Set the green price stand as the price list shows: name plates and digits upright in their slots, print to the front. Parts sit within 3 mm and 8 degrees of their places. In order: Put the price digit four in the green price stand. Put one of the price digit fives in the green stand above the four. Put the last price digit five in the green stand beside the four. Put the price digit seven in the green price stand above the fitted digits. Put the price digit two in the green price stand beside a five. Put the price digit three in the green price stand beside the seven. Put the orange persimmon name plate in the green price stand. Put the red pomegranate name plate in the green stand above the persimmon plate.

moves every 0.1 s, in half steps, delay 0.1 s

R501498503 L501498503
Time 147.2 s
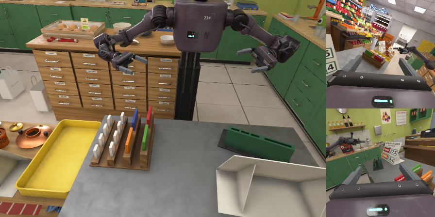C537 R477617484585507448447509415110e442619594 L595598468406507466466471589110e679611566

B501499497
B503497488
L499500502 B505494475
B507491463
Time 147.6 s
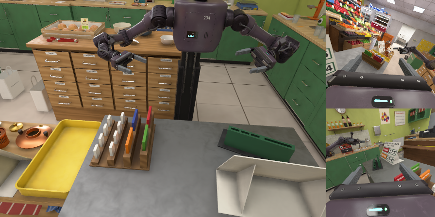C537 R475616486584507446445509417110e442619596 L592598467405507469468471590110e678611563

B509489453
B512487444
B513485436
B514483430
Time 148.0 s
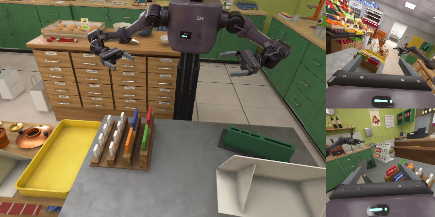C537 R454616495574507434433510426110e439619607 L568598458402507484482471594110e669611543

B514482426
B515481425
B515481425
B514482427
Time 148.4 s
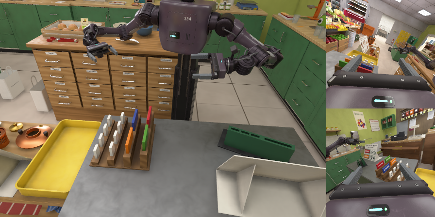C537 R425616517555507417417510446110e439619632 L525598453401507509507471595110e642611506

B513483432
B512485438
B511487446
B509490455
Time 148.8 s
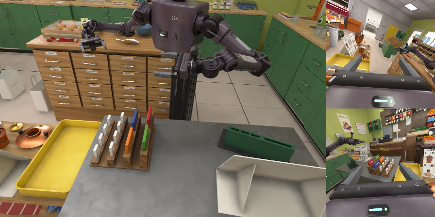C537 R408617537540507408408510461110e442619645 L495598456404507526523471593110e623611490

B507492466
R504498500 B505495478
B502498490
hold
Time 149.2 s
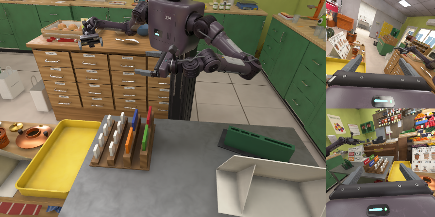C537 R401617548531507405405510470110e446619655 L480598459407507535532471590110e608611479

hold
hold
hold
hold
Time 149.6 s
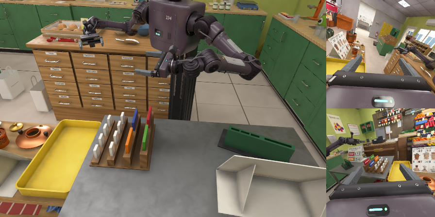C537 R402616548531507405405510470110e446619655 L481598459407507535532471590110e608611479

hold
hold
hold
L502502501501500498500
L499506497502498495490
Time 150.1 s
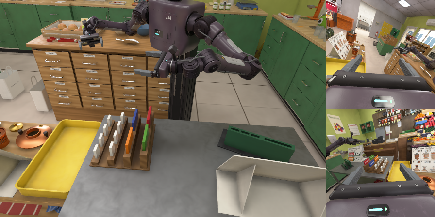C537 R401616548531507405405510470110e446618655 L481598459407507535532471590110e608610479

L493516490503494488500
L489526484505490480478
L485534480507486475500
L481540478509482471471
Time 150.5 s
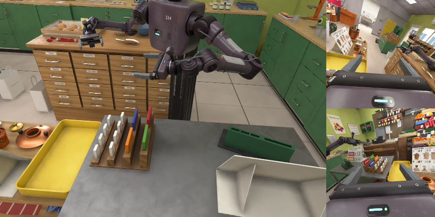C537 R401617548531507405405510470110e446619655 L479603456406517530523464591097e607607476

L480544476508480468500
L481544474508478468488
L483544475507478470500
L483544475509478471488
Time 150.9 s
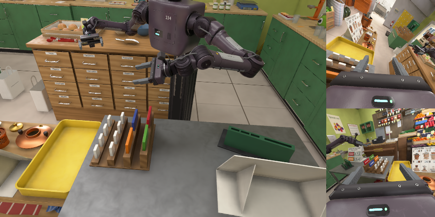C537 R401617548531507405405510470110e446619655 L474613451409537518499456590064e603603470

L483542475509476471500
L485542476506474472488
L485542476506474472500
L485542476506474472489
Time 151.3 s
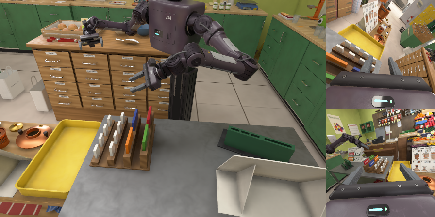C537 R401617548531507405405510470110e446619655 L470622445416553506477453585039e596605466

L483542475505472474500
L485542476504472476500
L485542476504472476500
L485540476504470476500
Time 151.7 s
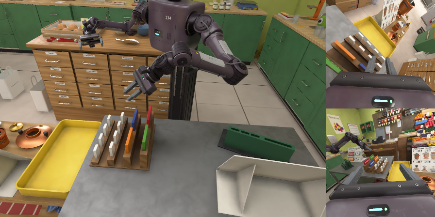C537 R401617548531507405405510470110e446619655 L466631440428569493451457576028e583608461

L486540476502470477500e438494481
L487540475501470478500e444480479
L487538475501468478500e443468476
L487538475498468479500e439466479
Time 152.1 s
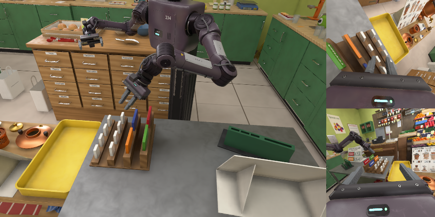C537 R401617548531507405405510470110e446618655 L462641434445581480428466561028e570607457

L487538475498468479500e433466483
L486540476498466479500e424466488
L486538476496466480500e422466493
L486536476495468482500e421468500
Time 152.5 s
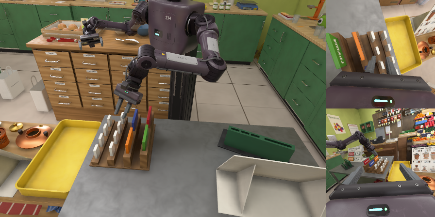C537 R401616548531507405405510470110e446619655 L458651427468589466409481538028e552597453

L489536475493468481500e417464504
L490534478492468483500e414466512
L491528481492472488500e422476518
L494522484494478489500
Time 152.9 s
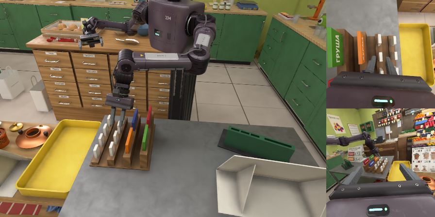C537 R401617548531507405405510470110e446619655 L455659422489589457401495515028e534591455

L498514490496486494500
L502506496497494497500
hold
hold
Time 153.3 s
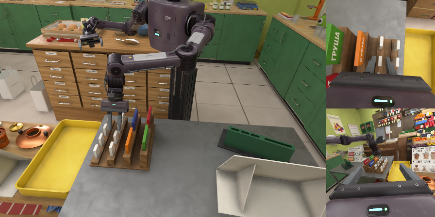C537 R401617548531507405405510470110e446619655 L454662420497589454400500506028e529591457

hold
hold
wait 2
L504498500
L506498501
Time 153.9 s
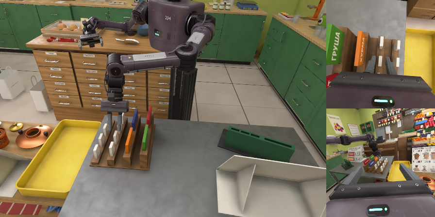C537 R401617548531507405405510470110e446619655 L454662420497588454400500506028e529591457

hold
hold
hold
L502510501
L501524503
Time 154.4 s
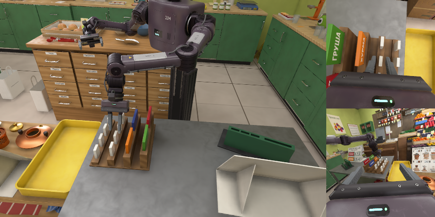C537 R401617548531507405405510470110e446619655 L454662420497589454400500506028e529591457

L504536502
L504542502
L504540502
L502532501
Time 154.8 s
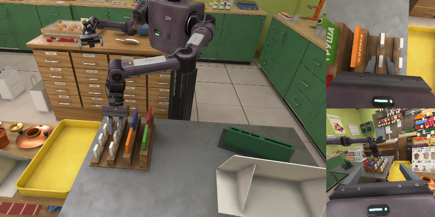C537 R401617548531507405405510470110e446619655 L454671420498589454400500506028e529595458

L502518501
hold
hold
L504498500499500502472
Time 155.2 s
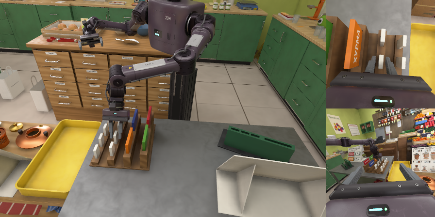C537 R401617548531507405405510470110e446619655 L454674420498589454400500506028e528596458

hold
hold
hold
hold
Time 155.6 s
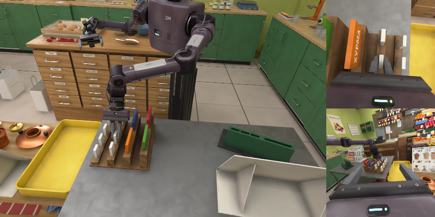C537 R401617548531507405405510470110e446619655 L454674420497588453400500506011e529596458

hold
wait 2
L502486501
L502474501
L504456502
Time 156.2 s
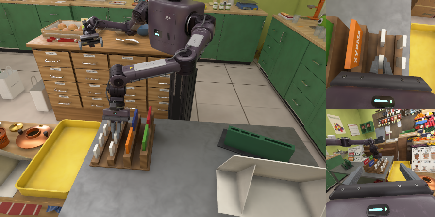C537 R401617548531507405405510470110e446619655 L454672420497588453400500506011e529595458

L505442502
L513432501e502454490
L521426503500504500500e514438484
L543424506500510500500e543436478
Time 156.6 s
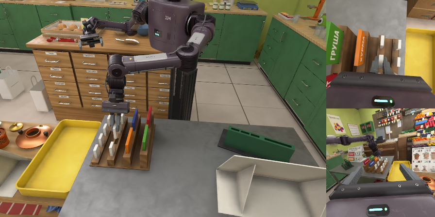C537 R401617548531507405405510470110e446619655 L455659420496588453400499507011e532585455

Re496498498 L568428509503516499500e573430474
L585438512503524499500e594430476
L590448514501530498500e613432487
L592456515500534500500e619438499
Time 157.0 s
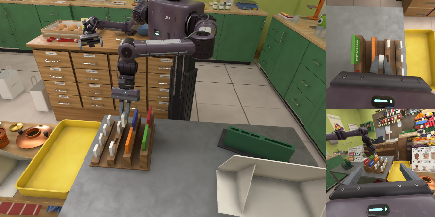C537 R401617548531507405405510470110e446619655 L470645422490588454402500522011e553570450

L591464517502538501500e623458509
L588474518503540499500e628488518
L589480516500540500500
L589486516500538500500
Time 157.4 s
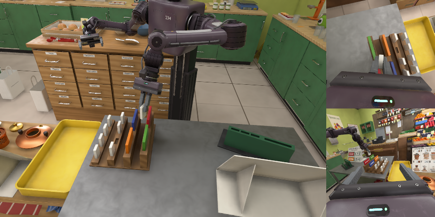C537 R401617548531507405405510470110e446619655 L487638425479588458411500545011e574565452

L589488516500538500500
L589492516500538500500
L589496516500538500500
L588498518500538500500
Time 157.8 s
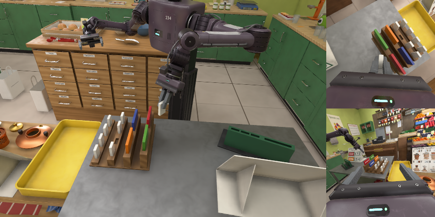C537 R402616548531507405405510470110e446619655 L509635429466588467430500572011e607574468

L588502518501538498500
L588506518501540498500
L590508519500540500500
L590510519500538500500
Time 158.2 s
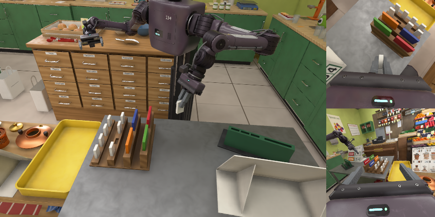C537 R402616548531507405405510470110e446619655 L526636433459588477451500587011e620581481

L590512519500538500500e534506566
L590516519500538500500e528486559
L592518519501538498500e523468547
L590522519501538498500e516454538
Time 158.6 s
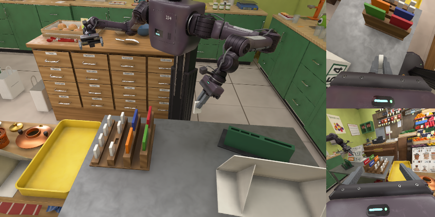C537 R402616548531507405405510470110e446618655 L548639437454588491481500598011e629581500

L590526519500540500500e513444530
L590528519500540500500e503444517
L592532519498538499500e500448511
L592538519498538499500e493452497
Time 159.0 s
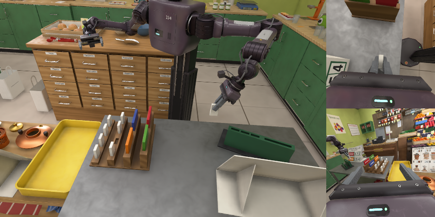C537 R402616548531507405405510470110e446618655 L568645441453588506511500599011e630569505

L588540518500536500500e488452484
L568534515501526498500e488466482
L546526510499514497500e484462482
L536522507498510499500e477442479
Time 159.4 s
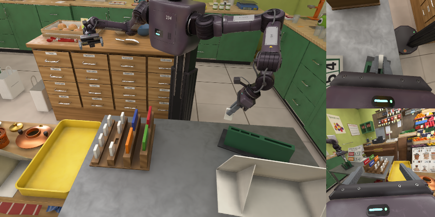C537 R402616548531507405405510470110e445619655 L585653444456588516533500594011e628560501

L535522509500510500500e472440474
L537522510500510500500e471452472
L540534509500510500500e472468465
L540546509500508500500e475484463
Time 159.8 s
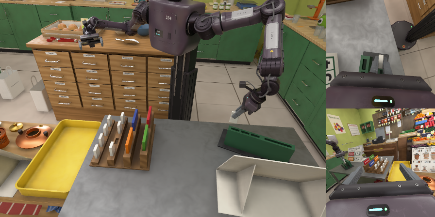C537 R401616548531507405405510470110e445618655 L593659445458589519540500591011e621549494

L525548507e482500466
L512540503e489508475
L504526502498500499500e492506483
L500512504e495500491
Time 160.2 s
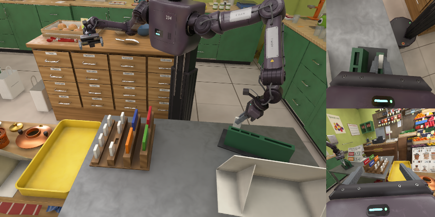C537 R402617548531507405405510470110e446619655 L598669446458588521543499590011e618550488

L498504504e496498494
Le499500497
hold
hold
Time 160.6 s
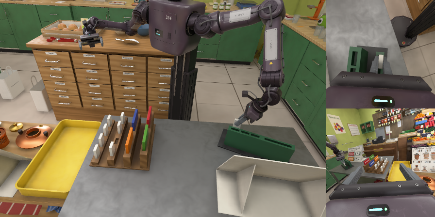C537 R402616548531507405405510470110e446618655 L597670446458589520543500590011e618550487

hold
hold
hold
L498496504
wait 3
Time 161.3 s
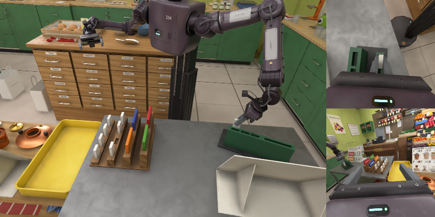C537 R402616548531507405405510470110e446618655 L597670446458589520543500590011e618549488

L499504502
L497508503
L498510504e493502490
L499510502e491500487
L501512503e494502489
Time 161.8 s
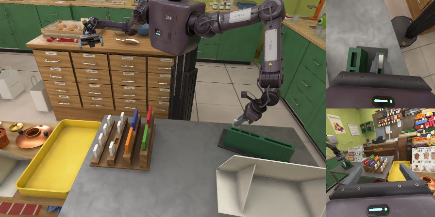C537 R402617548531507405405510470110e445619655 L597672447458588520543500590011e617550486

L501514503e496506489
L501516503e496508489
L501514503e496508489
Le497504492
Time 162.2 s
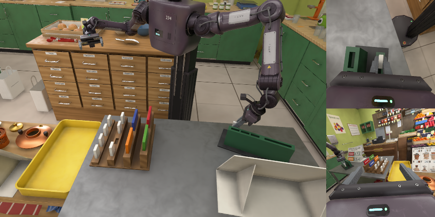C537 R402616548531507405405510470110e446619655 L597675447458588520543500590011e616551484

L501502503
hold
hold
L501500503500500500517
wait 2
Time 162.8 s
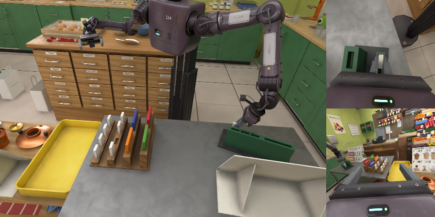C537 R402617548531507405405510470110e446618655 L597676447458588520543500590011e616552483

hold
hold
hold
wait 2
L501488503
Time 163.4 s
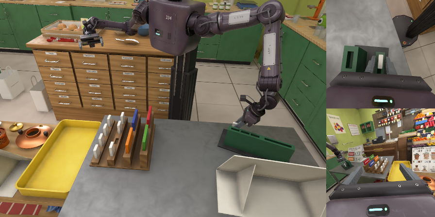C537 R402616548531507405405510470110e446618655 L597676447458588520543500590028e616552483

L501474503
L500460500
L497452501
L492450503500498500500
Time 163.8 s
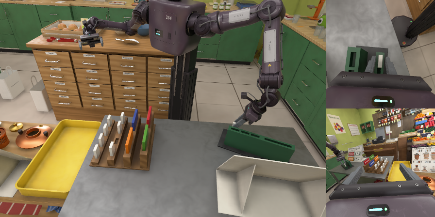C537 R402616548531507405405510470110e446618655 L597669446458588520543500590028e615546486

L480452504500494500500
L454456506500484500500
L430458506500474500500
L414462505500468500500
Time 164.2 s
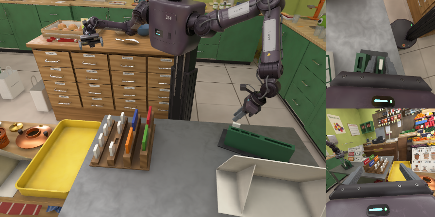C537 R402616548531507405405510470110e446618655 L589660447457589516535500594028e616539494

L407464507500464500500
L405468508500462500500
L405474508499462502500
L405478506499462502500
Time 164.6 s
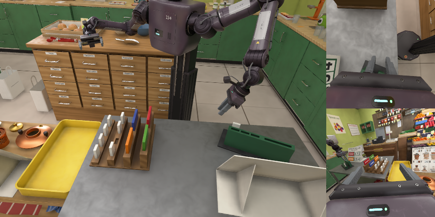C537 R402616548531507405405510470110e446618655 L571653448455589506512500599028e618538501

L405480506502462501500
L405482506502462501500
L405484506500462500500
L408486505500462500500
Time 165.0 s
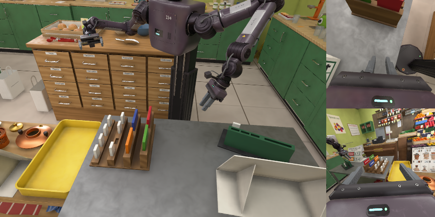C537 R402616548531507405405510470110e446618655 L550649449455589493483499598028e620541502

L407490507500460500500
L407494507500460500500
L410496506500462500500
L421498506500466500500
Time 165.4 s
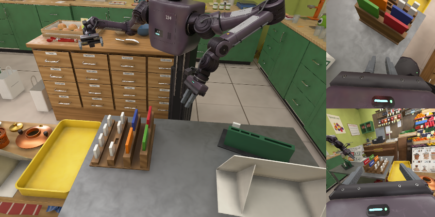C537 R401616548531507405405510470110e446618655 L526647450460589478451499587028e619558484

L431498506499470502500
L441498504499474502500
L453500503500478500500e435620440
L463500503501484498500e435584453
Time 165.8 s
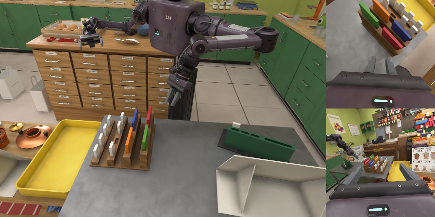C537 R401617548531507405405510470110e446618655 L513646451464589471435499576028e611579471

L467500505499486497500e436552458
L466502507498486499500e437520461
L467502505500486500500e442492463
L465502504500484500500e437472461
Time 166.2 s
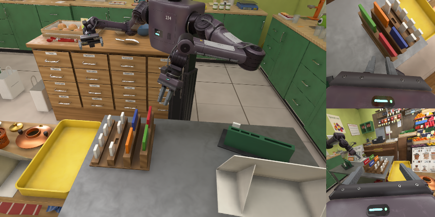C537 R401617548531507405405510470110e446619655 L504647452469589467426499568028e597591462

L461504504500482500500e426458460
L459504504500482500500e423458466
L459502504500482500500e424458470
L447508505500478500500e399452472
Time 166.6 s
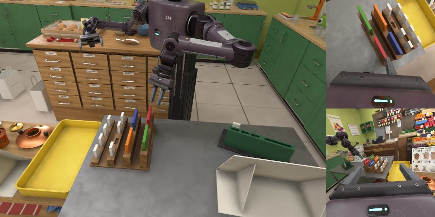C537 R401616548531507405405510470110e446618655 L494648452474589463417499556028e578581452

Re496500498 L427512507500468500500e362446480
L413516507501462498500e338446495
L410522510501462498500e340452514
L412528511500464500500e352458532
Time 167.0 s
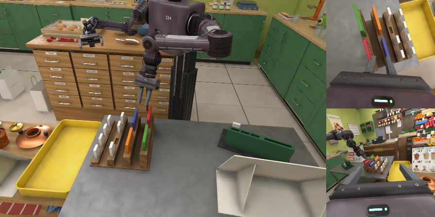C537 R401616548531507405405509470110e446619655 L480650453483589458407500538028e554572450

L415530512499464502500e361466547
L428536509499470502500e382478552
L444542508499480502500e411490548
L470536504502488501500e443498534
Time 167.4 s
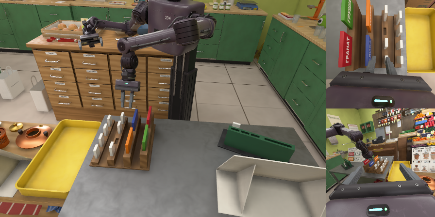C537 R401617548531507405405510470110e446619655 L459659455496589454401500510028e520564461

L490522502
L500510500
hold
hold
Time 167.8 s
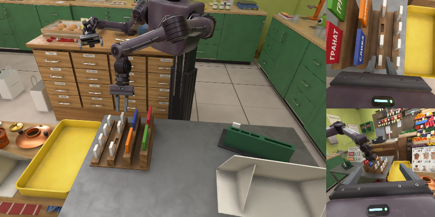C537 R401617548531507405405510470110e446619655 L456664455497589455400500506028e517564463

hold
hold
hold
L504500500
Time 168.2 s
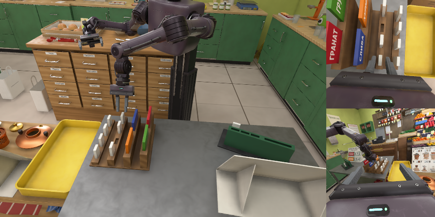C537 R401617548531507405405510470110e446619655 L456664455497589455400500507028e517564463

hold
L504500500
hold
hold
L504508500
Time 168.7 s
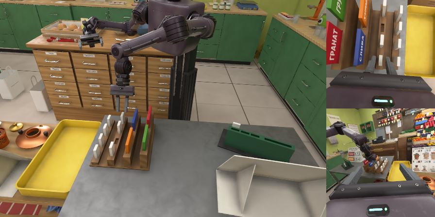C537 R401617548531507405405510470110e446619655 L456664455497589455400500507028e517565463

L504520500498498499500
L503532499
L503538499
L503534499
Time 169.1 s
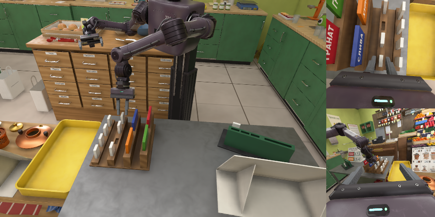C537 R401617548531507405405510470110e446619655 L456669455498589454400501506028e516567464

L502526501
L504514502
L504504500
hold
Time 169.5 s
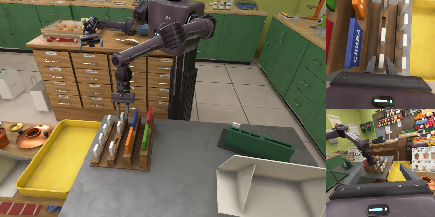C537 R401617548531507405405510470110e446619655 L456674455498589454400501506028e515571464

L503498499499500502472
hold
hold
L504500502
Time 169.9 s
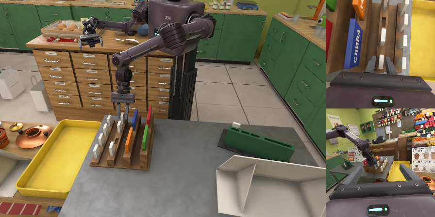C537 R401617548531507405405510470110e446619655 L456674455497589454400500506028e515571464

hold
hold
hold
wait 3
L503486499
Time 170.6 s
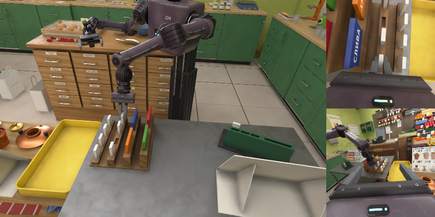C537 R401617548531507405405510470110e446619655 L456675455497589454400500506011e515571464

L503472499
L504456502
L504444502
L510432498500504500500e516452498
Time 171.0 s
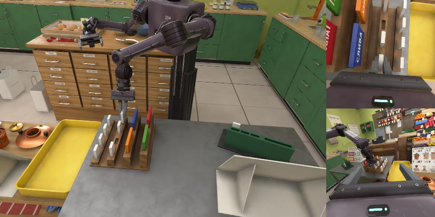C537 R401617548531507405405510470110e446619655 L457667455497589454400500506011e517566463

L521426496502508501500e527432499
L545426492500516500500e556430488
L567430486501524498500e588442476
L583438482501532498500e614456470
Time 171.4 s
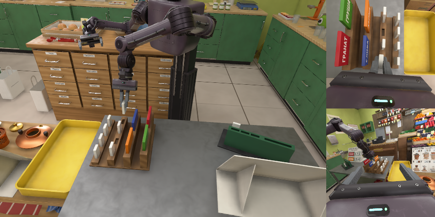C537 R401617548531507405405510470110e446619655 L461654454494589454401500513011e524555461

L588448480500536500500e632466474
L590460481500538500500e644492477
L589468483501538498500e649514486
L589474483500538500500e657526502
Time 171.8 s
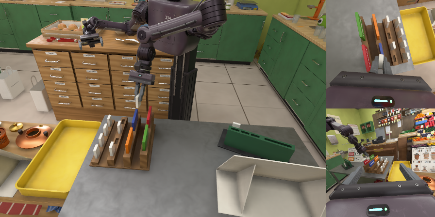C537 R401616548531507405405510470110e446619655 L482641450481589459409500542011e562549455

L591482484500538500500
L590488485500538500500
L591494484500538500500
L588498485500538500500
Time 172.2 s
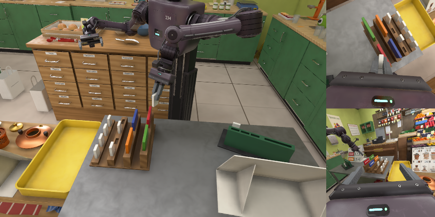C537 R401616548531507405405510470110e446619655 L501638446469589466425500567011e598563463

L587502487500538500500
L590506485501538498500e589600584
L592508484499538497500e568576588
L592512484499538497500e555550584
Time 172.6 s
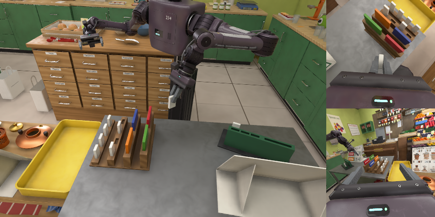C537 R402616548531507405405510470110e446619655 L518638443461589475445499583011e616582476

L590512485500538500500e542522573
L592514486500538500500e532494560
L592514486500540500500e525476546
L590516485498540499500e518464532
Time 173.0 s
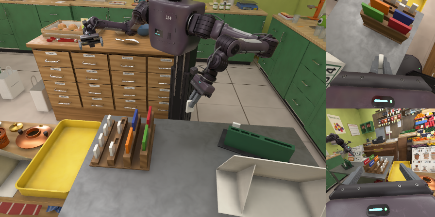C537 R402616548531507405405510470110e446618655 L541641439456589489474500597011e627586496

L590518485498538499500e513458521
L592518486500538500500e507448508
L593518487501538498500e498444495
L592520486499538497500e490444483
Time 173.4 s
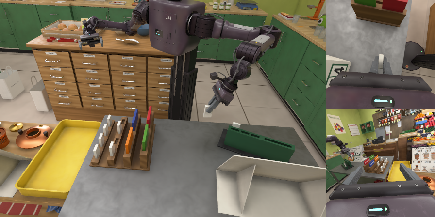C537 R402616548531507405405510470110e446619655 L558645436454589500500500600011e629578499

L586520488498538499500e486450476
L563514491500528500500e488464477
L539508496500516500500e488478482
L527506499498510499500e493486490
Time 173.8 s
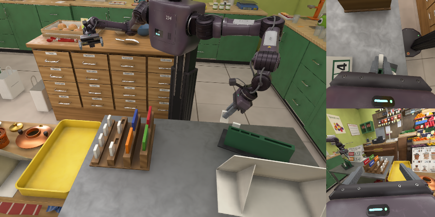C537 R402616548531507405405510470110e446619655 L577649433456589512527500596011e626567494

L526504501498510499500e492480490
L527504499500510500500e487466485
L528506497500510500500e477448479
L528508497501510498500e470436478
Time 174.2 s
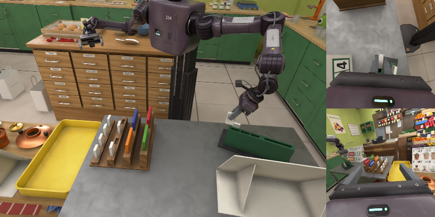C537 R402616548531507405405510470110e446619655 L582650432457589515533501594011e625563492

L535510496499512497500e462438472
L536514499500514500500e463452470
L524514500e475474478
L510512502e491492491
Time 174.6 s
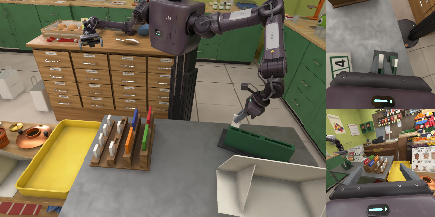C537 R401616548531507405405510470110e446619655 L589653431459589519542500591011e617550486

L504506502498500499500e495496496
Le495494498
L501500503
hold
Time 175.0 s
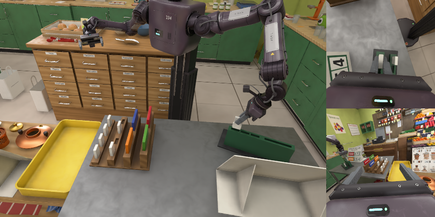C537 R402617548531507405405510470110e446619655 L590655431459589519543500590011e615548485

hold
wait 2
L500498504
L498498505
hold
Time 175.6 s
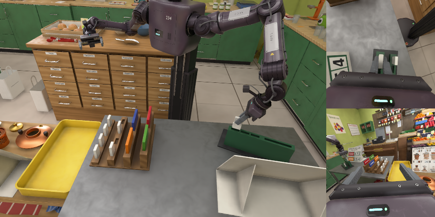C537 R402616548531507405405510470110e446619655 L590655431459589519543500590011e615548485

hold
hold
L499502502
L499506502e493500490
L499510502e492498490
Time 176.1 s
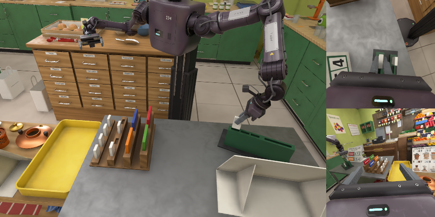C537 R402616548531507405405510470110e446619655 L590655431459589519543500590011e615548485

L501510503500500500500e493500490
L501512503e495502491
L501512503e495504491
L500514504e495504491
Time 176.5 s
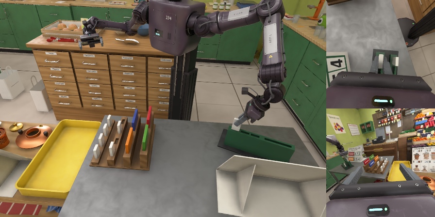C537 R402616548531507405405510470110e446619655 L590658431459589519543500590011e614548483

L500514504e495504491
L501508503
hold
hold
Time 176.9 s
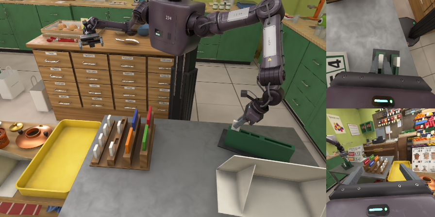C537 R402616548531507405405510470110e446619655 L590661431459589519543500590011e613549482

L501500503500500500517
hold
hold
hold
L501498503
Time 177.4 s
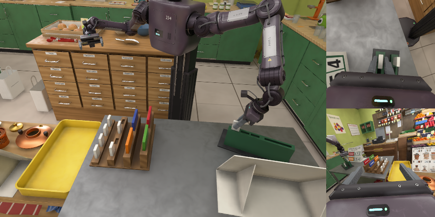C537 R402616548531507405405510470110e446619655 L590661431459589520543500590028e613549482

hold
hold
hold
L499492502
L499484502e493486501
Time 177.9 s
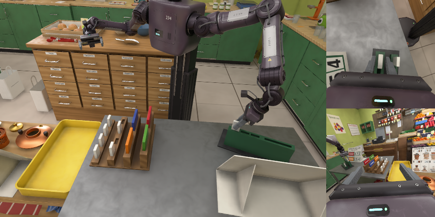C537 R402616548531507405405510470110e446619655 L590660431459589520543500590028e613548482

L501474503e487474501
L501468503e486472502
L499464502e489474506
L494464504
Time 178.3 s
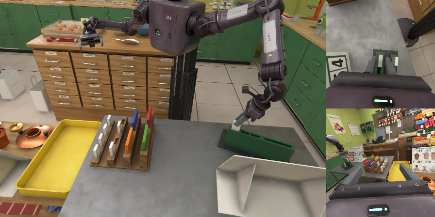C537 R402616548531507405405510470110e446619655 L590654431459589520543500590028e611542483

L478468501500498500500
L456472500500494500500
L431478498499486502500
L416480497499480502500
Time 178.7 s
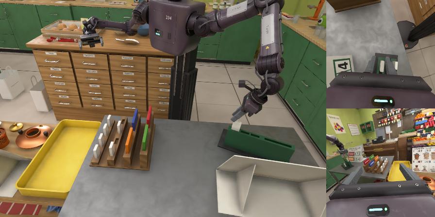C537 R402616548531507405405510470110e446618655 L582648431458589518540500592028e610540485

L407484498500474500500
L405488497500468500500
L406490495499464502500
L408492494499462502500
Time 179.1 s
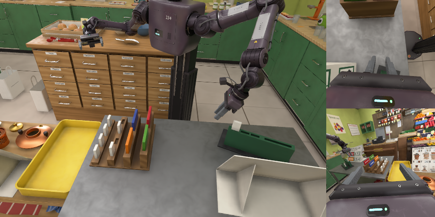C537 R402616548531507405405510470110e446618655 L559645429455589507515500599028e615543489

L408494494499462502500
L408496494499462502500
L406498495499460502500
L408500496500460500500
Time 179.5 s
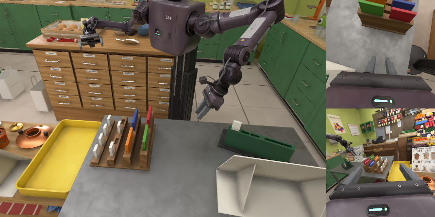C537 R402616548531507405405510470110e446618655 L538645428454589493486501599028e617551485

L408500494500462500500
L410502495499462502500
L413502494499462502500
L416504493499462502500e451666443
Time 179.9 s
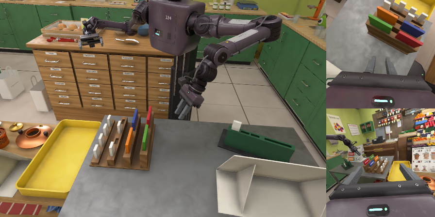C537 R401617548531507405405510470110e446619655 L518645426458588480458500591028e613573473

L415506495500462500500e422656443
L409506497498464499500e397620445
L408506496498464499500e388574447
L409508498498462499500e386534451
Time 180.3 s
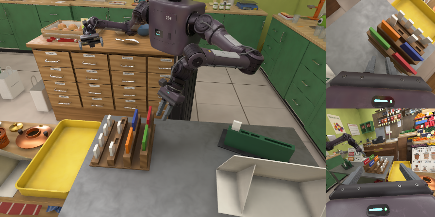C537 R402616548531507405405510470110e446619655 L499647425465588469434500575028e593599462

L409510497498462499500e384510455
L411514497499462502500e386492462
L414518496499462502500e384482470
L414522496500460500500e376472477
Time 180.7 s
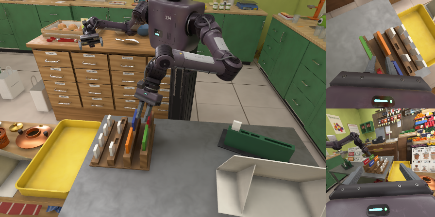C537 R401617548531507405405510470110e446619655 L478651424475588460415500553028e568598453

L414526496500460500500e371466488
L414528496497462501500e372466502
L413534498499464502500e370468516
L413538498499466502500e368470531
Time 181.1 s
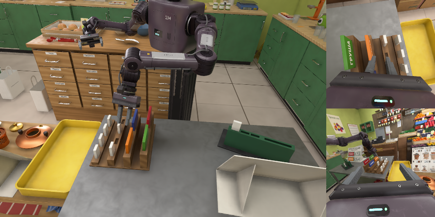C537 R401617548531507405405510470110e446619655 L458657423488588454403501526028e540591453

L416540497499472502500e375484545
L418540498499478502500e383504559
L433536498501484503500e404518562
L453534501502490501500e432520553
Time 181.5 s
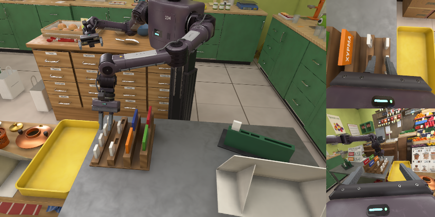C537 R401617548531507405405510470110e446619655 L441664422496587451400501510028e520589461

L478524501
L497514503
L504506502
hold
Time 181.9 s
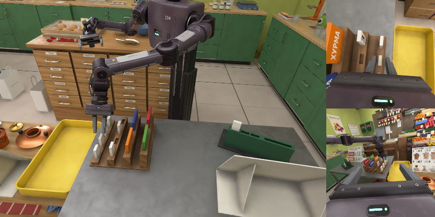C537 R401617548531507405405510470110e446619655 L436669422497588452400500506028e510592469

hold
L504500502
hold
hold
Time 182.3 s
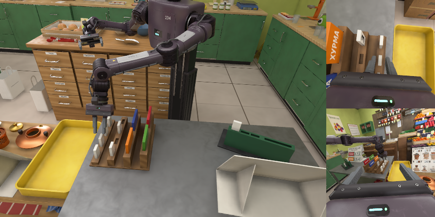C537 R401617548531507405405510470110e446619655 L436669422497588452400500507028e510592469

hold
L507498499
hold
hold
hold
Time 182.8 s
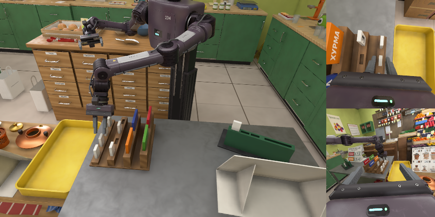C537 R401617548531507405405510470110e446619655 L437669421497588452400500507028e511592468

L506508501
L507520499
L505532498
L504538502
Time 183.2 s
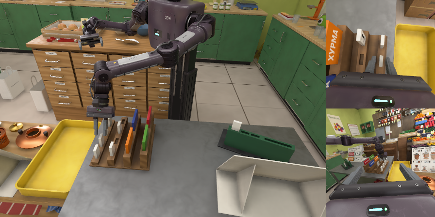C537 R401617548531507405405510470110e446619655 L437673421497588452400500506028e510594469

L504536502
L504528502499500502500
L504514502
hold
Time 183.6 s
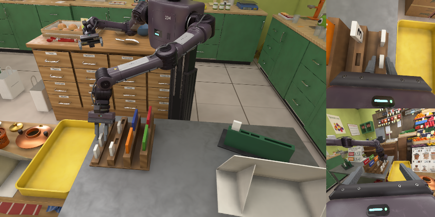C537 R401617548531507405405510470110e446619655 L437680421497588452400500506028e510596471

L504498500
L504498502500500500472
L504498502
hold
hold
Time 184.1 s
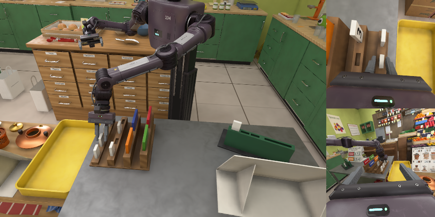C537 R401617548531507405405510470110e446619655 L437680421497588452400500506028e510597471

hold
hold
hold
hold
L504490500
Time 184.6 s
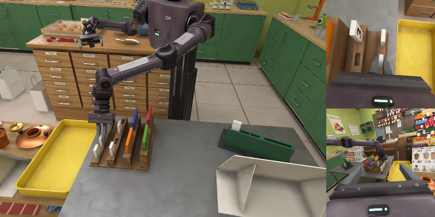C537 R401617548531507405405510470110e446619655 L437680421497588452400500506011e510597471

L504480500
L506466501
L510454502
L518446504
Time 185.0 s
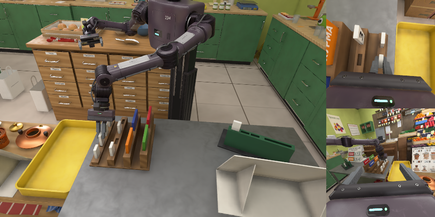C537 R401617548531507405405510470110e446619655 L437673421497588452400500507011e512594468

L529442504500502500500
L549442504500504500500
L567438506500506500500
L580440507500508500500e580470453
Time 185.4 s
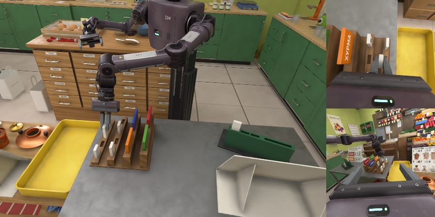C537 R401617548531507405405510470110e446619655 L447660422495587451400499510011e524589459

L586444508501512498500e584464459
L588448509503516499500e593460465
L586452508503520499500e598460472
L585458510501522498500e599472481
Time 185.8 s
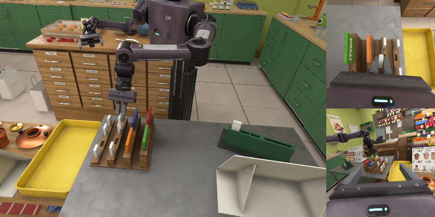C537 R401617548531507405405510470110e446618655 L465648424489587452402499522011e545581451

L585462510501526498500e606486488
L585466510501530498500e614490496
L585470510500534500500
L585476510502536501500
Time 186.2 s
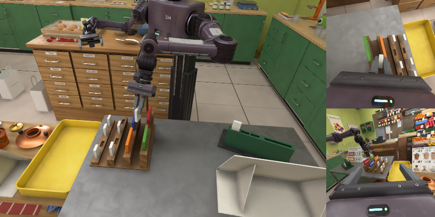C537 R401617548531507405405510470110e446618655 L483641426479587456410500543011e571578451

L585478510502536501500
L583480511500538500500
L583482511500538500500
L583486511500538500500
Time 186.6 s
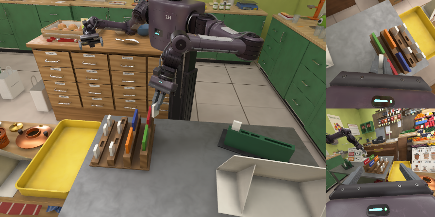C537 R402616548531507405405510470110e446618655 L499637428469587462423500564011e591577457

L582486513500538500500
L584488514500538500500
L585488512500540500500e572500574
L585490512500540500500e558506572
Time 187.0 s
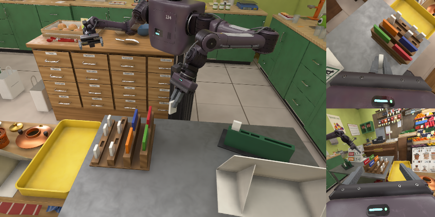C537 R402617548531507405405510470110e446618655 L520634431458587474448501585011e617576477

L584492514503538499500e547502565
L584492514501538498500e537496558
L584494514500538500500e528500554
L586494512500538500500e521498547
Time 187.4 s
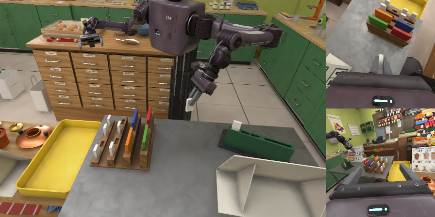C537 R402616548531507405405510470110e446619655 L538632433453587488475500597011e626576492

L586496512500538500500e516486538
L586498514500538500500e510466531
Re498498499 L586502514501538498500e505446524
L585506512501536498500e499434517
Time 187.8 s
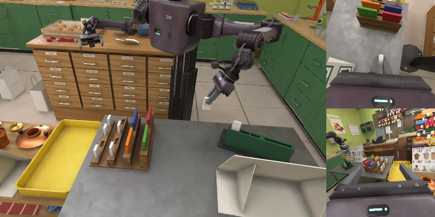C537 R402616548531507405405509470110e446618655 L558632436451587502503500600011e629569499

L584508514500534500500e491434511
L585512512498532499500e488432508
L586520512498528499500e482436501
L588530513500524500500e479446493
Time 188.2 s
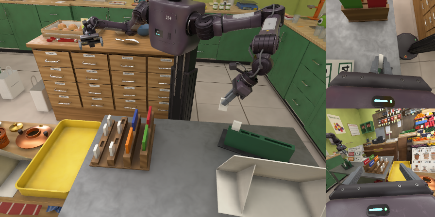C537 R402616548531507405405510470110e446619654 L576635438453587513527500596011e626554501

L586538512500520500500e474450484
L587550511501516498500e464442473
L585560510499512497500e456448461
L578566511498510499500e464474458
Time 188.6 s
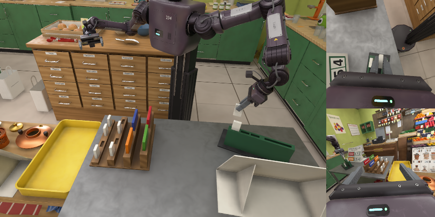C537 R402616548531507405405510470110e446619655 L595646440456587519540500592011e619543495

L569570511498508499500e478502457
L551570508e488520459
L532568506e492528464
L515560505500500500500e494530469
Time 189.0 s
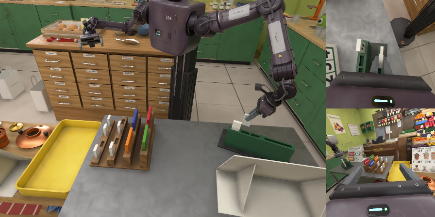C537 R402616548531507405405510470110e446619655 L607662441456587521543500590011e615546486

L504548502e496526474
L499530502e497516483
L498514504e497506492
L501504503
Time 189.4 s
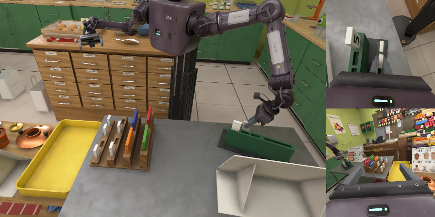C537 R402616548531507405405510470110e446619655 L607669441456587521543500590011e614550482

L501500503
hold
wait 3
L497498503
hold
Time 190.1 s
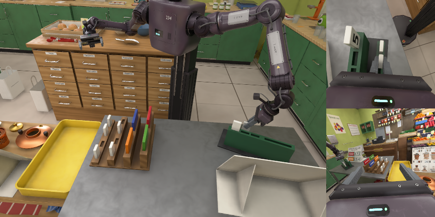C537 R402616548531507405405510470110e446619655 L607669442456587521543500590011e614550482

L498498504
hold
hold
L499502502
L499506502
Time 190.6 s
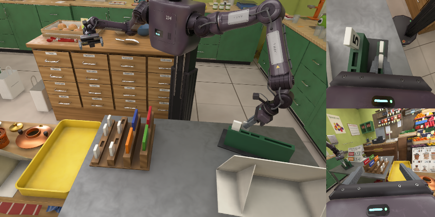C537 R402616548531507405405510470110e446619655 L607669442456587521543500590011e614550482

L499510502e495504491
L501510503e492500490
L501510503
L499512502
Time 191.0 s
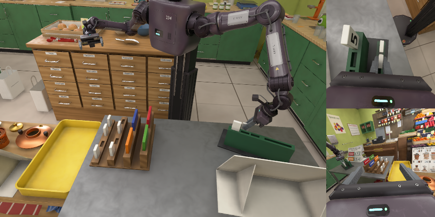C537 R402616548531507405405510470110e446619655 L607672442456587521543500590011e613551480

L501516503
L501516503e496510489
hold
hold
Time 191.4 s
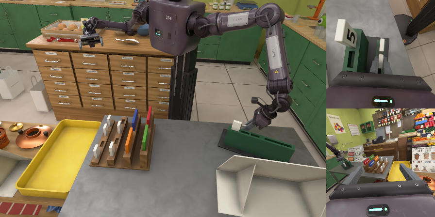C537 R402616548531507405405510470110e446619655 L607675442456587521543500590011e613553479

hold
L499500502500500500517
hold
hold
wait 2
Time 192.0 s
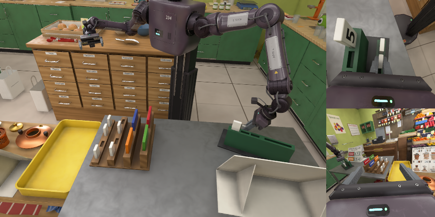C537 R402616548531507405405510470110e446619655 L607675442456587521543500590015e613553479

L501498503
hold
hold
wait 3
Le505504504
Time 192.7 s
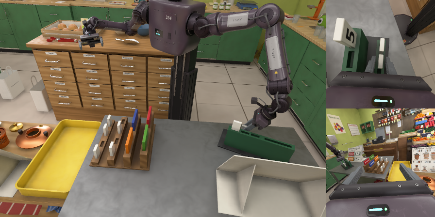C537 R402616548531507405405510470110e446619655 L607675442456587521543500590028e613553479

hold
L499496502e509504509
L499488502e510500511
L499480502e504490511
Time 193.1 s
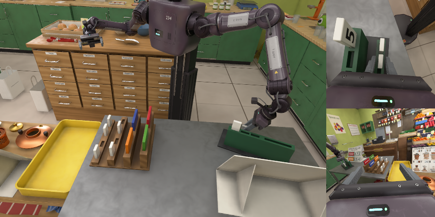C537 R402616548531507405405510470110e446618655 L607675442456587521543500590028e615554481

L501466503e499478513
L501452503
L498444504
L491440505
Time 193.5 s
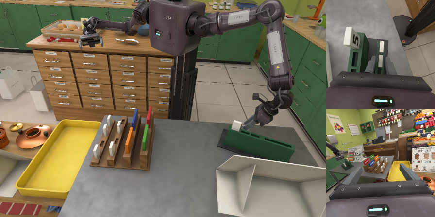C537 R402616548531507405405510470110e446619655 L607667442456588521543500590028e614547484

L476436505
L456436506500496500500
L432440509500492500500
L416446511500490500500
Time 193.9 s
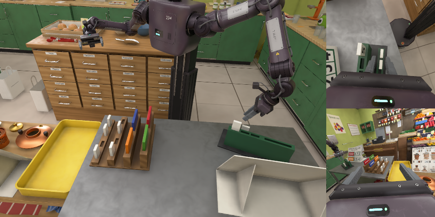C537 R402616548531507405405510470110e446619654 L599653442456588520541500591028e612537491

L412456511500484500500
L410464510499480502500
L410472510499476502500e521502540
L411480508502470501500e526512536
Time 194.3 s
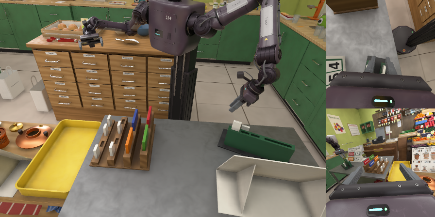C537 R401616548531507405405510470110e446619655 L579644444454588514529500596028e614533500

L409484507502466501500
L409490507500464500500
L409494507499464502500
L411496508499462502500
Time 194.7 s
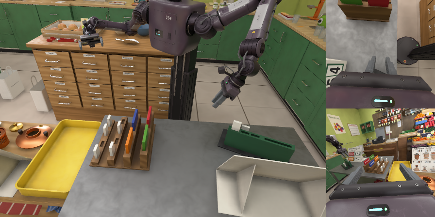C537 R402616548531507405405510470110e445619654 L559642446452588502503500600028e619537505

L412498506500462500500
L413502507500462500500
L412504506500462500500
L412504506500462500500
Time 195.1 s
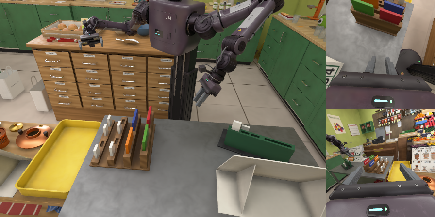C537 R401616548531507405405510470110e445619654 L542642447453588490478500598028e620542501

L413506507500462500500
L417508509500462500500
L427506507500466500500
L438506507499470502500
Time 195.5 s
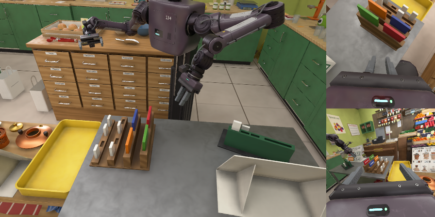C537 R401617548531507405405510470110e446619655 L520643449459588476448500586028e617562479

L447506505499474502500
L456504505500480500500e442628443
L465504504499484497500e440594453
L467504505498486499500e436564462
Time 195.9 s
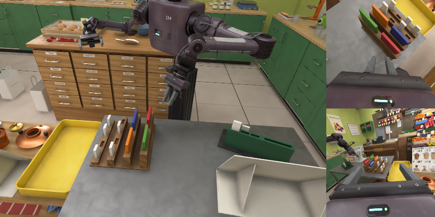C537 R402616548531507405405510470110e446619655 L508644449464588469434499575028e605588467

L467504505500486500500e439544466
L467504505500484500500e438510463
L467504505500484500500e438476461
L465504504500484500500e438462461
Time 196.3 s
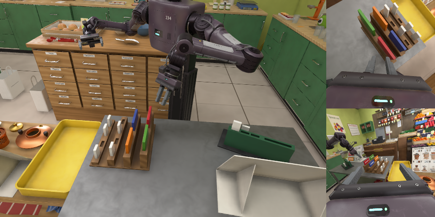C537 R401616548531507405405510470110e446619655 L501646450468588465426499567028e592590459

L465504504500484500500e434462466
L465506504500484500500e432462472
L456510506500480500500e415456469
L437514509500470500500e373446469
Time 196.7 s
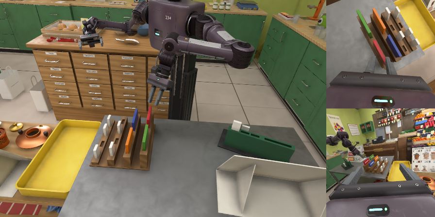C537 R401616548531507405405510470110e446618655 L492647451473588461418499557028e576581452

Re497498501 L422518509501464498500e346440481
L414522510501462498500e342448501
L415526512500464500500e349458520
L417528513500468500500e362462534
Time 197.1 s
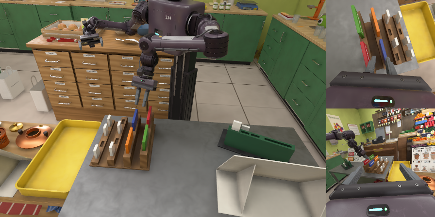C537 R401617548531507405405510470110e446618655 L477651452483588456407500536028e551572450

L418532511499472502500e371468547
L418536511499478502500e380480558
L415538512500482500500e389490566
L414538512500486500500e404510567
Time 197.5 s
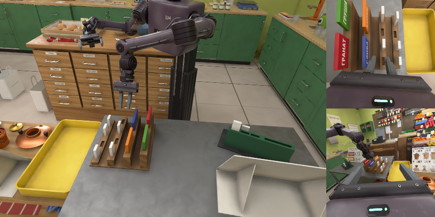C537 R401617548531507405405510470110e446618655 L455660454494588453401501513028e516565464

L425538510499492502500e424532556
L446534509501496503500e446538542
L467526505502498501500
L488516503
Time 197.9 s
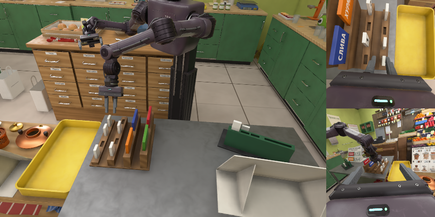C537 R401617548531507405405510470110e446618655 L440668456497588453400500506028e504571474

L499506502
hold
hold
hold
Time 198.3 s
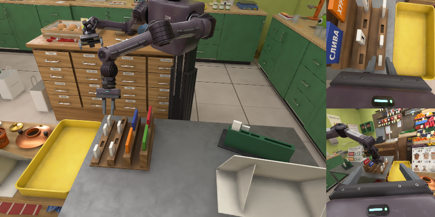C537 R401617548531507405405510470110e446618655 L439669457497588453400500506028e503572474

hold
L504498500
L507498499
hold
hold
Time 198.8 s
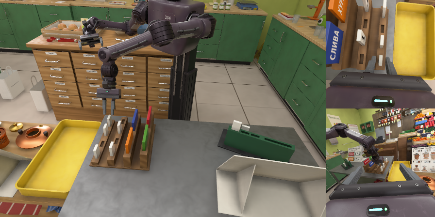C537 R401617548531507405405510470110e446618655 L439669456497588453400500507028e503572474

hold
L503510499
L503522499
L503532499
L503536499
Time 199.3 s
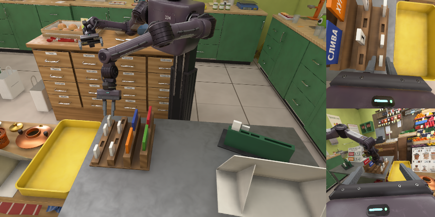C537 R401617548531507405405510470110e446618655 L439673456497588453400500507028e503575474

L504534500
L504526500
L504514502
hold
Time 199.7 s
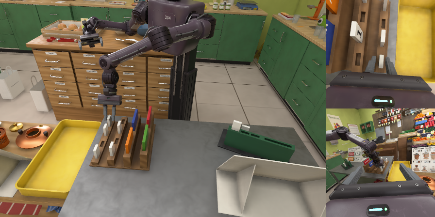C537 R401617548531507405405510470110e446618655 L439680456497588453400500506028e502579475

hold
L503498499499500502472
hold
hold
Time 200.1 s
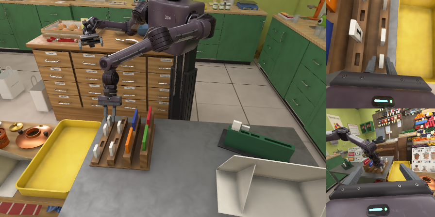C537 R401617548531507405405510470110e446618655 L439680456497588452400500507028e502579475

hold
hold
hold
hold
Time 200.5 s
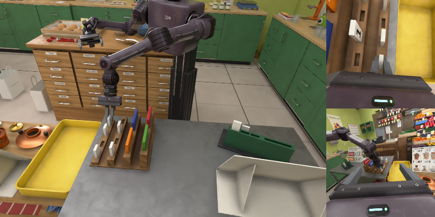C537 R401617548531507405405510470110e446618655 L439680456497588452400500507011e502579475

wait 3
L504490502
L504480502
L504466500
L504454500
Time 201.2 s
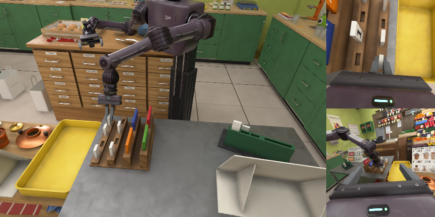C537 R401617548531507405405510470110e446618655 L439677456496588452400500507011e503576474

L512448499
L521442496501502498500
L545440492501504498500e539448472
L567440486500508500500
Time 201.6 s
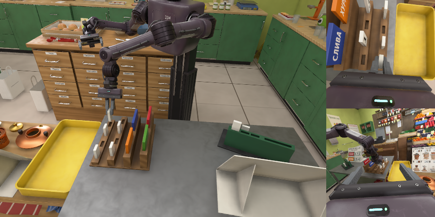C537 R401617548531507405405510470110e446618655 L442666456496588453400500508011e509567469

L583440482499514502500
L588442480497520501500
L590446479496526500500
L588450480496530500500
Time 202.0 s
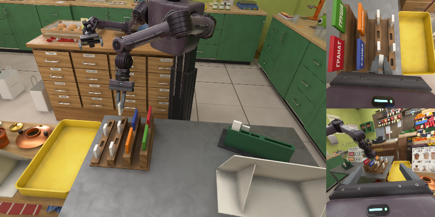C537 R401616548531507405405510470110e446619655 L460653452489587452402499520011e530556459

L587456482493532501500
L587462482491534500500
L588466480488536501500e642490491
L586470479488536501500e652506503
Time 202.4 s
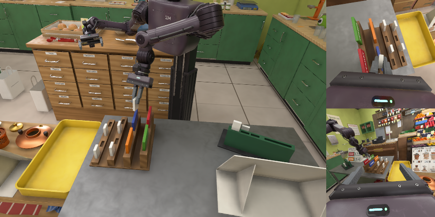C537 R401617548531507405405510470110e446618655 L479643447476584451411501545011e560551454

L583474482488534501500e658530514
L582480484489532500500e662552531
L577484484490530498500e654570547
L570488485492530499500
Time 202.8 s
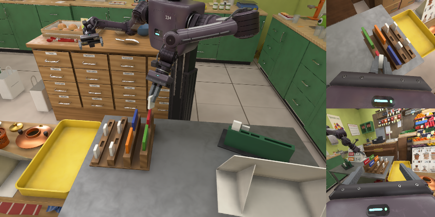C537 R401617548531507405405510470110e446619655 L497638443463580452425505566011e595562461

L567490488492530499500
L571492488493530497500e607618594
L576492486494530495500e581602602
L584494485496532494500e561582604
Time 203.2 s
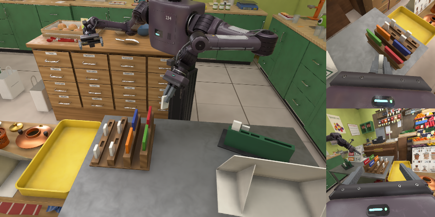C537 R402616548531507405405510470110e446618655 L512636440454578457442510581011e619587481

L587494487497534492500
L589496487500536491500
L589498487502536490500e521508551
L590500485504536491500e521474536
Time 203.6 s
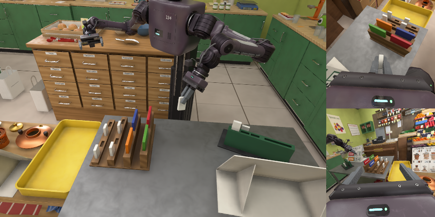C537 R402616548531507405405510470110e446618655 L531635437449580469466514593011e627596499

L589500487507536490500e518454519
L591498488509536491500e512442503
L591500488509536491500e507438494
L591504488509536491500e502436481
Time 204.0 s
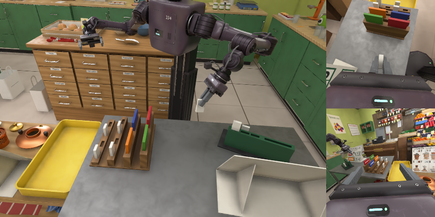C537 R402616548531507405405510470110e445618655 L551635434448585488493510599011e630584502

L590504490509536491500e495434476
L590506490508536493500e487434470
L586508488507534494500e485448465
L565506492504524495500e486464472
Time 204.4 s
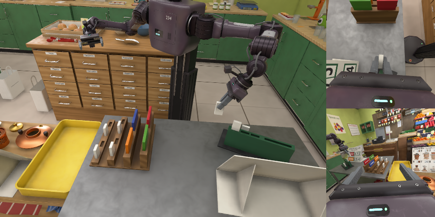C537 R402617548531507405405510470110e446619655 L568636432452587505517504598011e628574498

L539506496503514499500e490472483
L527506499501508498500e488460488
L525504498501506498500e485440493
L526504501501506498500e480428495
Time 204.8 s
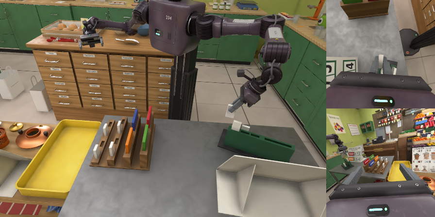C537 R402616548531507405405510470110e446618655 L580638430454588514531501595011e625561493

L524504500500508500500e474430490
L525504498500508500500e473444488
L535506496500508500500e470450484
L553512493498508499500e460448476
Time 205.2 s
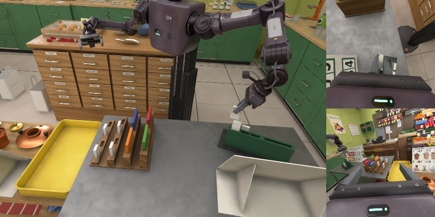C537 R402617548531507405405510470110e446618655 L585639429455588517536501593011e618548490

L563518491501510498500e456458467
L559526491501508498500e465480467
L547534493498506499500e477500472
L529538498e489510480
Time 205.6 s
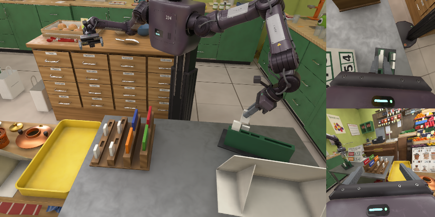C537 R402616548531507405405510470110e446618655 L597644427457588520542500591011e611543483

L512538503e495512482
L503534503e496512485
L499530502e495510487
L499520502e496508489
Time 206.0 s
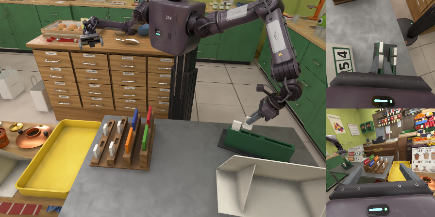C537 R402616548531507405405510470110e446618655 L600652426457588520543500590011e610545480

L501508503e496502494
L501502503500500500500
hold
hold
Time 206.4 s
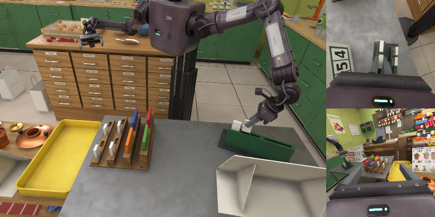C537 R402616548531507405405510470110e446618655 L600654426457588520543500590011e609545479

hold
hold
L498498504
hold
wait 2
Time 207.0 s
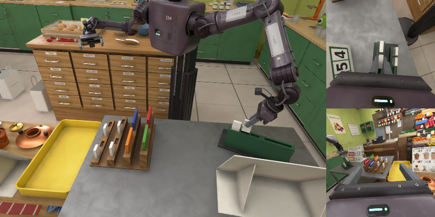C537 R402616548531507405405510470110e446618655 L599654426457588520543500590011e609545479

L498502504
L498506504
L498508504e494502493
L501508503e493500492
L501510503e497504492
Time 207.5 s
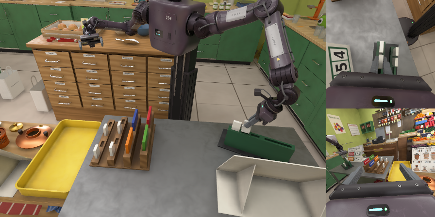C537 R402616548531507405405510470110e446619655 L599656427457588521543500590011e608546478

L501514503e497506492
L499516502
L498514504
L501506503
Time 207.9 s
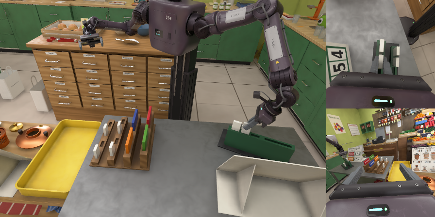C537 R402617548531507405405510470110e446618655 L599659426457588520543500590011e608547477

L501502503
hold
hold
L498498504500500500517
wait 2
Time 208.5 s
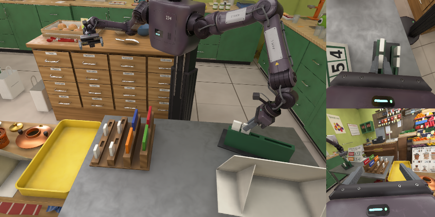C537 R402616548531507405405510470110e446618655 L599660426457588520543500590011e608548477

hold
hold
hold
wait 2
L501492503
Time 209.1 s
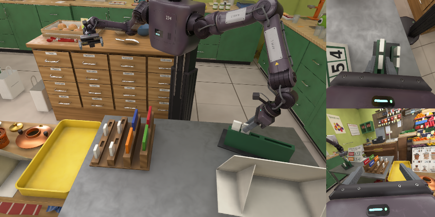C537 R402616548531507405405510470110e446618655 L599660427457588520543500590028e608548477

L501486503e492488499
L501476503e487480499
L501470503
L499466502
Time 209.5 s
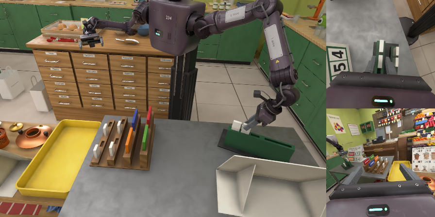C537 R402616548531507405405510470110e446618655 L599656427457588520543500590028e606544478

L494466504
L476470505500496500500
L454474506500492500500
L428476509500486500500
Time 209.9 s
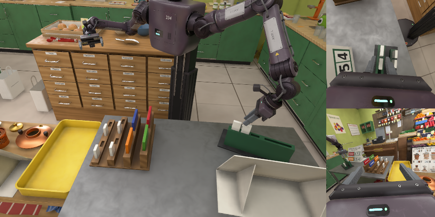C537 R402616548531507405405510470110e446618655 L596650427457588519541500591028e606540480

L410480510500480500500
L402484509500474500500
L400486508499468502500
L402490509499464502500e531512529
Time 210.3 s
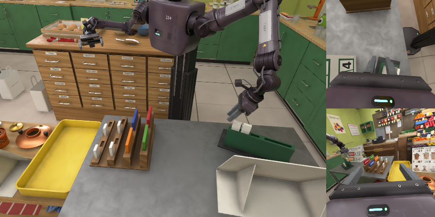C537 R401617548531507405405510470110e446618655 L573646429454588510522500598028e609536487

L402492509499462502500e530520522
L403494507500462500500e522520510
L403496507500462500500
L403498507499462502500
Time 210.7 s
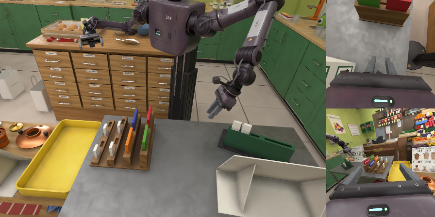C537 R402616548531507405405510470110e446618655 L551645430453588496493500600028e614540490

L403498507499462502500
L404498509500462500500
L404502509500462500500
L409504507500464500500
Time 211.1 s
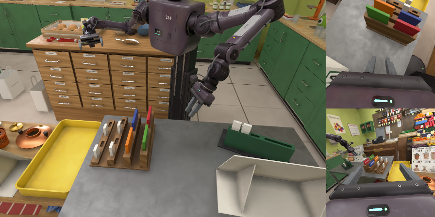C537 R401616548531507405405510470110e446618655 L532645431455588484468500595028e615546486

L414504505500466500500
L431502506499472502500
L454500504499478502500
L466500502500482500500
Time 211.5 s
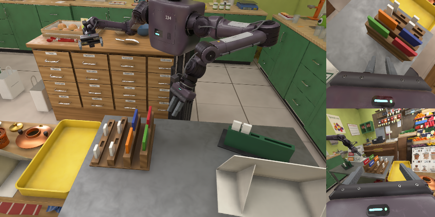C537 R401617548531507405405510470110e446618655 L513646432460588474445500583028e612577472

L468502503500486500500
L463504505500486500500
L453506507500482500500
L442506507500478500500e421542462
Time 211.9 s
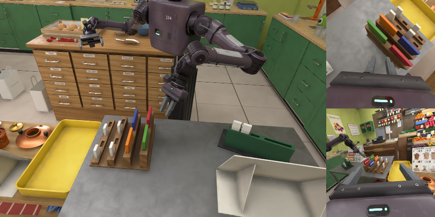C537 R402616548531507405405510470110e446618655 L505647433463588469435499576028e600602467

L435504508498476499500e417502452
L433506507498472499500e416474447
L433508507500472500500e413460450
L431510506500472500500e406454456
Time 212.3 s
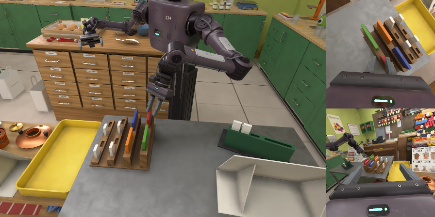C537 R401617548531507405405510470110e446619655 L489649434471588462421500561028e582598456

L422514509500466500500e382446460
L413518509500462500500e362440471
L408522509500462500500e354448489
L408526509500462500500e354460507
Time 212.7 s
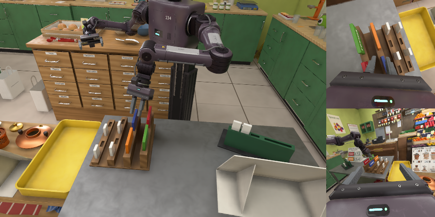C537 R401617548531507405405510470110e446618655 L470653435482588456407500538028e553586450

L409528512500464500500e359466522
L411530513499468502500e364468540
L411536513499474502500e371474554
Re495502498 L415538512500478500500e379486564
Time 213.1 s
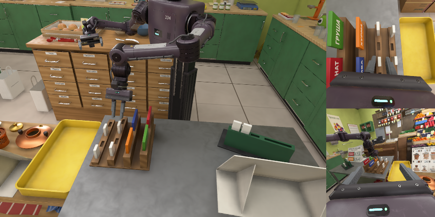C537 R401616548531507405405510470110e446617655 L449660437494588452401500514028e523579458

L432540509500486500500e407512561
L453538507499494502500e443524544
L479530504501498503500
L498518504
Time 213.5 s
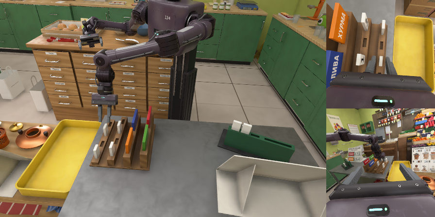C537 R401617548531507405405510470110e446618655 L437668439497587452400500506028e509582468

L504506502
hold
L504500502500500500500
hold
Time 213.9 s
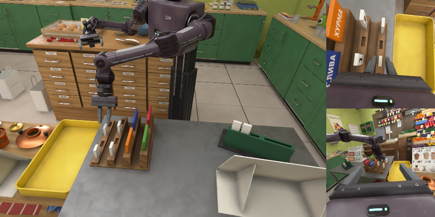C537 R401617548531507405405510470110e446618655 L438669439497588452400500506028e509582468

hold
hold
L506500501
L507500499
hold
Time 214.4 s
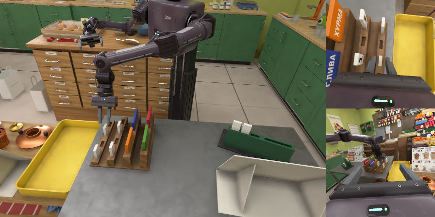C537 R401617548531507405405510470110e446618655 L438669439497588452400500506028e509583468

hold
hold
L504508502
L504520502
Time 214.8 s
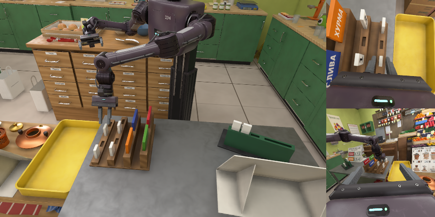C537 R401617548531507405405510470110e446618655 L438670439497588452400500506028e509583468

L504530500
L503536499
L504534500
L504528502
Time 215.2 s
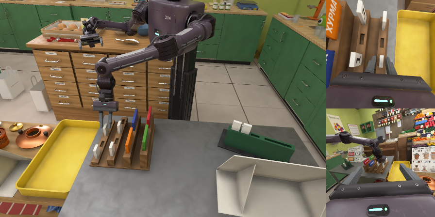C537 R401617548531507405405510470110e446618655 L438677438497588452400500506028e509586469

L502514501
hold
hold
L504498502500500500472
hold
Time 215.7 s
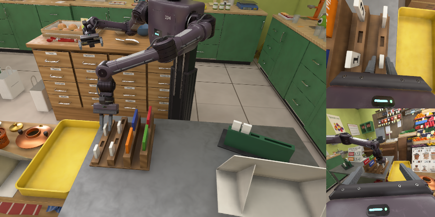C537 R401617548531507405405510470110e446618655 L438680439497588452400500506028e508588470

hold
hold
hold
hold
L504498500
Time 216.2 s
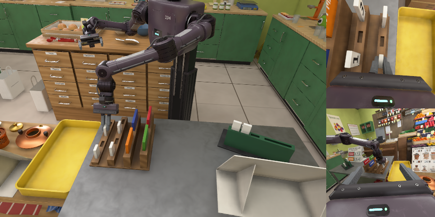C537 R401617548531507405405510470110e446618655 L438680439497588452400500506011e508588470

hold
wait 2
L504486500
L504472500
L504456500
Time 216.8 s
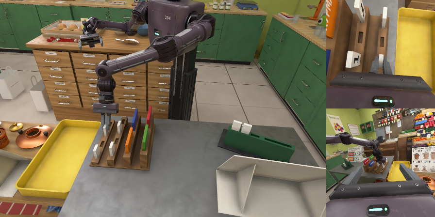C537 R401617548531507405405510470110e446618655 L438677438497588452400500506011e508587470

L506444501
L513432501
Re494498499 L522426501e519448482
L545424498500504500500e536428473
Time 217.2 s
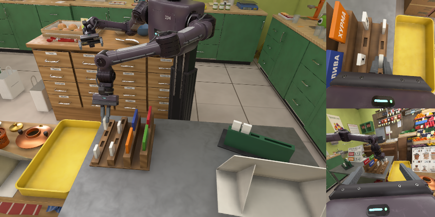C537 R401617548531507405405510470110e446618655 L440663438497588452400500507011e512578466

L571426497500506500500e557412466
L589434496500508500500e573406469
L596442497503512499500e585420472
L597450498503518499500e597442474
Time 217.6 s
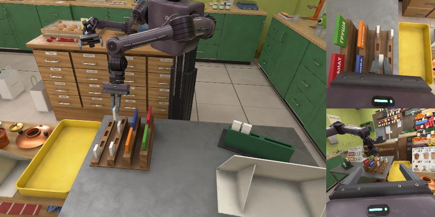C537 R401616548531507405405510470110e446618655 L457648438493587452401500514011e529559458

L596456497501522498500
L594464496501526498500
L591468497500530500500
L593474498500534500500
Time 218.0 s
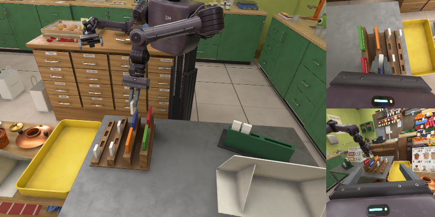C537 R401617548531507405405510470110e446618655 L478640437484588454406500533011e556553454

L593478498500536500500
L593482498500536500500
L592486500500536500500
L592488500501538498500
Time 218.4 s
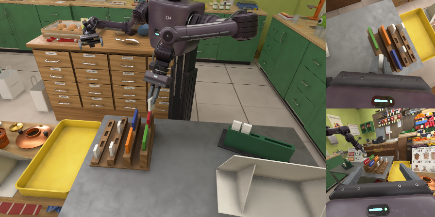C537 R401617548531507405405510470110e446618655 L495636437473587459416500555011e581557456

L592490500501538498500
L591492502500538500500
L591494502500538500500
L591496502500540500500
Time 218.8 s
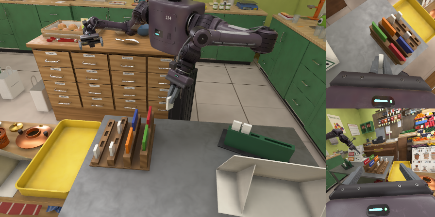C537 R402616548531507405405510470110e446618655 L515634437463587469436500577011e610575470

L591496502500540500500e556558584
L594496501500538500500e544524577
L594498501501538498500e536504567
L594498501501538498500e529486557
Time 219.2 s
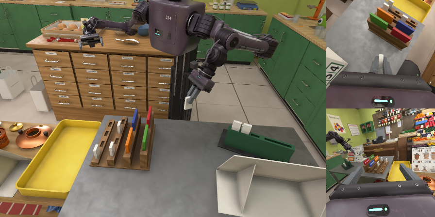C537 R402616548531507405405510470110e446618655 L535633437455587481461500592011e624588489

L593500502500538500500e524470548
L593502502498538499500e520462539
L593502502498538499500e514452528
L593504502501540498500e505440513
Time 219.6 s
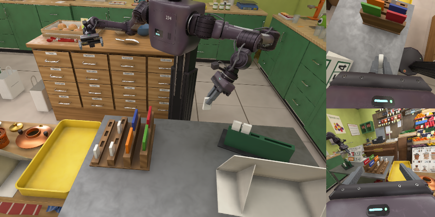C537 R402616548531507405405510470110e446618655 L559634437452587496493500600011e630580503

L593508502500538500500e499432506
L593512502500536500500e495434498
L591514502498534499500e489430491
L568516504499524497500e488450488
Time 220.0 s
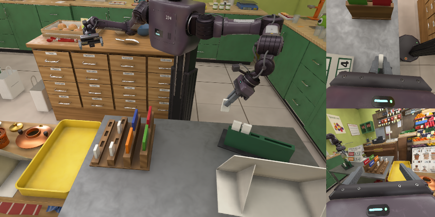C537 R402616548531507405405510470110e445618655 L579636437452587510520500598011e629565503

L542510504501514498500e492470490
L530508502500508500500e493478492
L528510502498506499500e485456493
L530510502498508499500e474432489
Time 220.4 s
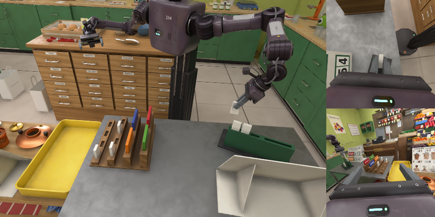C537 R402616548531507405405510470110e446618655 L587639437454588513528500596011e627557501

L530508502500508500500e470434484
L539514502500510500500e466440478
L556524501500512500500e457444468
L572534501500512500500e455456458
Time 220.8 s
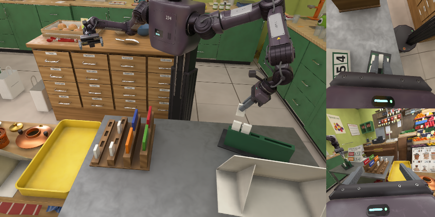C537 R402616548531507405405510470110e446618655 L594641437455587517535500594011e621547498

L582544502498510499500e464482453
L588552500498510499500e476508452
L574556500e487528457
L554560502500504500500e496536465
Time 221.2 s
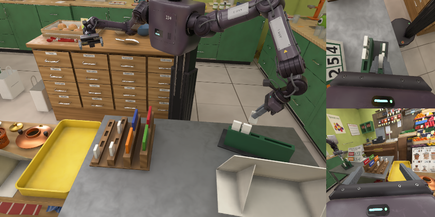C537 R402616548531507405405510470110e446618655 L613653437456587521542500591011e613544485

L528558502e500536471
L510554502e501532478
L501546503e498526484
L499538502e499522488
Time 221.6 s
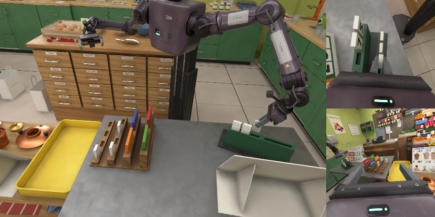C537 R402616548531507405405510470110e446618655 L617664437456587522543500590011e613550480

L499524502e499514493
L499512502e498506495
hold
hold
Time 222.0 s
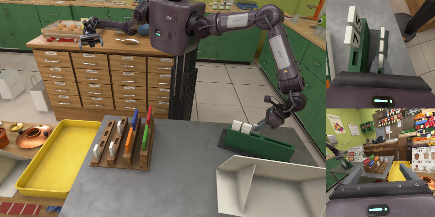C537 R402616548531507405405510470110e446618655 L617669437456587521543500590011e612554478

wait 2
L501498503
L501500503
L498506504498500499500
L498510504
L498510504
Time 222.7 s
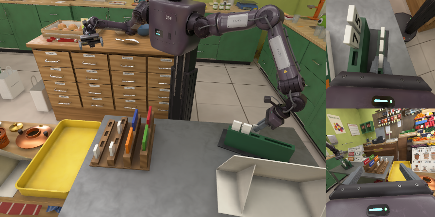C537 R402616548531507405405510470110e446618655 L617670437457588521543500590011e613554478

L499510502e495506491
L499510502e493506490
L501512503e497510492
L501514503e499512493
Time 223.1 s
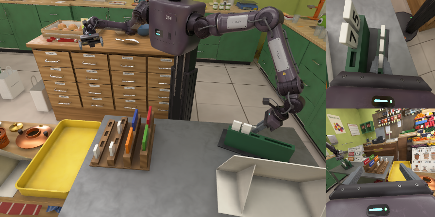C537 R402617548531507405405510470110e446618655 L617673437457588521543500590011e612556476

L501512503
hold
hold
hold
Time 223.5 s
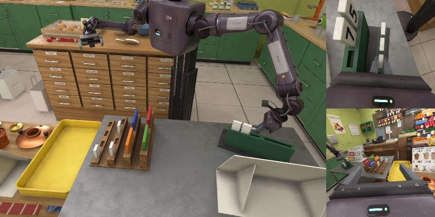C537 R402616548531507405405510470110e446618655 L617675437457588520543500590011e612557476

hold
L498498504
L496498505
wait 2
L498498504502500501517
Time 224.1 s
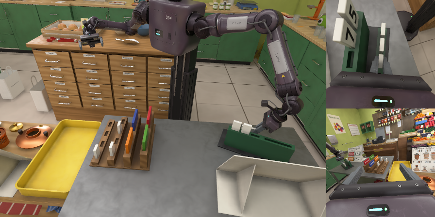C537 R402616548531507405405510470110e446618655 L617675437457588520543500590011e612557476

hold
hold
hold
hold
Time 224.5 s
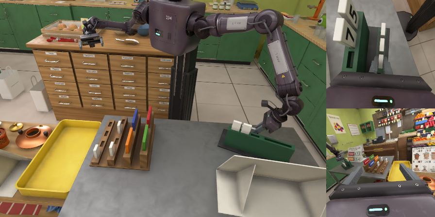C537 R402616548531507405405510470110e446618655 L616675437457588521543500590027e612557475

hold
hold
hold
L501488503
L501474503
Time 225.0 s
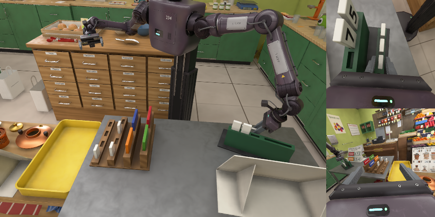C537 R402616548531507405405510470110e446618655 L616675437457588521543500590028e612557476

L499458502e489468504
L499446502e486458507
L498436504
L493430501500498500500
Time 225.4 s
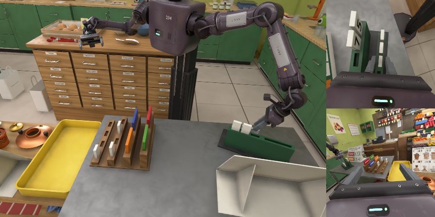C537 R402616548531507405405510470110e446618655 L616664437457588521543500590028e609548478

L475430497500494500500
L452432494499490502500
L427442487497484501500
L409452483497476501500
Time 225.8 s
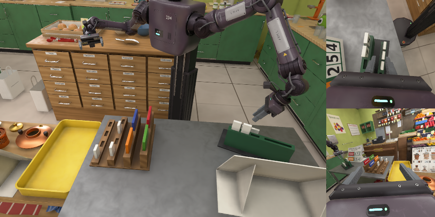C537 R402616548531507405405510470110e446618655 L609651436456588518538501593028e607539482

L400462479497470503500
L400470479494466504500e519482550
L402478480491464505500
L401482477489464506500
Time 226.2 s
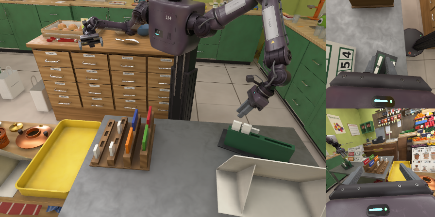C537 R401617548531507405405510470110e446618655 L587643431452588503515505599028e607531491

L401486475489464506500
L401490477488464508500
L401494477488464508500
L401498475490464508500
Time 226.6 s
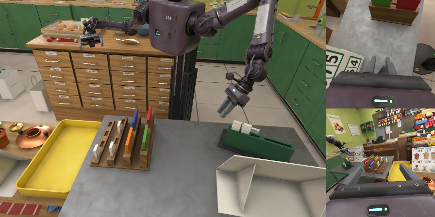C537 R402616548531507405405510470110e446618655 L562641425450584479483514598028e613533498

L402500478491464509500
L402500478493464510500
L404502479496464509500
L404504479497466507500
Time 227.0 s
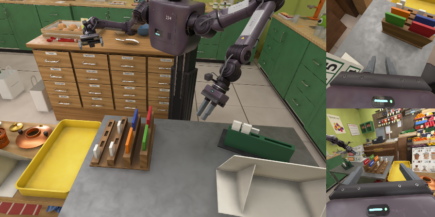C537 R402616548531507405405510470110e446618655 L540641419452579462456516588028e615541490

L404506479499466506500
L405508482503466508500
L421506484504470506500
L440504486503474503500
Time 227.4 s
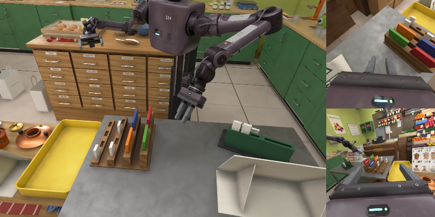C537 R401617548531507405405510470110e446618655 L519643415459578452435512575028e614564475

L448504490505476502500e467672457
L440508488507474503500e430668455
L422508487507472503500e396634449
L414514488510470502500e372598449
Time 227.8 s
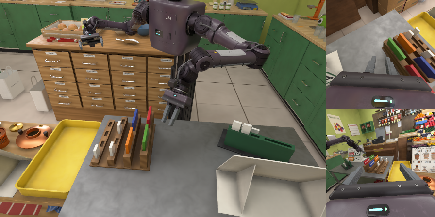C537 R402616548531507405405510470110e446618655 L506645411467579449421506561028e600597466

L405516488511468500500e359558448
L402518489511466500500e356518451
L404516485511464500500e360490459
L407520487511464500500e362474471
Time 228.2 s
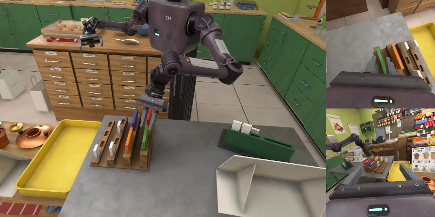C537 R401617548531507405405510470110e446619655 L486649408478583449409502542028e577605457

L407524487509464500500e366464481
L409526483504466500500e365470498
L410528481502470501500e372486517
L421536486502476501500e386498530
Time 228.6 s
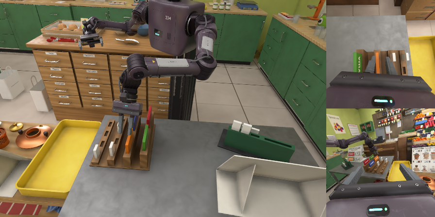C537 R401617548531507405405510470110e446618655 L463655404493586450401500514028e541598455

L441540491502484501500e414502530
L463538494499492502500e445506524
L486524496499496502500e476508514
L501514498
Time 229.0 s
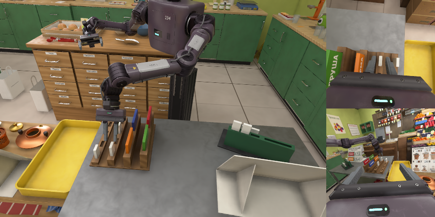C537 R401617548531507405405510470110e446618655 L453662403498586450400501506028e528598459

hold
hold
hold
hold
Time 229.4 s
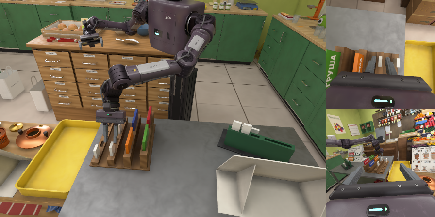C537 R401617548531507405405510470110e446618655 L453663402497586450400500506028e528599460

hold
L507500499
hold
hold
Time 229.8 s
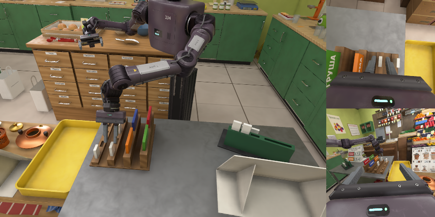C537 R401617548531507405405510470110e446618655 L453663402497587450400500506028e528599460

hold
L505508502
L505520502
L506532501
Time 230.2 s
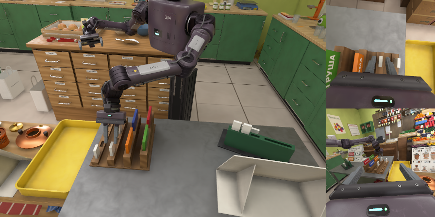C537 R401617548531507405405510470110e446618655 L453665402497587450400500506028e529600460

L504536500
L504534502
L503528503
L502514501
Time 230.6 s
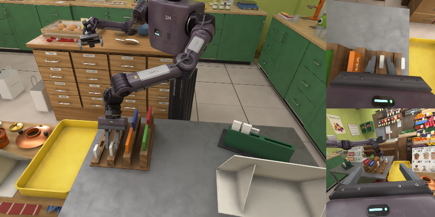C537 R401617548531507405405510470110e446618655 L454672402497587450400500506028e529602461

hold
hold
L504498502500500500472
hold
hold
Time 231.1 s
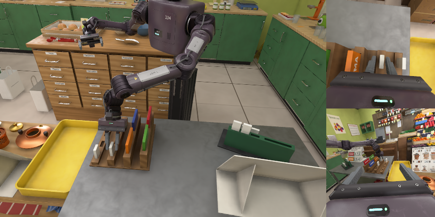C537 R401617548531507405405510470110e446618655 L454674402497587450400500506023e528603461

hold
hold
hold
hold
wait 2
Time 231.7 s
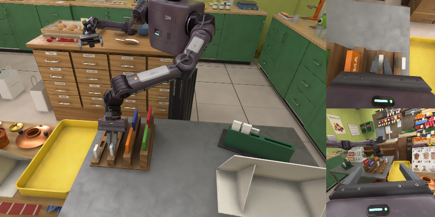C537 R401617548531507405405510470110e446618655 L453673402497587450400500506011e528603461

hold
L506498501
hold
L506498501500500500500
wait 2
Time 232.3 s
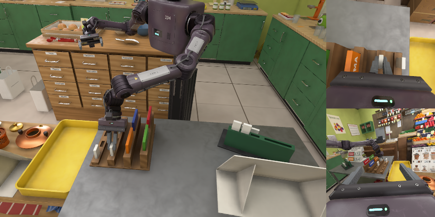C537 R401617548531507405405510470110e446618655 L453673402496587450400500506011e529603461

L506490501
L506480501
L506466501
L504454502
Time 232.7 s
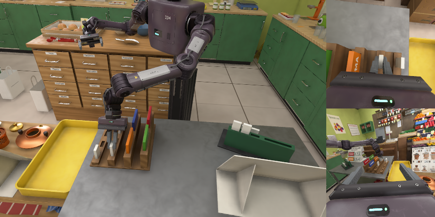C537 R401617548531507405405510470110e446618655 L454670402497587450400500506011e529602460

L504446502
L508442501
L523438502500504500500
L544440504500506500500
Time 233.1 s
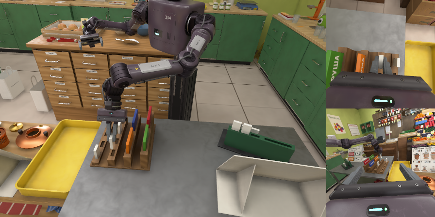C537 R401617548531507405405510470110e446618655 L456657403496586450400500507011e532598458

L558448507500508500500
L559456505500510500500e557472475
L563462506500514500500e570444470
L576458508503520499500e593442474
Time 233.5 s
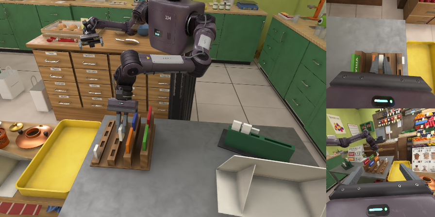C537 R401617548531507405405510470110e446618655 L468647403492586449401500516011e546592452

L589458511503526499500e610464486
L594462511503532499500e622482498
L594468511503538499500
L592474510502540501500
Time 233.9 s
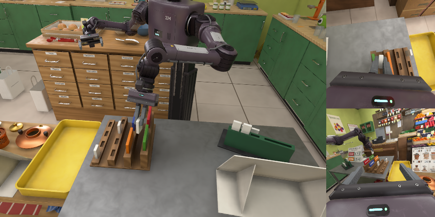C537 R401617548531507405405510470110e446619655 L485639405483586453406500535011e565587450

L589480511500540500500
L589484511500540500500
L591486512502538501500
L591490512502538501500
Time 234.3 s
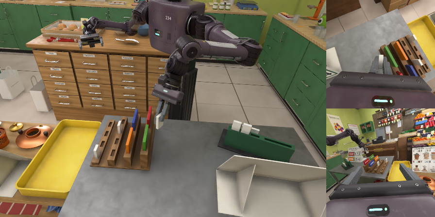C537 R401616548531507405405510470110e446618655 L504635408470586460421500561011e592584458

L590492514500540500500
L590494514500540500500
L591496512500538500500
L591498512500538500500
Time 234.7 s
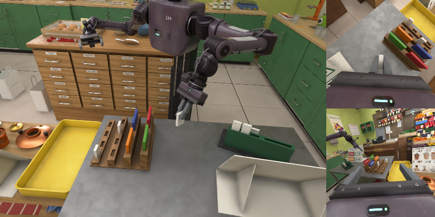C537 R402616548531507405405510470110e446618655 L524634410460587471442500581011e611577471

L591498512500538500500
L590498514500538500500
L592498515500538500500
L592500515500538500500
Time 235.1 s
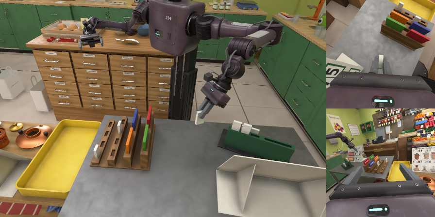C537 R402616548531507405405510470110e446618655 L547634413452586485471501596011e622570486

L592500515500538500500e510494517
L592500515501538498500e502494505
L592502515501540498500e494478495
L590504514501538498500e487462490
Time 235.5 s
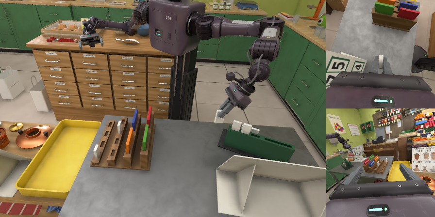C537 R402616548531507405405510470110e446618655 L567634416450587500500500600011e623566488

L586504514500536500500e480456482
L569504513500530500500e480462482
L552504510500520500500e481466485
L545506507500516500500e475454487
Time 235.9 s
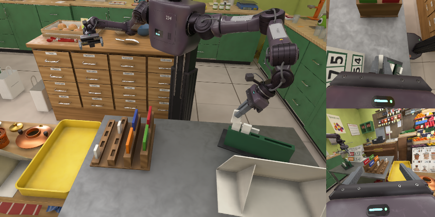C537 R402616548531507405405510470110e446618655 L583635418451586511522500598011e619557485

L543506506498516499500e466440487
L552508510499518497500e461438485
L575514514500520500500e455448478
L586522512500518500500e461472474
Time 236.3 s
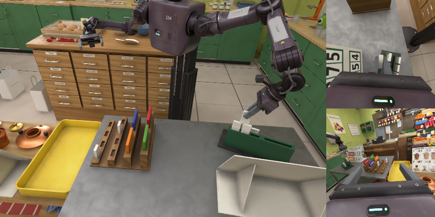C537 R402616548531507405405510470110e446618655 L593637419453587516534500594011e613547483

L584528514500514500500e476498476
L564536509498510499500e489514480
L537544506e499524482
L515548505e502526486
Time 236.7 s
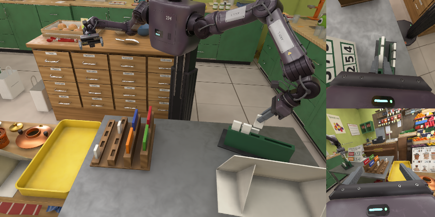C537 R402616548531507405405510470110e446619655 L609644421454586521543500590011e608545478

L505544504e501522487
L501534503
L501518503498500499500
L501508503
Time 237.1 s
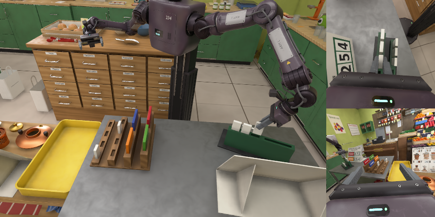C537 R402616548531507405405510470110e446618655 L610653421455587521543500590011e608550475

hold
hold
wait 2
L498498504
L496496505
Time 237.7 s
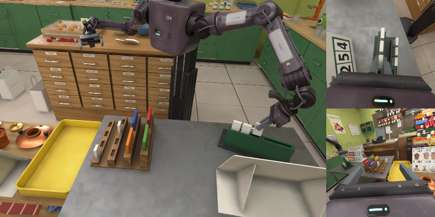C537 R402616548531507405405510470110e446618655 L610654421455587521543501590011e608551475

L496496505
hold
L499498502
hold
hold
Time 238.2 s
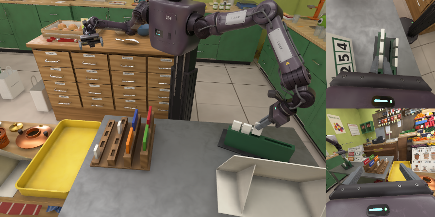C537 R402616548531507405405510470110e446618655 L609654422455587521543500590011e608550475

L498502504
L498506504502500501500
L500508504
L501510503e494502493
L501510503
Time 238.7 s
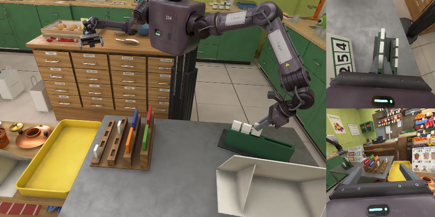C537 R402616548531507405405510470110e446618655 L609655422455586522543500590011e608552475

L501512503
L499514502
L498514504
L501510503
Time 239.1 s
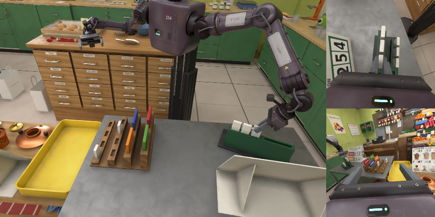C537 R402616548531507405405510470110e446618655 L609658422455586522543500590011e608553474

hold
hold
L498498504500502500517
hold
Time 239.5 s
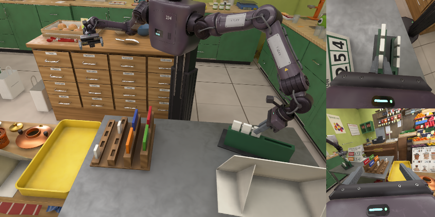C537 R402616548531507405405510470110e446618655 L609660422455586522543500590011e608554473

L499498502500500500500
hold
hold
hold
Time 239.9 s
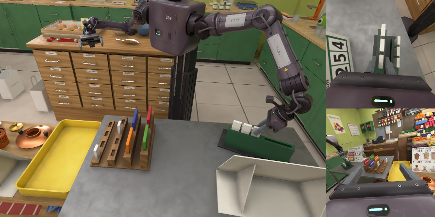C537 R402616548531507405405510470110e446618655 L609660422455586522543500590028e608554473

hold
hold
L500488504
L500476504
L501462503
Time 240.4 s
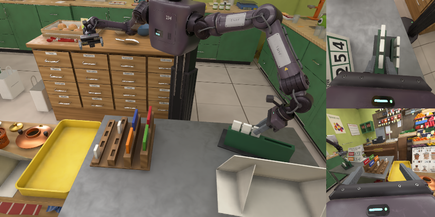C537 R402616548531507405405510470110e446618655 L609657422455586522543500590028e608552474

L499456502
L490458502500498500500
L479464502500492500500
L457470498500484500500e500466524
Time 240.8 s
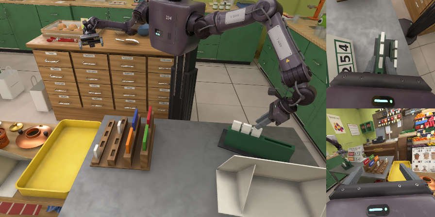C537 R402616548531507405405510470110e446618655 L607649421454587521541500591028e607546477

L431476498500476500500
L414480496500468500500
L407484493500462500500
L405488492500462500500
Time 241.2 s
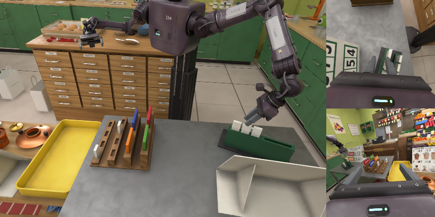C537 R402616548531507405405510470110e446618655 L589645420451587510519499598028e610540484

L407490493499462502500
L407492493499462502500
L407494493500462500500
L407496493500462500500
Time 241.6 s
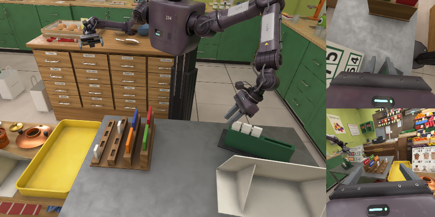C537 R402616548531507405405510470110e446618655 L568643418450587495489499599028e614542489

L407498493500462500500
L408498494500462500500
L409498492498462499500
L409498492498462499500
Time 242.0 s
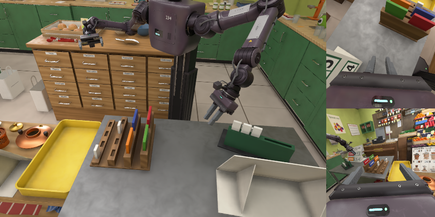C537 R402616548531507405405510470110e446618655 L547643416454587481461500592028e616547487

L410500495500462500500
L410500495500462500500e494580449
L410500495500462500500
L424500492499466502500
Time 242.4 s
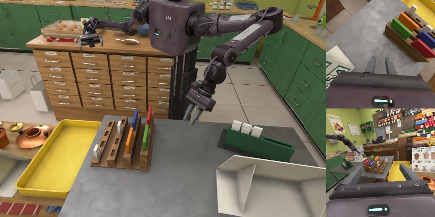C537 R401616548531507405405510470110e446618655 L527643414462587469436500577028e614564476

L443502494500472500500e466654454
L447502496500474500500
L431500498498470499500e412622452
L418506498501466498500e389588446
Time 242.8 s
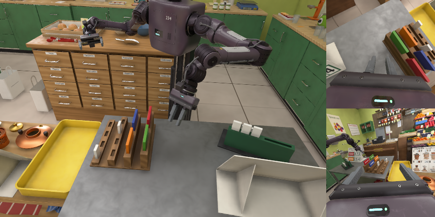C537 R402616548531507405405509470110e446618655 L513644413469587461420499561028e602594466

L409506497500466500500e382540445
L414506496498466499500e394494448
L419508499498466499500e397462452
L418512498500464500500e385448457
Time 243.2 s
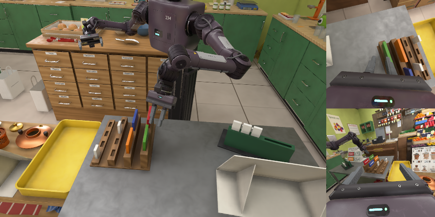C537 R401617548531507405405510470110e446618655 L496646412479587455409499541028e584598457

L417518495500462500500e376452468
L417524494498462499500e371466484
L429530497498470499500e387478498
L447536500500478500500e415482504
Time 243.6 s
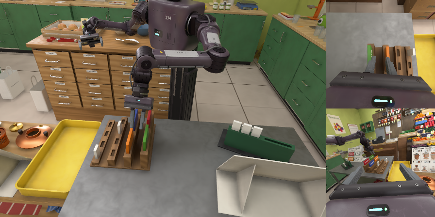C537 R401617548531507405405510470110e446618655 L477651410493587451401500515028e558589450

L471532500499488502500e447484505
L491520500499496502500e477492503
L502510501e490498502
hold
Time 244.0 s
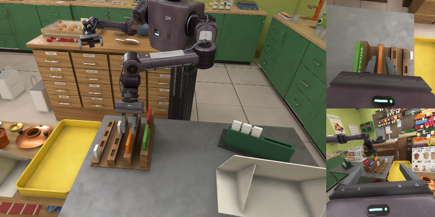C537 R401616548531507405405510470110e446618655 L471657410497587450400500506028e546585451

hold
hold
hold
hold
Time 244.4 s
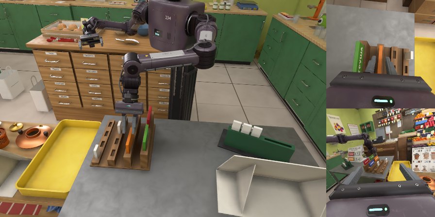C537 R401617548531507405405510470110e446618655 L471657410497587450400500507028e546585451

L506500501
hold
hold
L503498499
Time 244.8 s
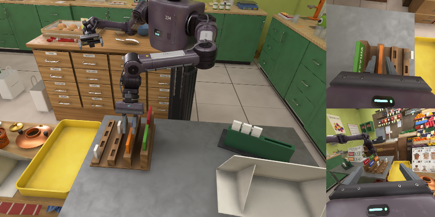C537 R401617548531507405405510470110e446618655 L471657410497587450400500507028e546585451

hold
L502500501500498500500
L504510502
L504520500
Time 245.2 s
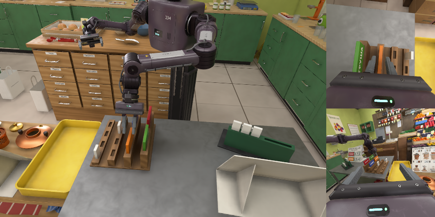C537 R401617548531507405405510470110e446618655 L471657410497587450400500506028e546585451

L504530500
L504536500
L504536500
L502526501
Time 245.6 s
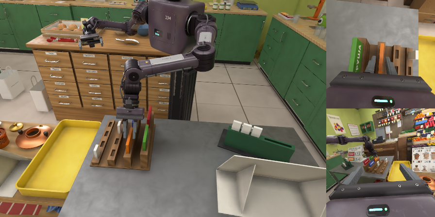C537 R401617548531507405405510470110e446618655 L472665410497587450400500506028e546588451

L501514503
hold
hold
L504498500502500501472
hold
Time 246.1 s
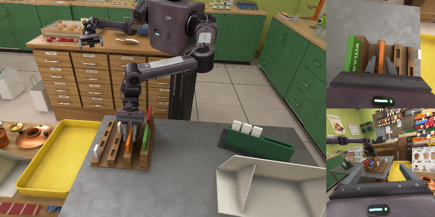C537 R401617548531507405405510470110e446618655 L471668410497587450400500506028e546590452

hold
hold
hold
hold
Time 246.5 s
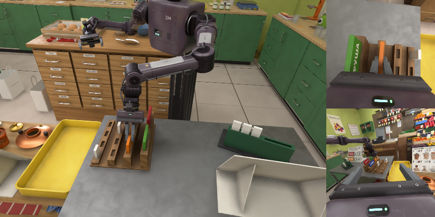C537 R401617548531507405405510470110e446618655 L471668410497587451400500506011e546589452

hold
hold
L502486501
L502472501
L502456501
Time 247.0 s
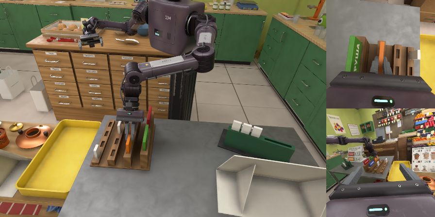C537 R401617548531507405405510470110e446618655 L471666410497587451400500506011e546589452

L505442502e497466497
L513430501e502444495
L523426502500502500500e516436494
L548426502500504500500e544434495
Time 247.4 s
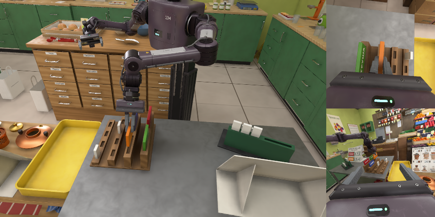C537 R401617548531507405405510470110e446618655 L473651410496587451400500507011e548578450

L572430506500508500500e571442497
L589442507500514500500e596464501
L595452508501520498500
L595462508501526498500
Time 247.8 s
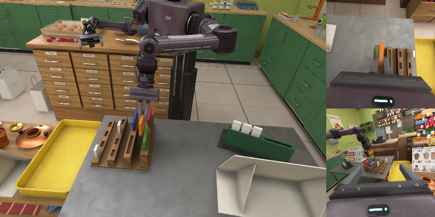C537 R401616548531507405405510470110e446618655 L491637412492587451401500517011e569569451

L593470507500530500500
L593478507500534500500
L593484509502538501500
L594488509502538501500
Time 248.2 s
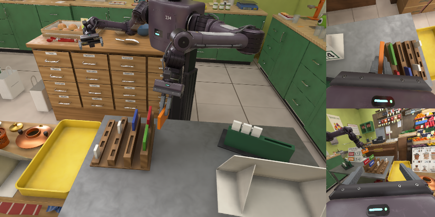C537 R401617548531507405405510470110e446618655 L511632413480587455409500542011e597572460

L594492509500538500500
L592496510500538500500
L590498510500538500500
L592500510500538500500
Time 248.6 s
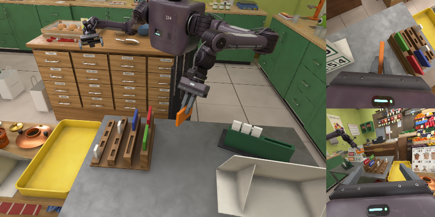C537 R402616548531507405405510470110e446618655 L532631415467587463425500566011e617578478

L594500511500540500500e547528571
L594500511500540500500e536526562
L593502513500538500500e529500552
L595504514500538500500e525478546
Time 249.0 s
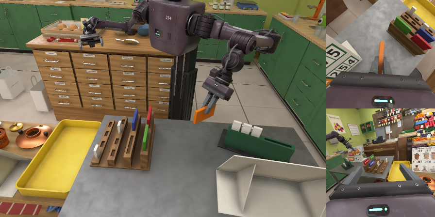C537 R402616548531507405405510470110e446618655 L550632417458587473444500583011e625583490

L595502512500538500500e518462539
L594500511498538499500e511450529
L593502513499538497500e505442518
L593502513501538498500e497440503
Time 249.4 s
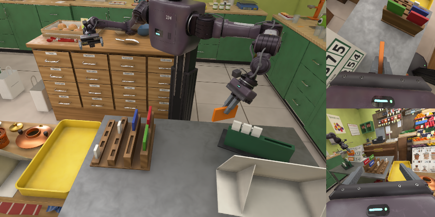C537 R402617548531507405405510470110e446618655 L573633420452587487474500597011e629572500

L594502511500540500500e490434493
L594508511500538500500e481432483
L590510514500536500500e474442471
L571508512500530500500e475462467
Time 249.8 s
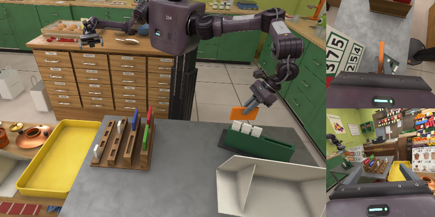C537 R402616548531507405405510470110e445618655 L594634422450587501503500600011e625558496

L551508508498520499500e475462473
L543508506499516497500e469450475
L543506511501516498500e464448473
L550510511500518500500e459456469
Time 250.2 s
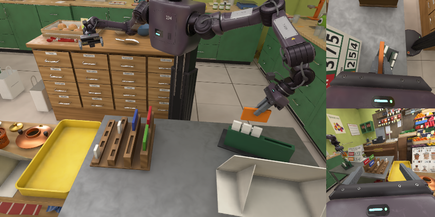C537 R402616548531507405405510470110e446618655 L604636423451587509517500599011e619548490

L569520511498524499500e457470459
L587528511498526499500e460492452
L595536512500524500500e477520454
L595546512500520500500e492546459
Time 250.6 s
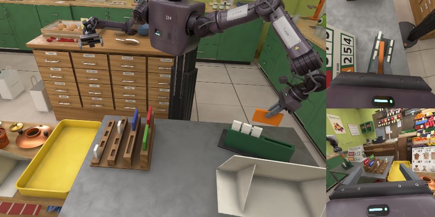C537 R401617548531507405405510470110e446618655 L622642425453587518535500594011e611546480

L587552511498514499500e505562469
L572556510498510499500e511566481
L545558507e512562488
L520558505e510554492
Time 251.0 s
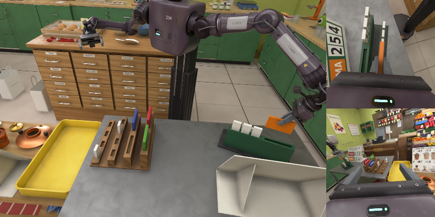C537 R402616548531507405405509470110e446618655 L637654427455587521543500590011e613560475

L505556502499500497500e507544494
L501552503
L499544502
L499534502
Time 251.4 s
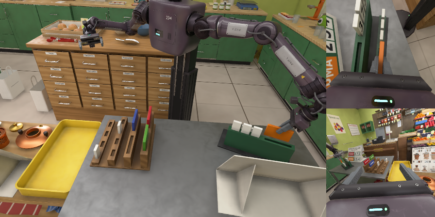C537 R402616548531507405405510470110e445618655 L638665427456587522543500590011e613568474

L501520503
L499508502
L499500502
hold
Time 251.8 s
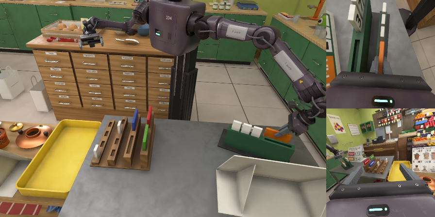C537 R402616548531507405405510470110e445618655 L638669427456587521543500590011e614572474

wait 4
L498496504
hold
L498496504
hold
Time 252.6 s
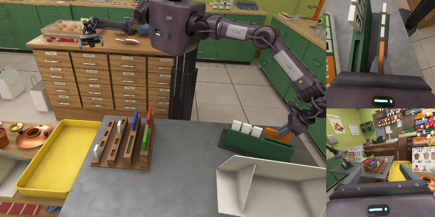C537 R402616548531507405405510470110e446618655 L638669427456587521543500590011e614572474

hold
L501504503
L501508503499500502500
L499510502
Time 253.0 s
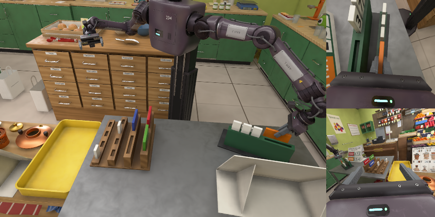C537 R402616548531507405405510470110e446618655 L638670427456587521543500590011e614573474

L499510502
L499510502
L498512504500500500500
L498514504
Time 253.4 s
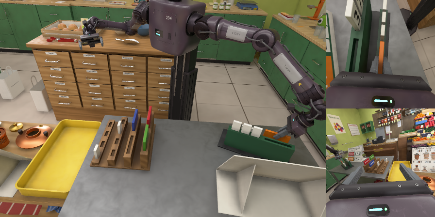C537 R402616548531507405405510470110e446618655 L638672427455587521543500590011e614576474

L498514504
hold
hold
hold
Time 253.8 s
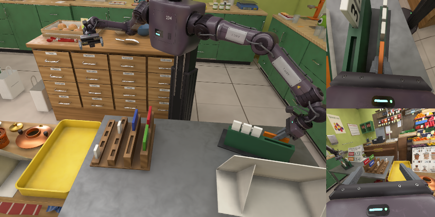C537 R402616548531507405405510470110e446618655 L638675427455587521543500590011e614578474

L498500504500500500517
hold
hold
hold
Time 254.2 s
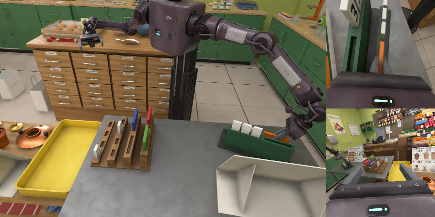C537 R402616548531507405405510470110e445618655 L638675427455587521543500590011e614578474

hold
L501496503
hold
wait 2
L499488502
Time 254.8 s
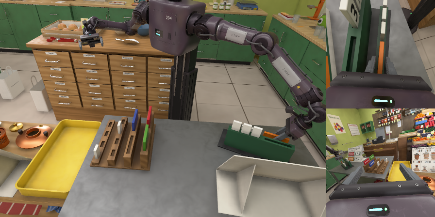C537 R402616548531507405405510470110e445618655 L638675427455587521543500590028e614578474

L499476502
L499462502
L498452504
L491442505
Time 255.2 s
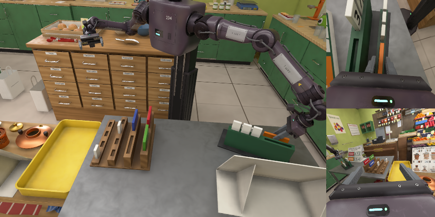C537 R402616548531507405405510470110e446618655 L637669427455587521543500590028e614571474

L481438509502496501500
L456436511502490501500
L432438511500484500500
L415440512500476500500
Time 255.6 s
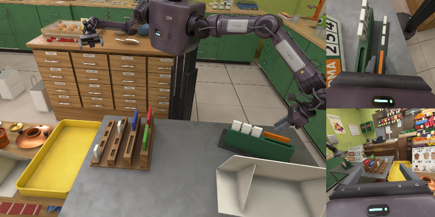C537 R402616548531507405405510470110e446618655 L632658428454587520540500592028e613559476

L407446513500470500500e488414545
L405456512500466500500
L406464510502462501500
L407472511502462501500
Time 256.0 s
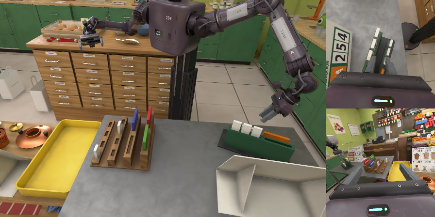C537 R402616548531507405405510470110e446618655 L613647430452587509519500598028e611539486

L407480511500462500500
L407488511500462500500
L407492511500462500500
L409496512500462500500
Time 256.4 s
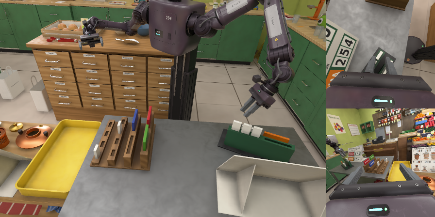C537 R402616548531507405405510470110e445618655 L589643432452587494486499599028e612530500

L410500510500462500500
L410502510500462500500
L410504510500462500500
L411506513500462500500
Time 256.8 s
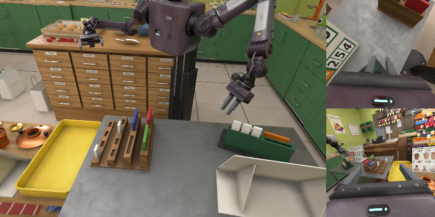C537 R402616548531507405405510470110e445618655 L569643434456588480457499590028e613530505

L411508513500462500500
L412510511500462500500
L412510511500462500500
L412510511500462500500
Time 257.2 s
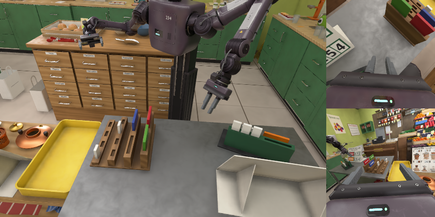C537 R401616548531507405405510470110e445618655 L551645436463588470436499577028e614533500

L415510512500462500500
L432508511500468500500
L448506508500476500500
L455504508500480500500e495604434
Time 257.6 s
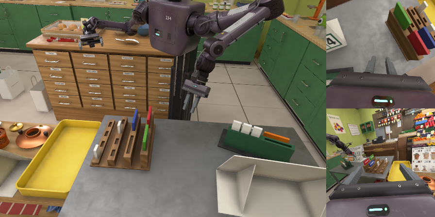C537 R401617548531507405405510470110e446618655 L532647439473588461416499555028e613550481

L459504508500482500500e493642438
L472502503500486500500e494656456
L487502501500490500500e487650481
L489500504500492500500e477624488
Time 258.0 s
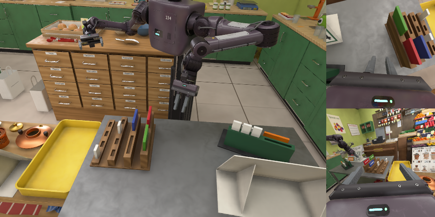C537 R401617548531507405405510470110e446618655 L523648439478588458410499544028e612581472

L486502507500494500500e472568483
L485502504501494498500e469518475
L486502502501494498500e472496474
L485500504500494500500e473490477
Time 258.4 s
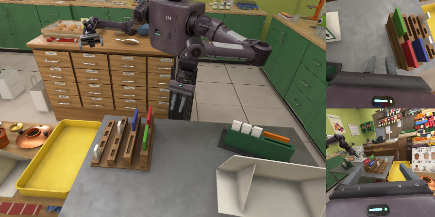C537 R402616548531507405405510470110e446618655 L521648440480588458408499540028e607589469

L488500503500494500500e477486479
L488500503500494500500e472484479
L485500504500494500500e471480476
L488500503500492500500e473474477
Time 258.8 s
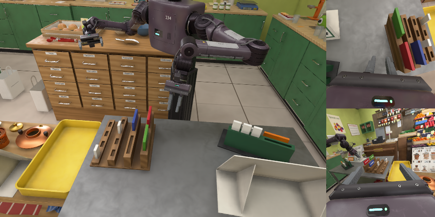C537 R401616548531507405405510470110e446618655 L517649441483588457406499535028e600584463

L480502504500490500500e460466471
L473502506500488500500e445460466
Re496500498 L472500505498486499500e436462467
L472502505500486500500e434464471
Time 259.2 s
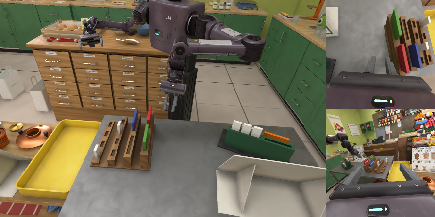C537 R401617548531507405405510470110e446618655 L511649441486588455404499528028e589576456

L471502507500488500500e432464476
L459502508500484500500e412464476
L437504513501480498500e381454477
L429506512501480498500e371448488
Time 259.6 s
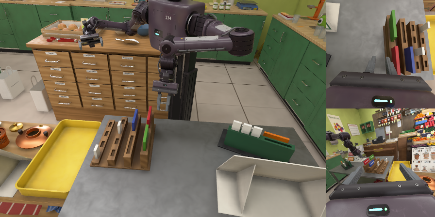C537 R402616548531507405405510470110e446618655 L504650442491588454402499518028e577570452

L439504510500484500500e399456501
L461502509e438470505
L487500505500498500500e470484504
Le490490502
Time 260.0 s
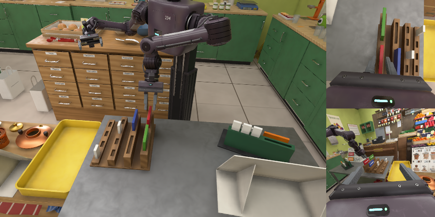C537 R401617548531507405405510470110e446618655 L490651445497588453400500507028e554560452

hold
hold
hold
hold
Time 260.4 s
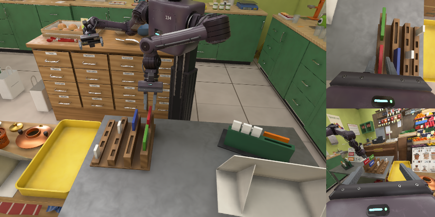C537 R402616548531507405405510470110e446618655 L491651444497588453400500506028e554560452

hold
hold
L507500499
hold
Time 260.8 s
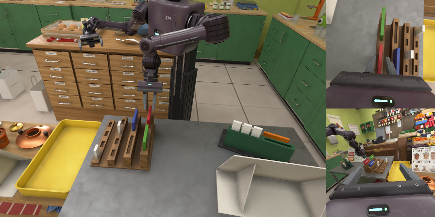C537 R401617548531507405405510470110e446618655 L491651444497588453400500506028e554560452

hold
hold
L503510499499498502500e496498500
L505522498e488500501
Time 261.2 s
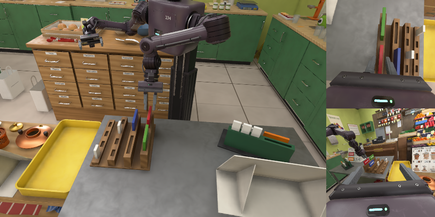C537 R401617548531507405405510470110e446618655 L491652444497588453400500506028e554560452

L504532500e484498502
L503538499e485506500
L503534499
L504528502
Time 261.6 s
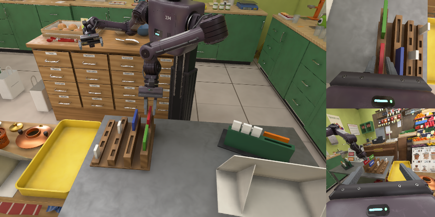C537 R401617548531507405405510470110e446618655 L491659444497588453400500505028e552560452

L504516502
hold
hold
L503498499500500500472
L503500499
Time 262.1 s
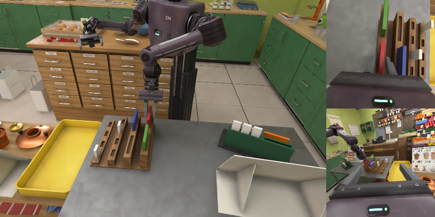C537 R401617548531507405405510470110e446619655 L491662444497588453400500506028e551562452

hold
hold
hold
hold
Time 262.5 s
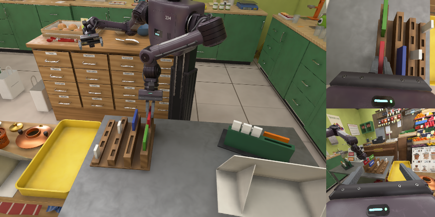C537 R401617548531507405405510470110e446619655 L491662444497588453400500506011e551562451

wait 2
L504492502
L504486500
L506480501
L511474500500504500500
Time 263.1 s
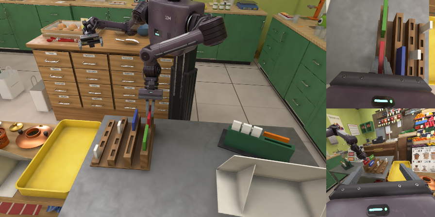C537 R401617548531507405405510470110e446619655 L491660444497588453400499506011e551562452

L527468494500512500500
L546466486500520500500
L571466479500530500500
L587466478500536500500
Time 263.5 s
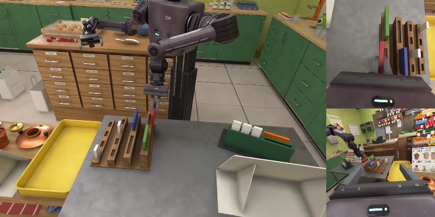C537 R401617548531507405405510470110e446619655 L498654442492588454402500517011e563559452

L590468479500534500500e669530549
L585470481500532500500e656548568
L578472482500532500500
L576476482500532500500
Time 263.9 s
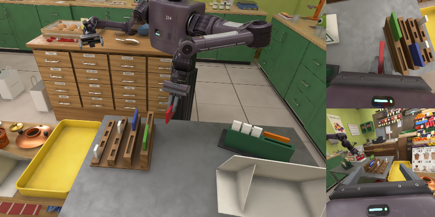C537 R402616548531507405405510470110e446618655 L517647437480588458409499542011e599566462

L579478481500534500500e591600600
L589476478500536500500e575574606
L599476479498536499500e559540603
L599476479498538499500e541514584
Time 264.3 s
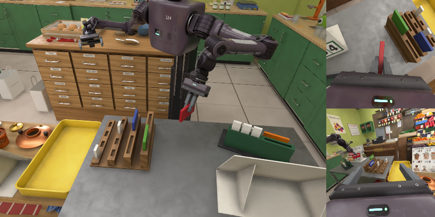C537 R402616548531507405405510470110e446618655 L538641432468588466426499567011e624589491

L598478478499538497500e530490564
L596480477500538500500e523470547
L596482477500540500500e518456534
L598484478498540499500e512450523
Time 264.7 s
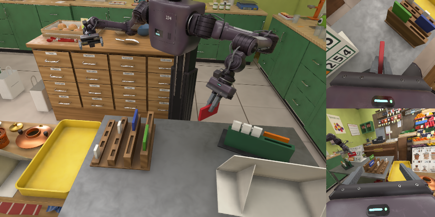C537 R402617548531507405405510470110e445619655 L560637427459588477449499586011e630584503

L597486480498538499500e507442510
L599488481500538500500e498432495
L596492482500538500500e489430480
L594494481498538499500e482434468
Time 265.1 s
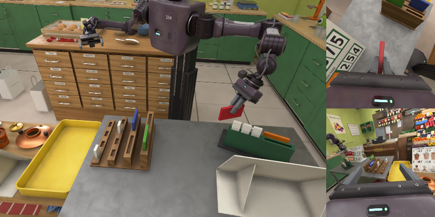C537 R402617548531507405405510470110e445618655 L581634422454588489476499597011e630570502

L586496484498534499500e478444462
L560500489498524499500e479464464
L536502494499514497500e488488477
L525500498501510498500e490498478
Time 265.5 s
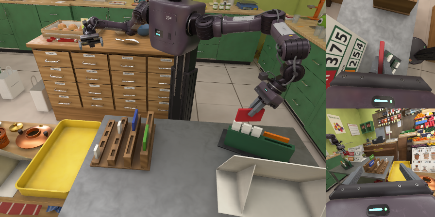C537 R402616548531507405405510470110e445618655 L595634419453588497495500600011e626562495

L526500501500510500500e489494480
L525502498500510500500
L525502498501508498500
L526502496500506500500e483470484
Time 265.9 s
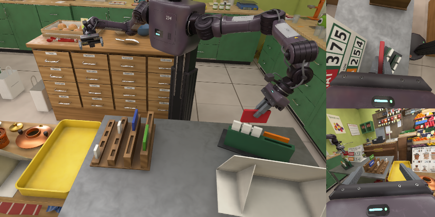C537 R402616548531507405405510470110e446618655 L601635418453588501502500600011e623561491

L526502496500510500500e471444481
L534502498498514499500e462442472
L542504495498516499500e457456463
L547506493500518500500e457472459
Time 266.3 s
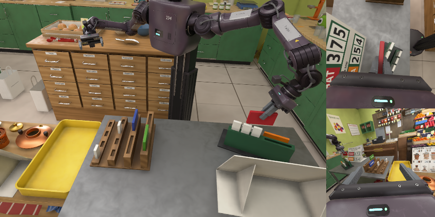C537 R402616548531507405405510470110e446618655 L608636416453588505512500599011e616550485

L548510491500518500500e462490457
L560518489498522499500e464510453
L571524488498528499500e468532449
L571534488500528500500e477554453
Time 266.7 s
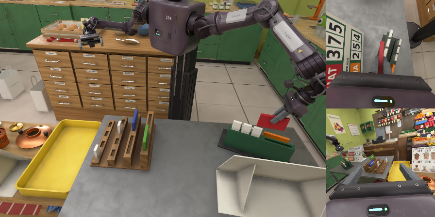C537 R402616548531507405405510470110e446618655 L621639413454588514529500596011e607552474

L561546490499524497500e492568464
L546554494498520499500e503574479
L524552500e508558493
L507544503498502499500e509536500
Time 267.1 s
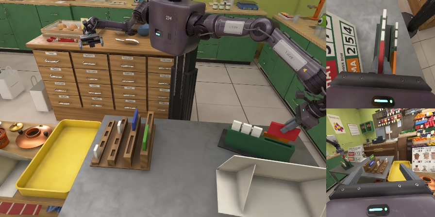C537 R402616548531507405405510470110e446618655 L630649411457588521543500590011e606563469

L501528503
L499512502
hold
hold
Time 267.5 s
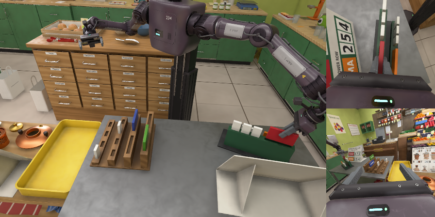C537 R402616548531507405405510470110e446618655 L631655411458588520543500590011e608569469

hold
hold
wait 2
L495496506
hold
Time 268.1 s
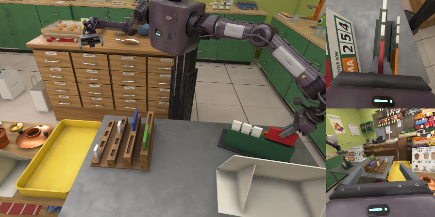C537 R402616548531507405405510470110e446618655 L631655412457588520543500590011e608568469

hold
hold
L499500502
L499504502
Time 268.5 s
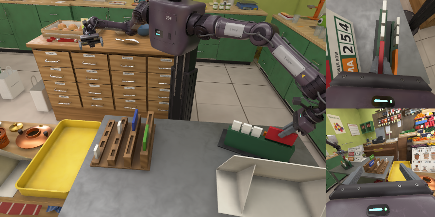C537 R402616548531507405405510470110e446618655 L630655412458588520543500590011e608568469

L500508504
L500510504
L498510504
L499512502
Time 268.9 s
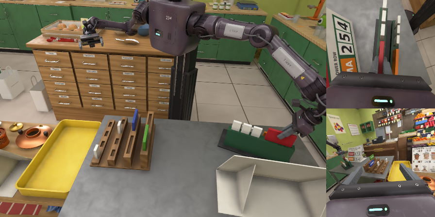C537 R402616548531507405405510470110e446618655 L630657412458588520543500590011e608570469

L498514504
L498514504
L498506504500500500500
L500500504
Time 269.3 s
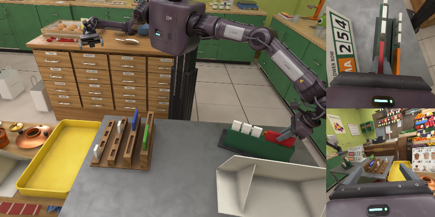C537 R402616548531507405405510470110e446618655 L630660411458588520543500590011e608572468

hold
hold
L498500504500500500517
hold
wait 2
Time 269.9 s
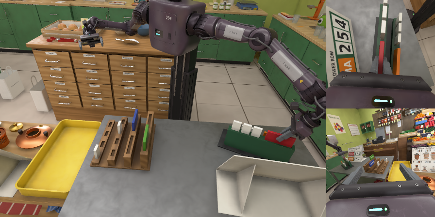C537 R402616548531507405405510470110e446618655 L630660412458588520543500590011e608573468

hold
hold
L500494504
L500482504
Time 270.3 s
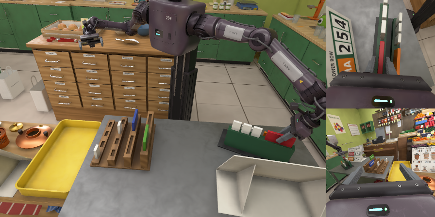C537 R402616548531507405405510470110e446618655 L630661412458588520543500590028e608572468

L499468502
L497450503
L494436508
L491430516
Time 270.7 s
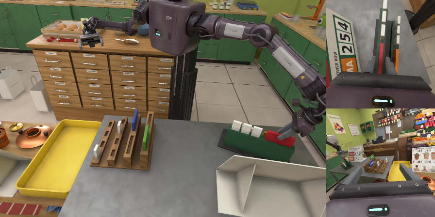C537 R402616548531507405405510470110e446618655 L630655412458588520543500590028e608567469

L489434526
L484446530
L482460531
L486474527
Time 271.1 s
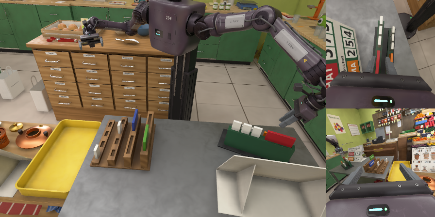C537 R402616548531507405405510470110e446618655 L627640417458588520543500590028e607549474

L489484519
L495492511
hold
hold
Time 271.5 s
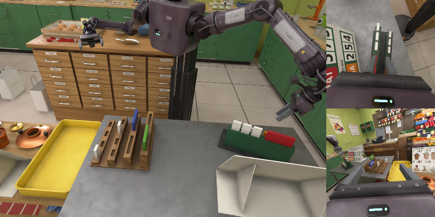C537 R402616548531507405405510470110e446618655 L625637420458588520543500590028e607546476

hold
hold
L498498504
hold
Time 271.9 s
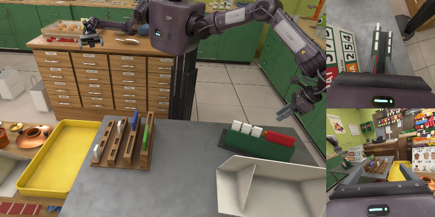C537 R402616548531507405405510470110e446618655 L625637420458588520543500590028e607546476

hold
hold
hold
hold
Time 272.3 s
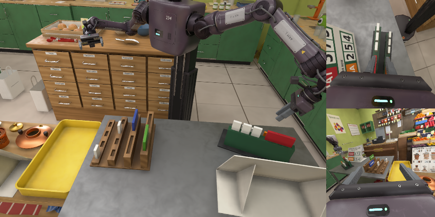C537 R402616548531507405405510470110e446618655 L625637420458588520543500590028e607546476

done
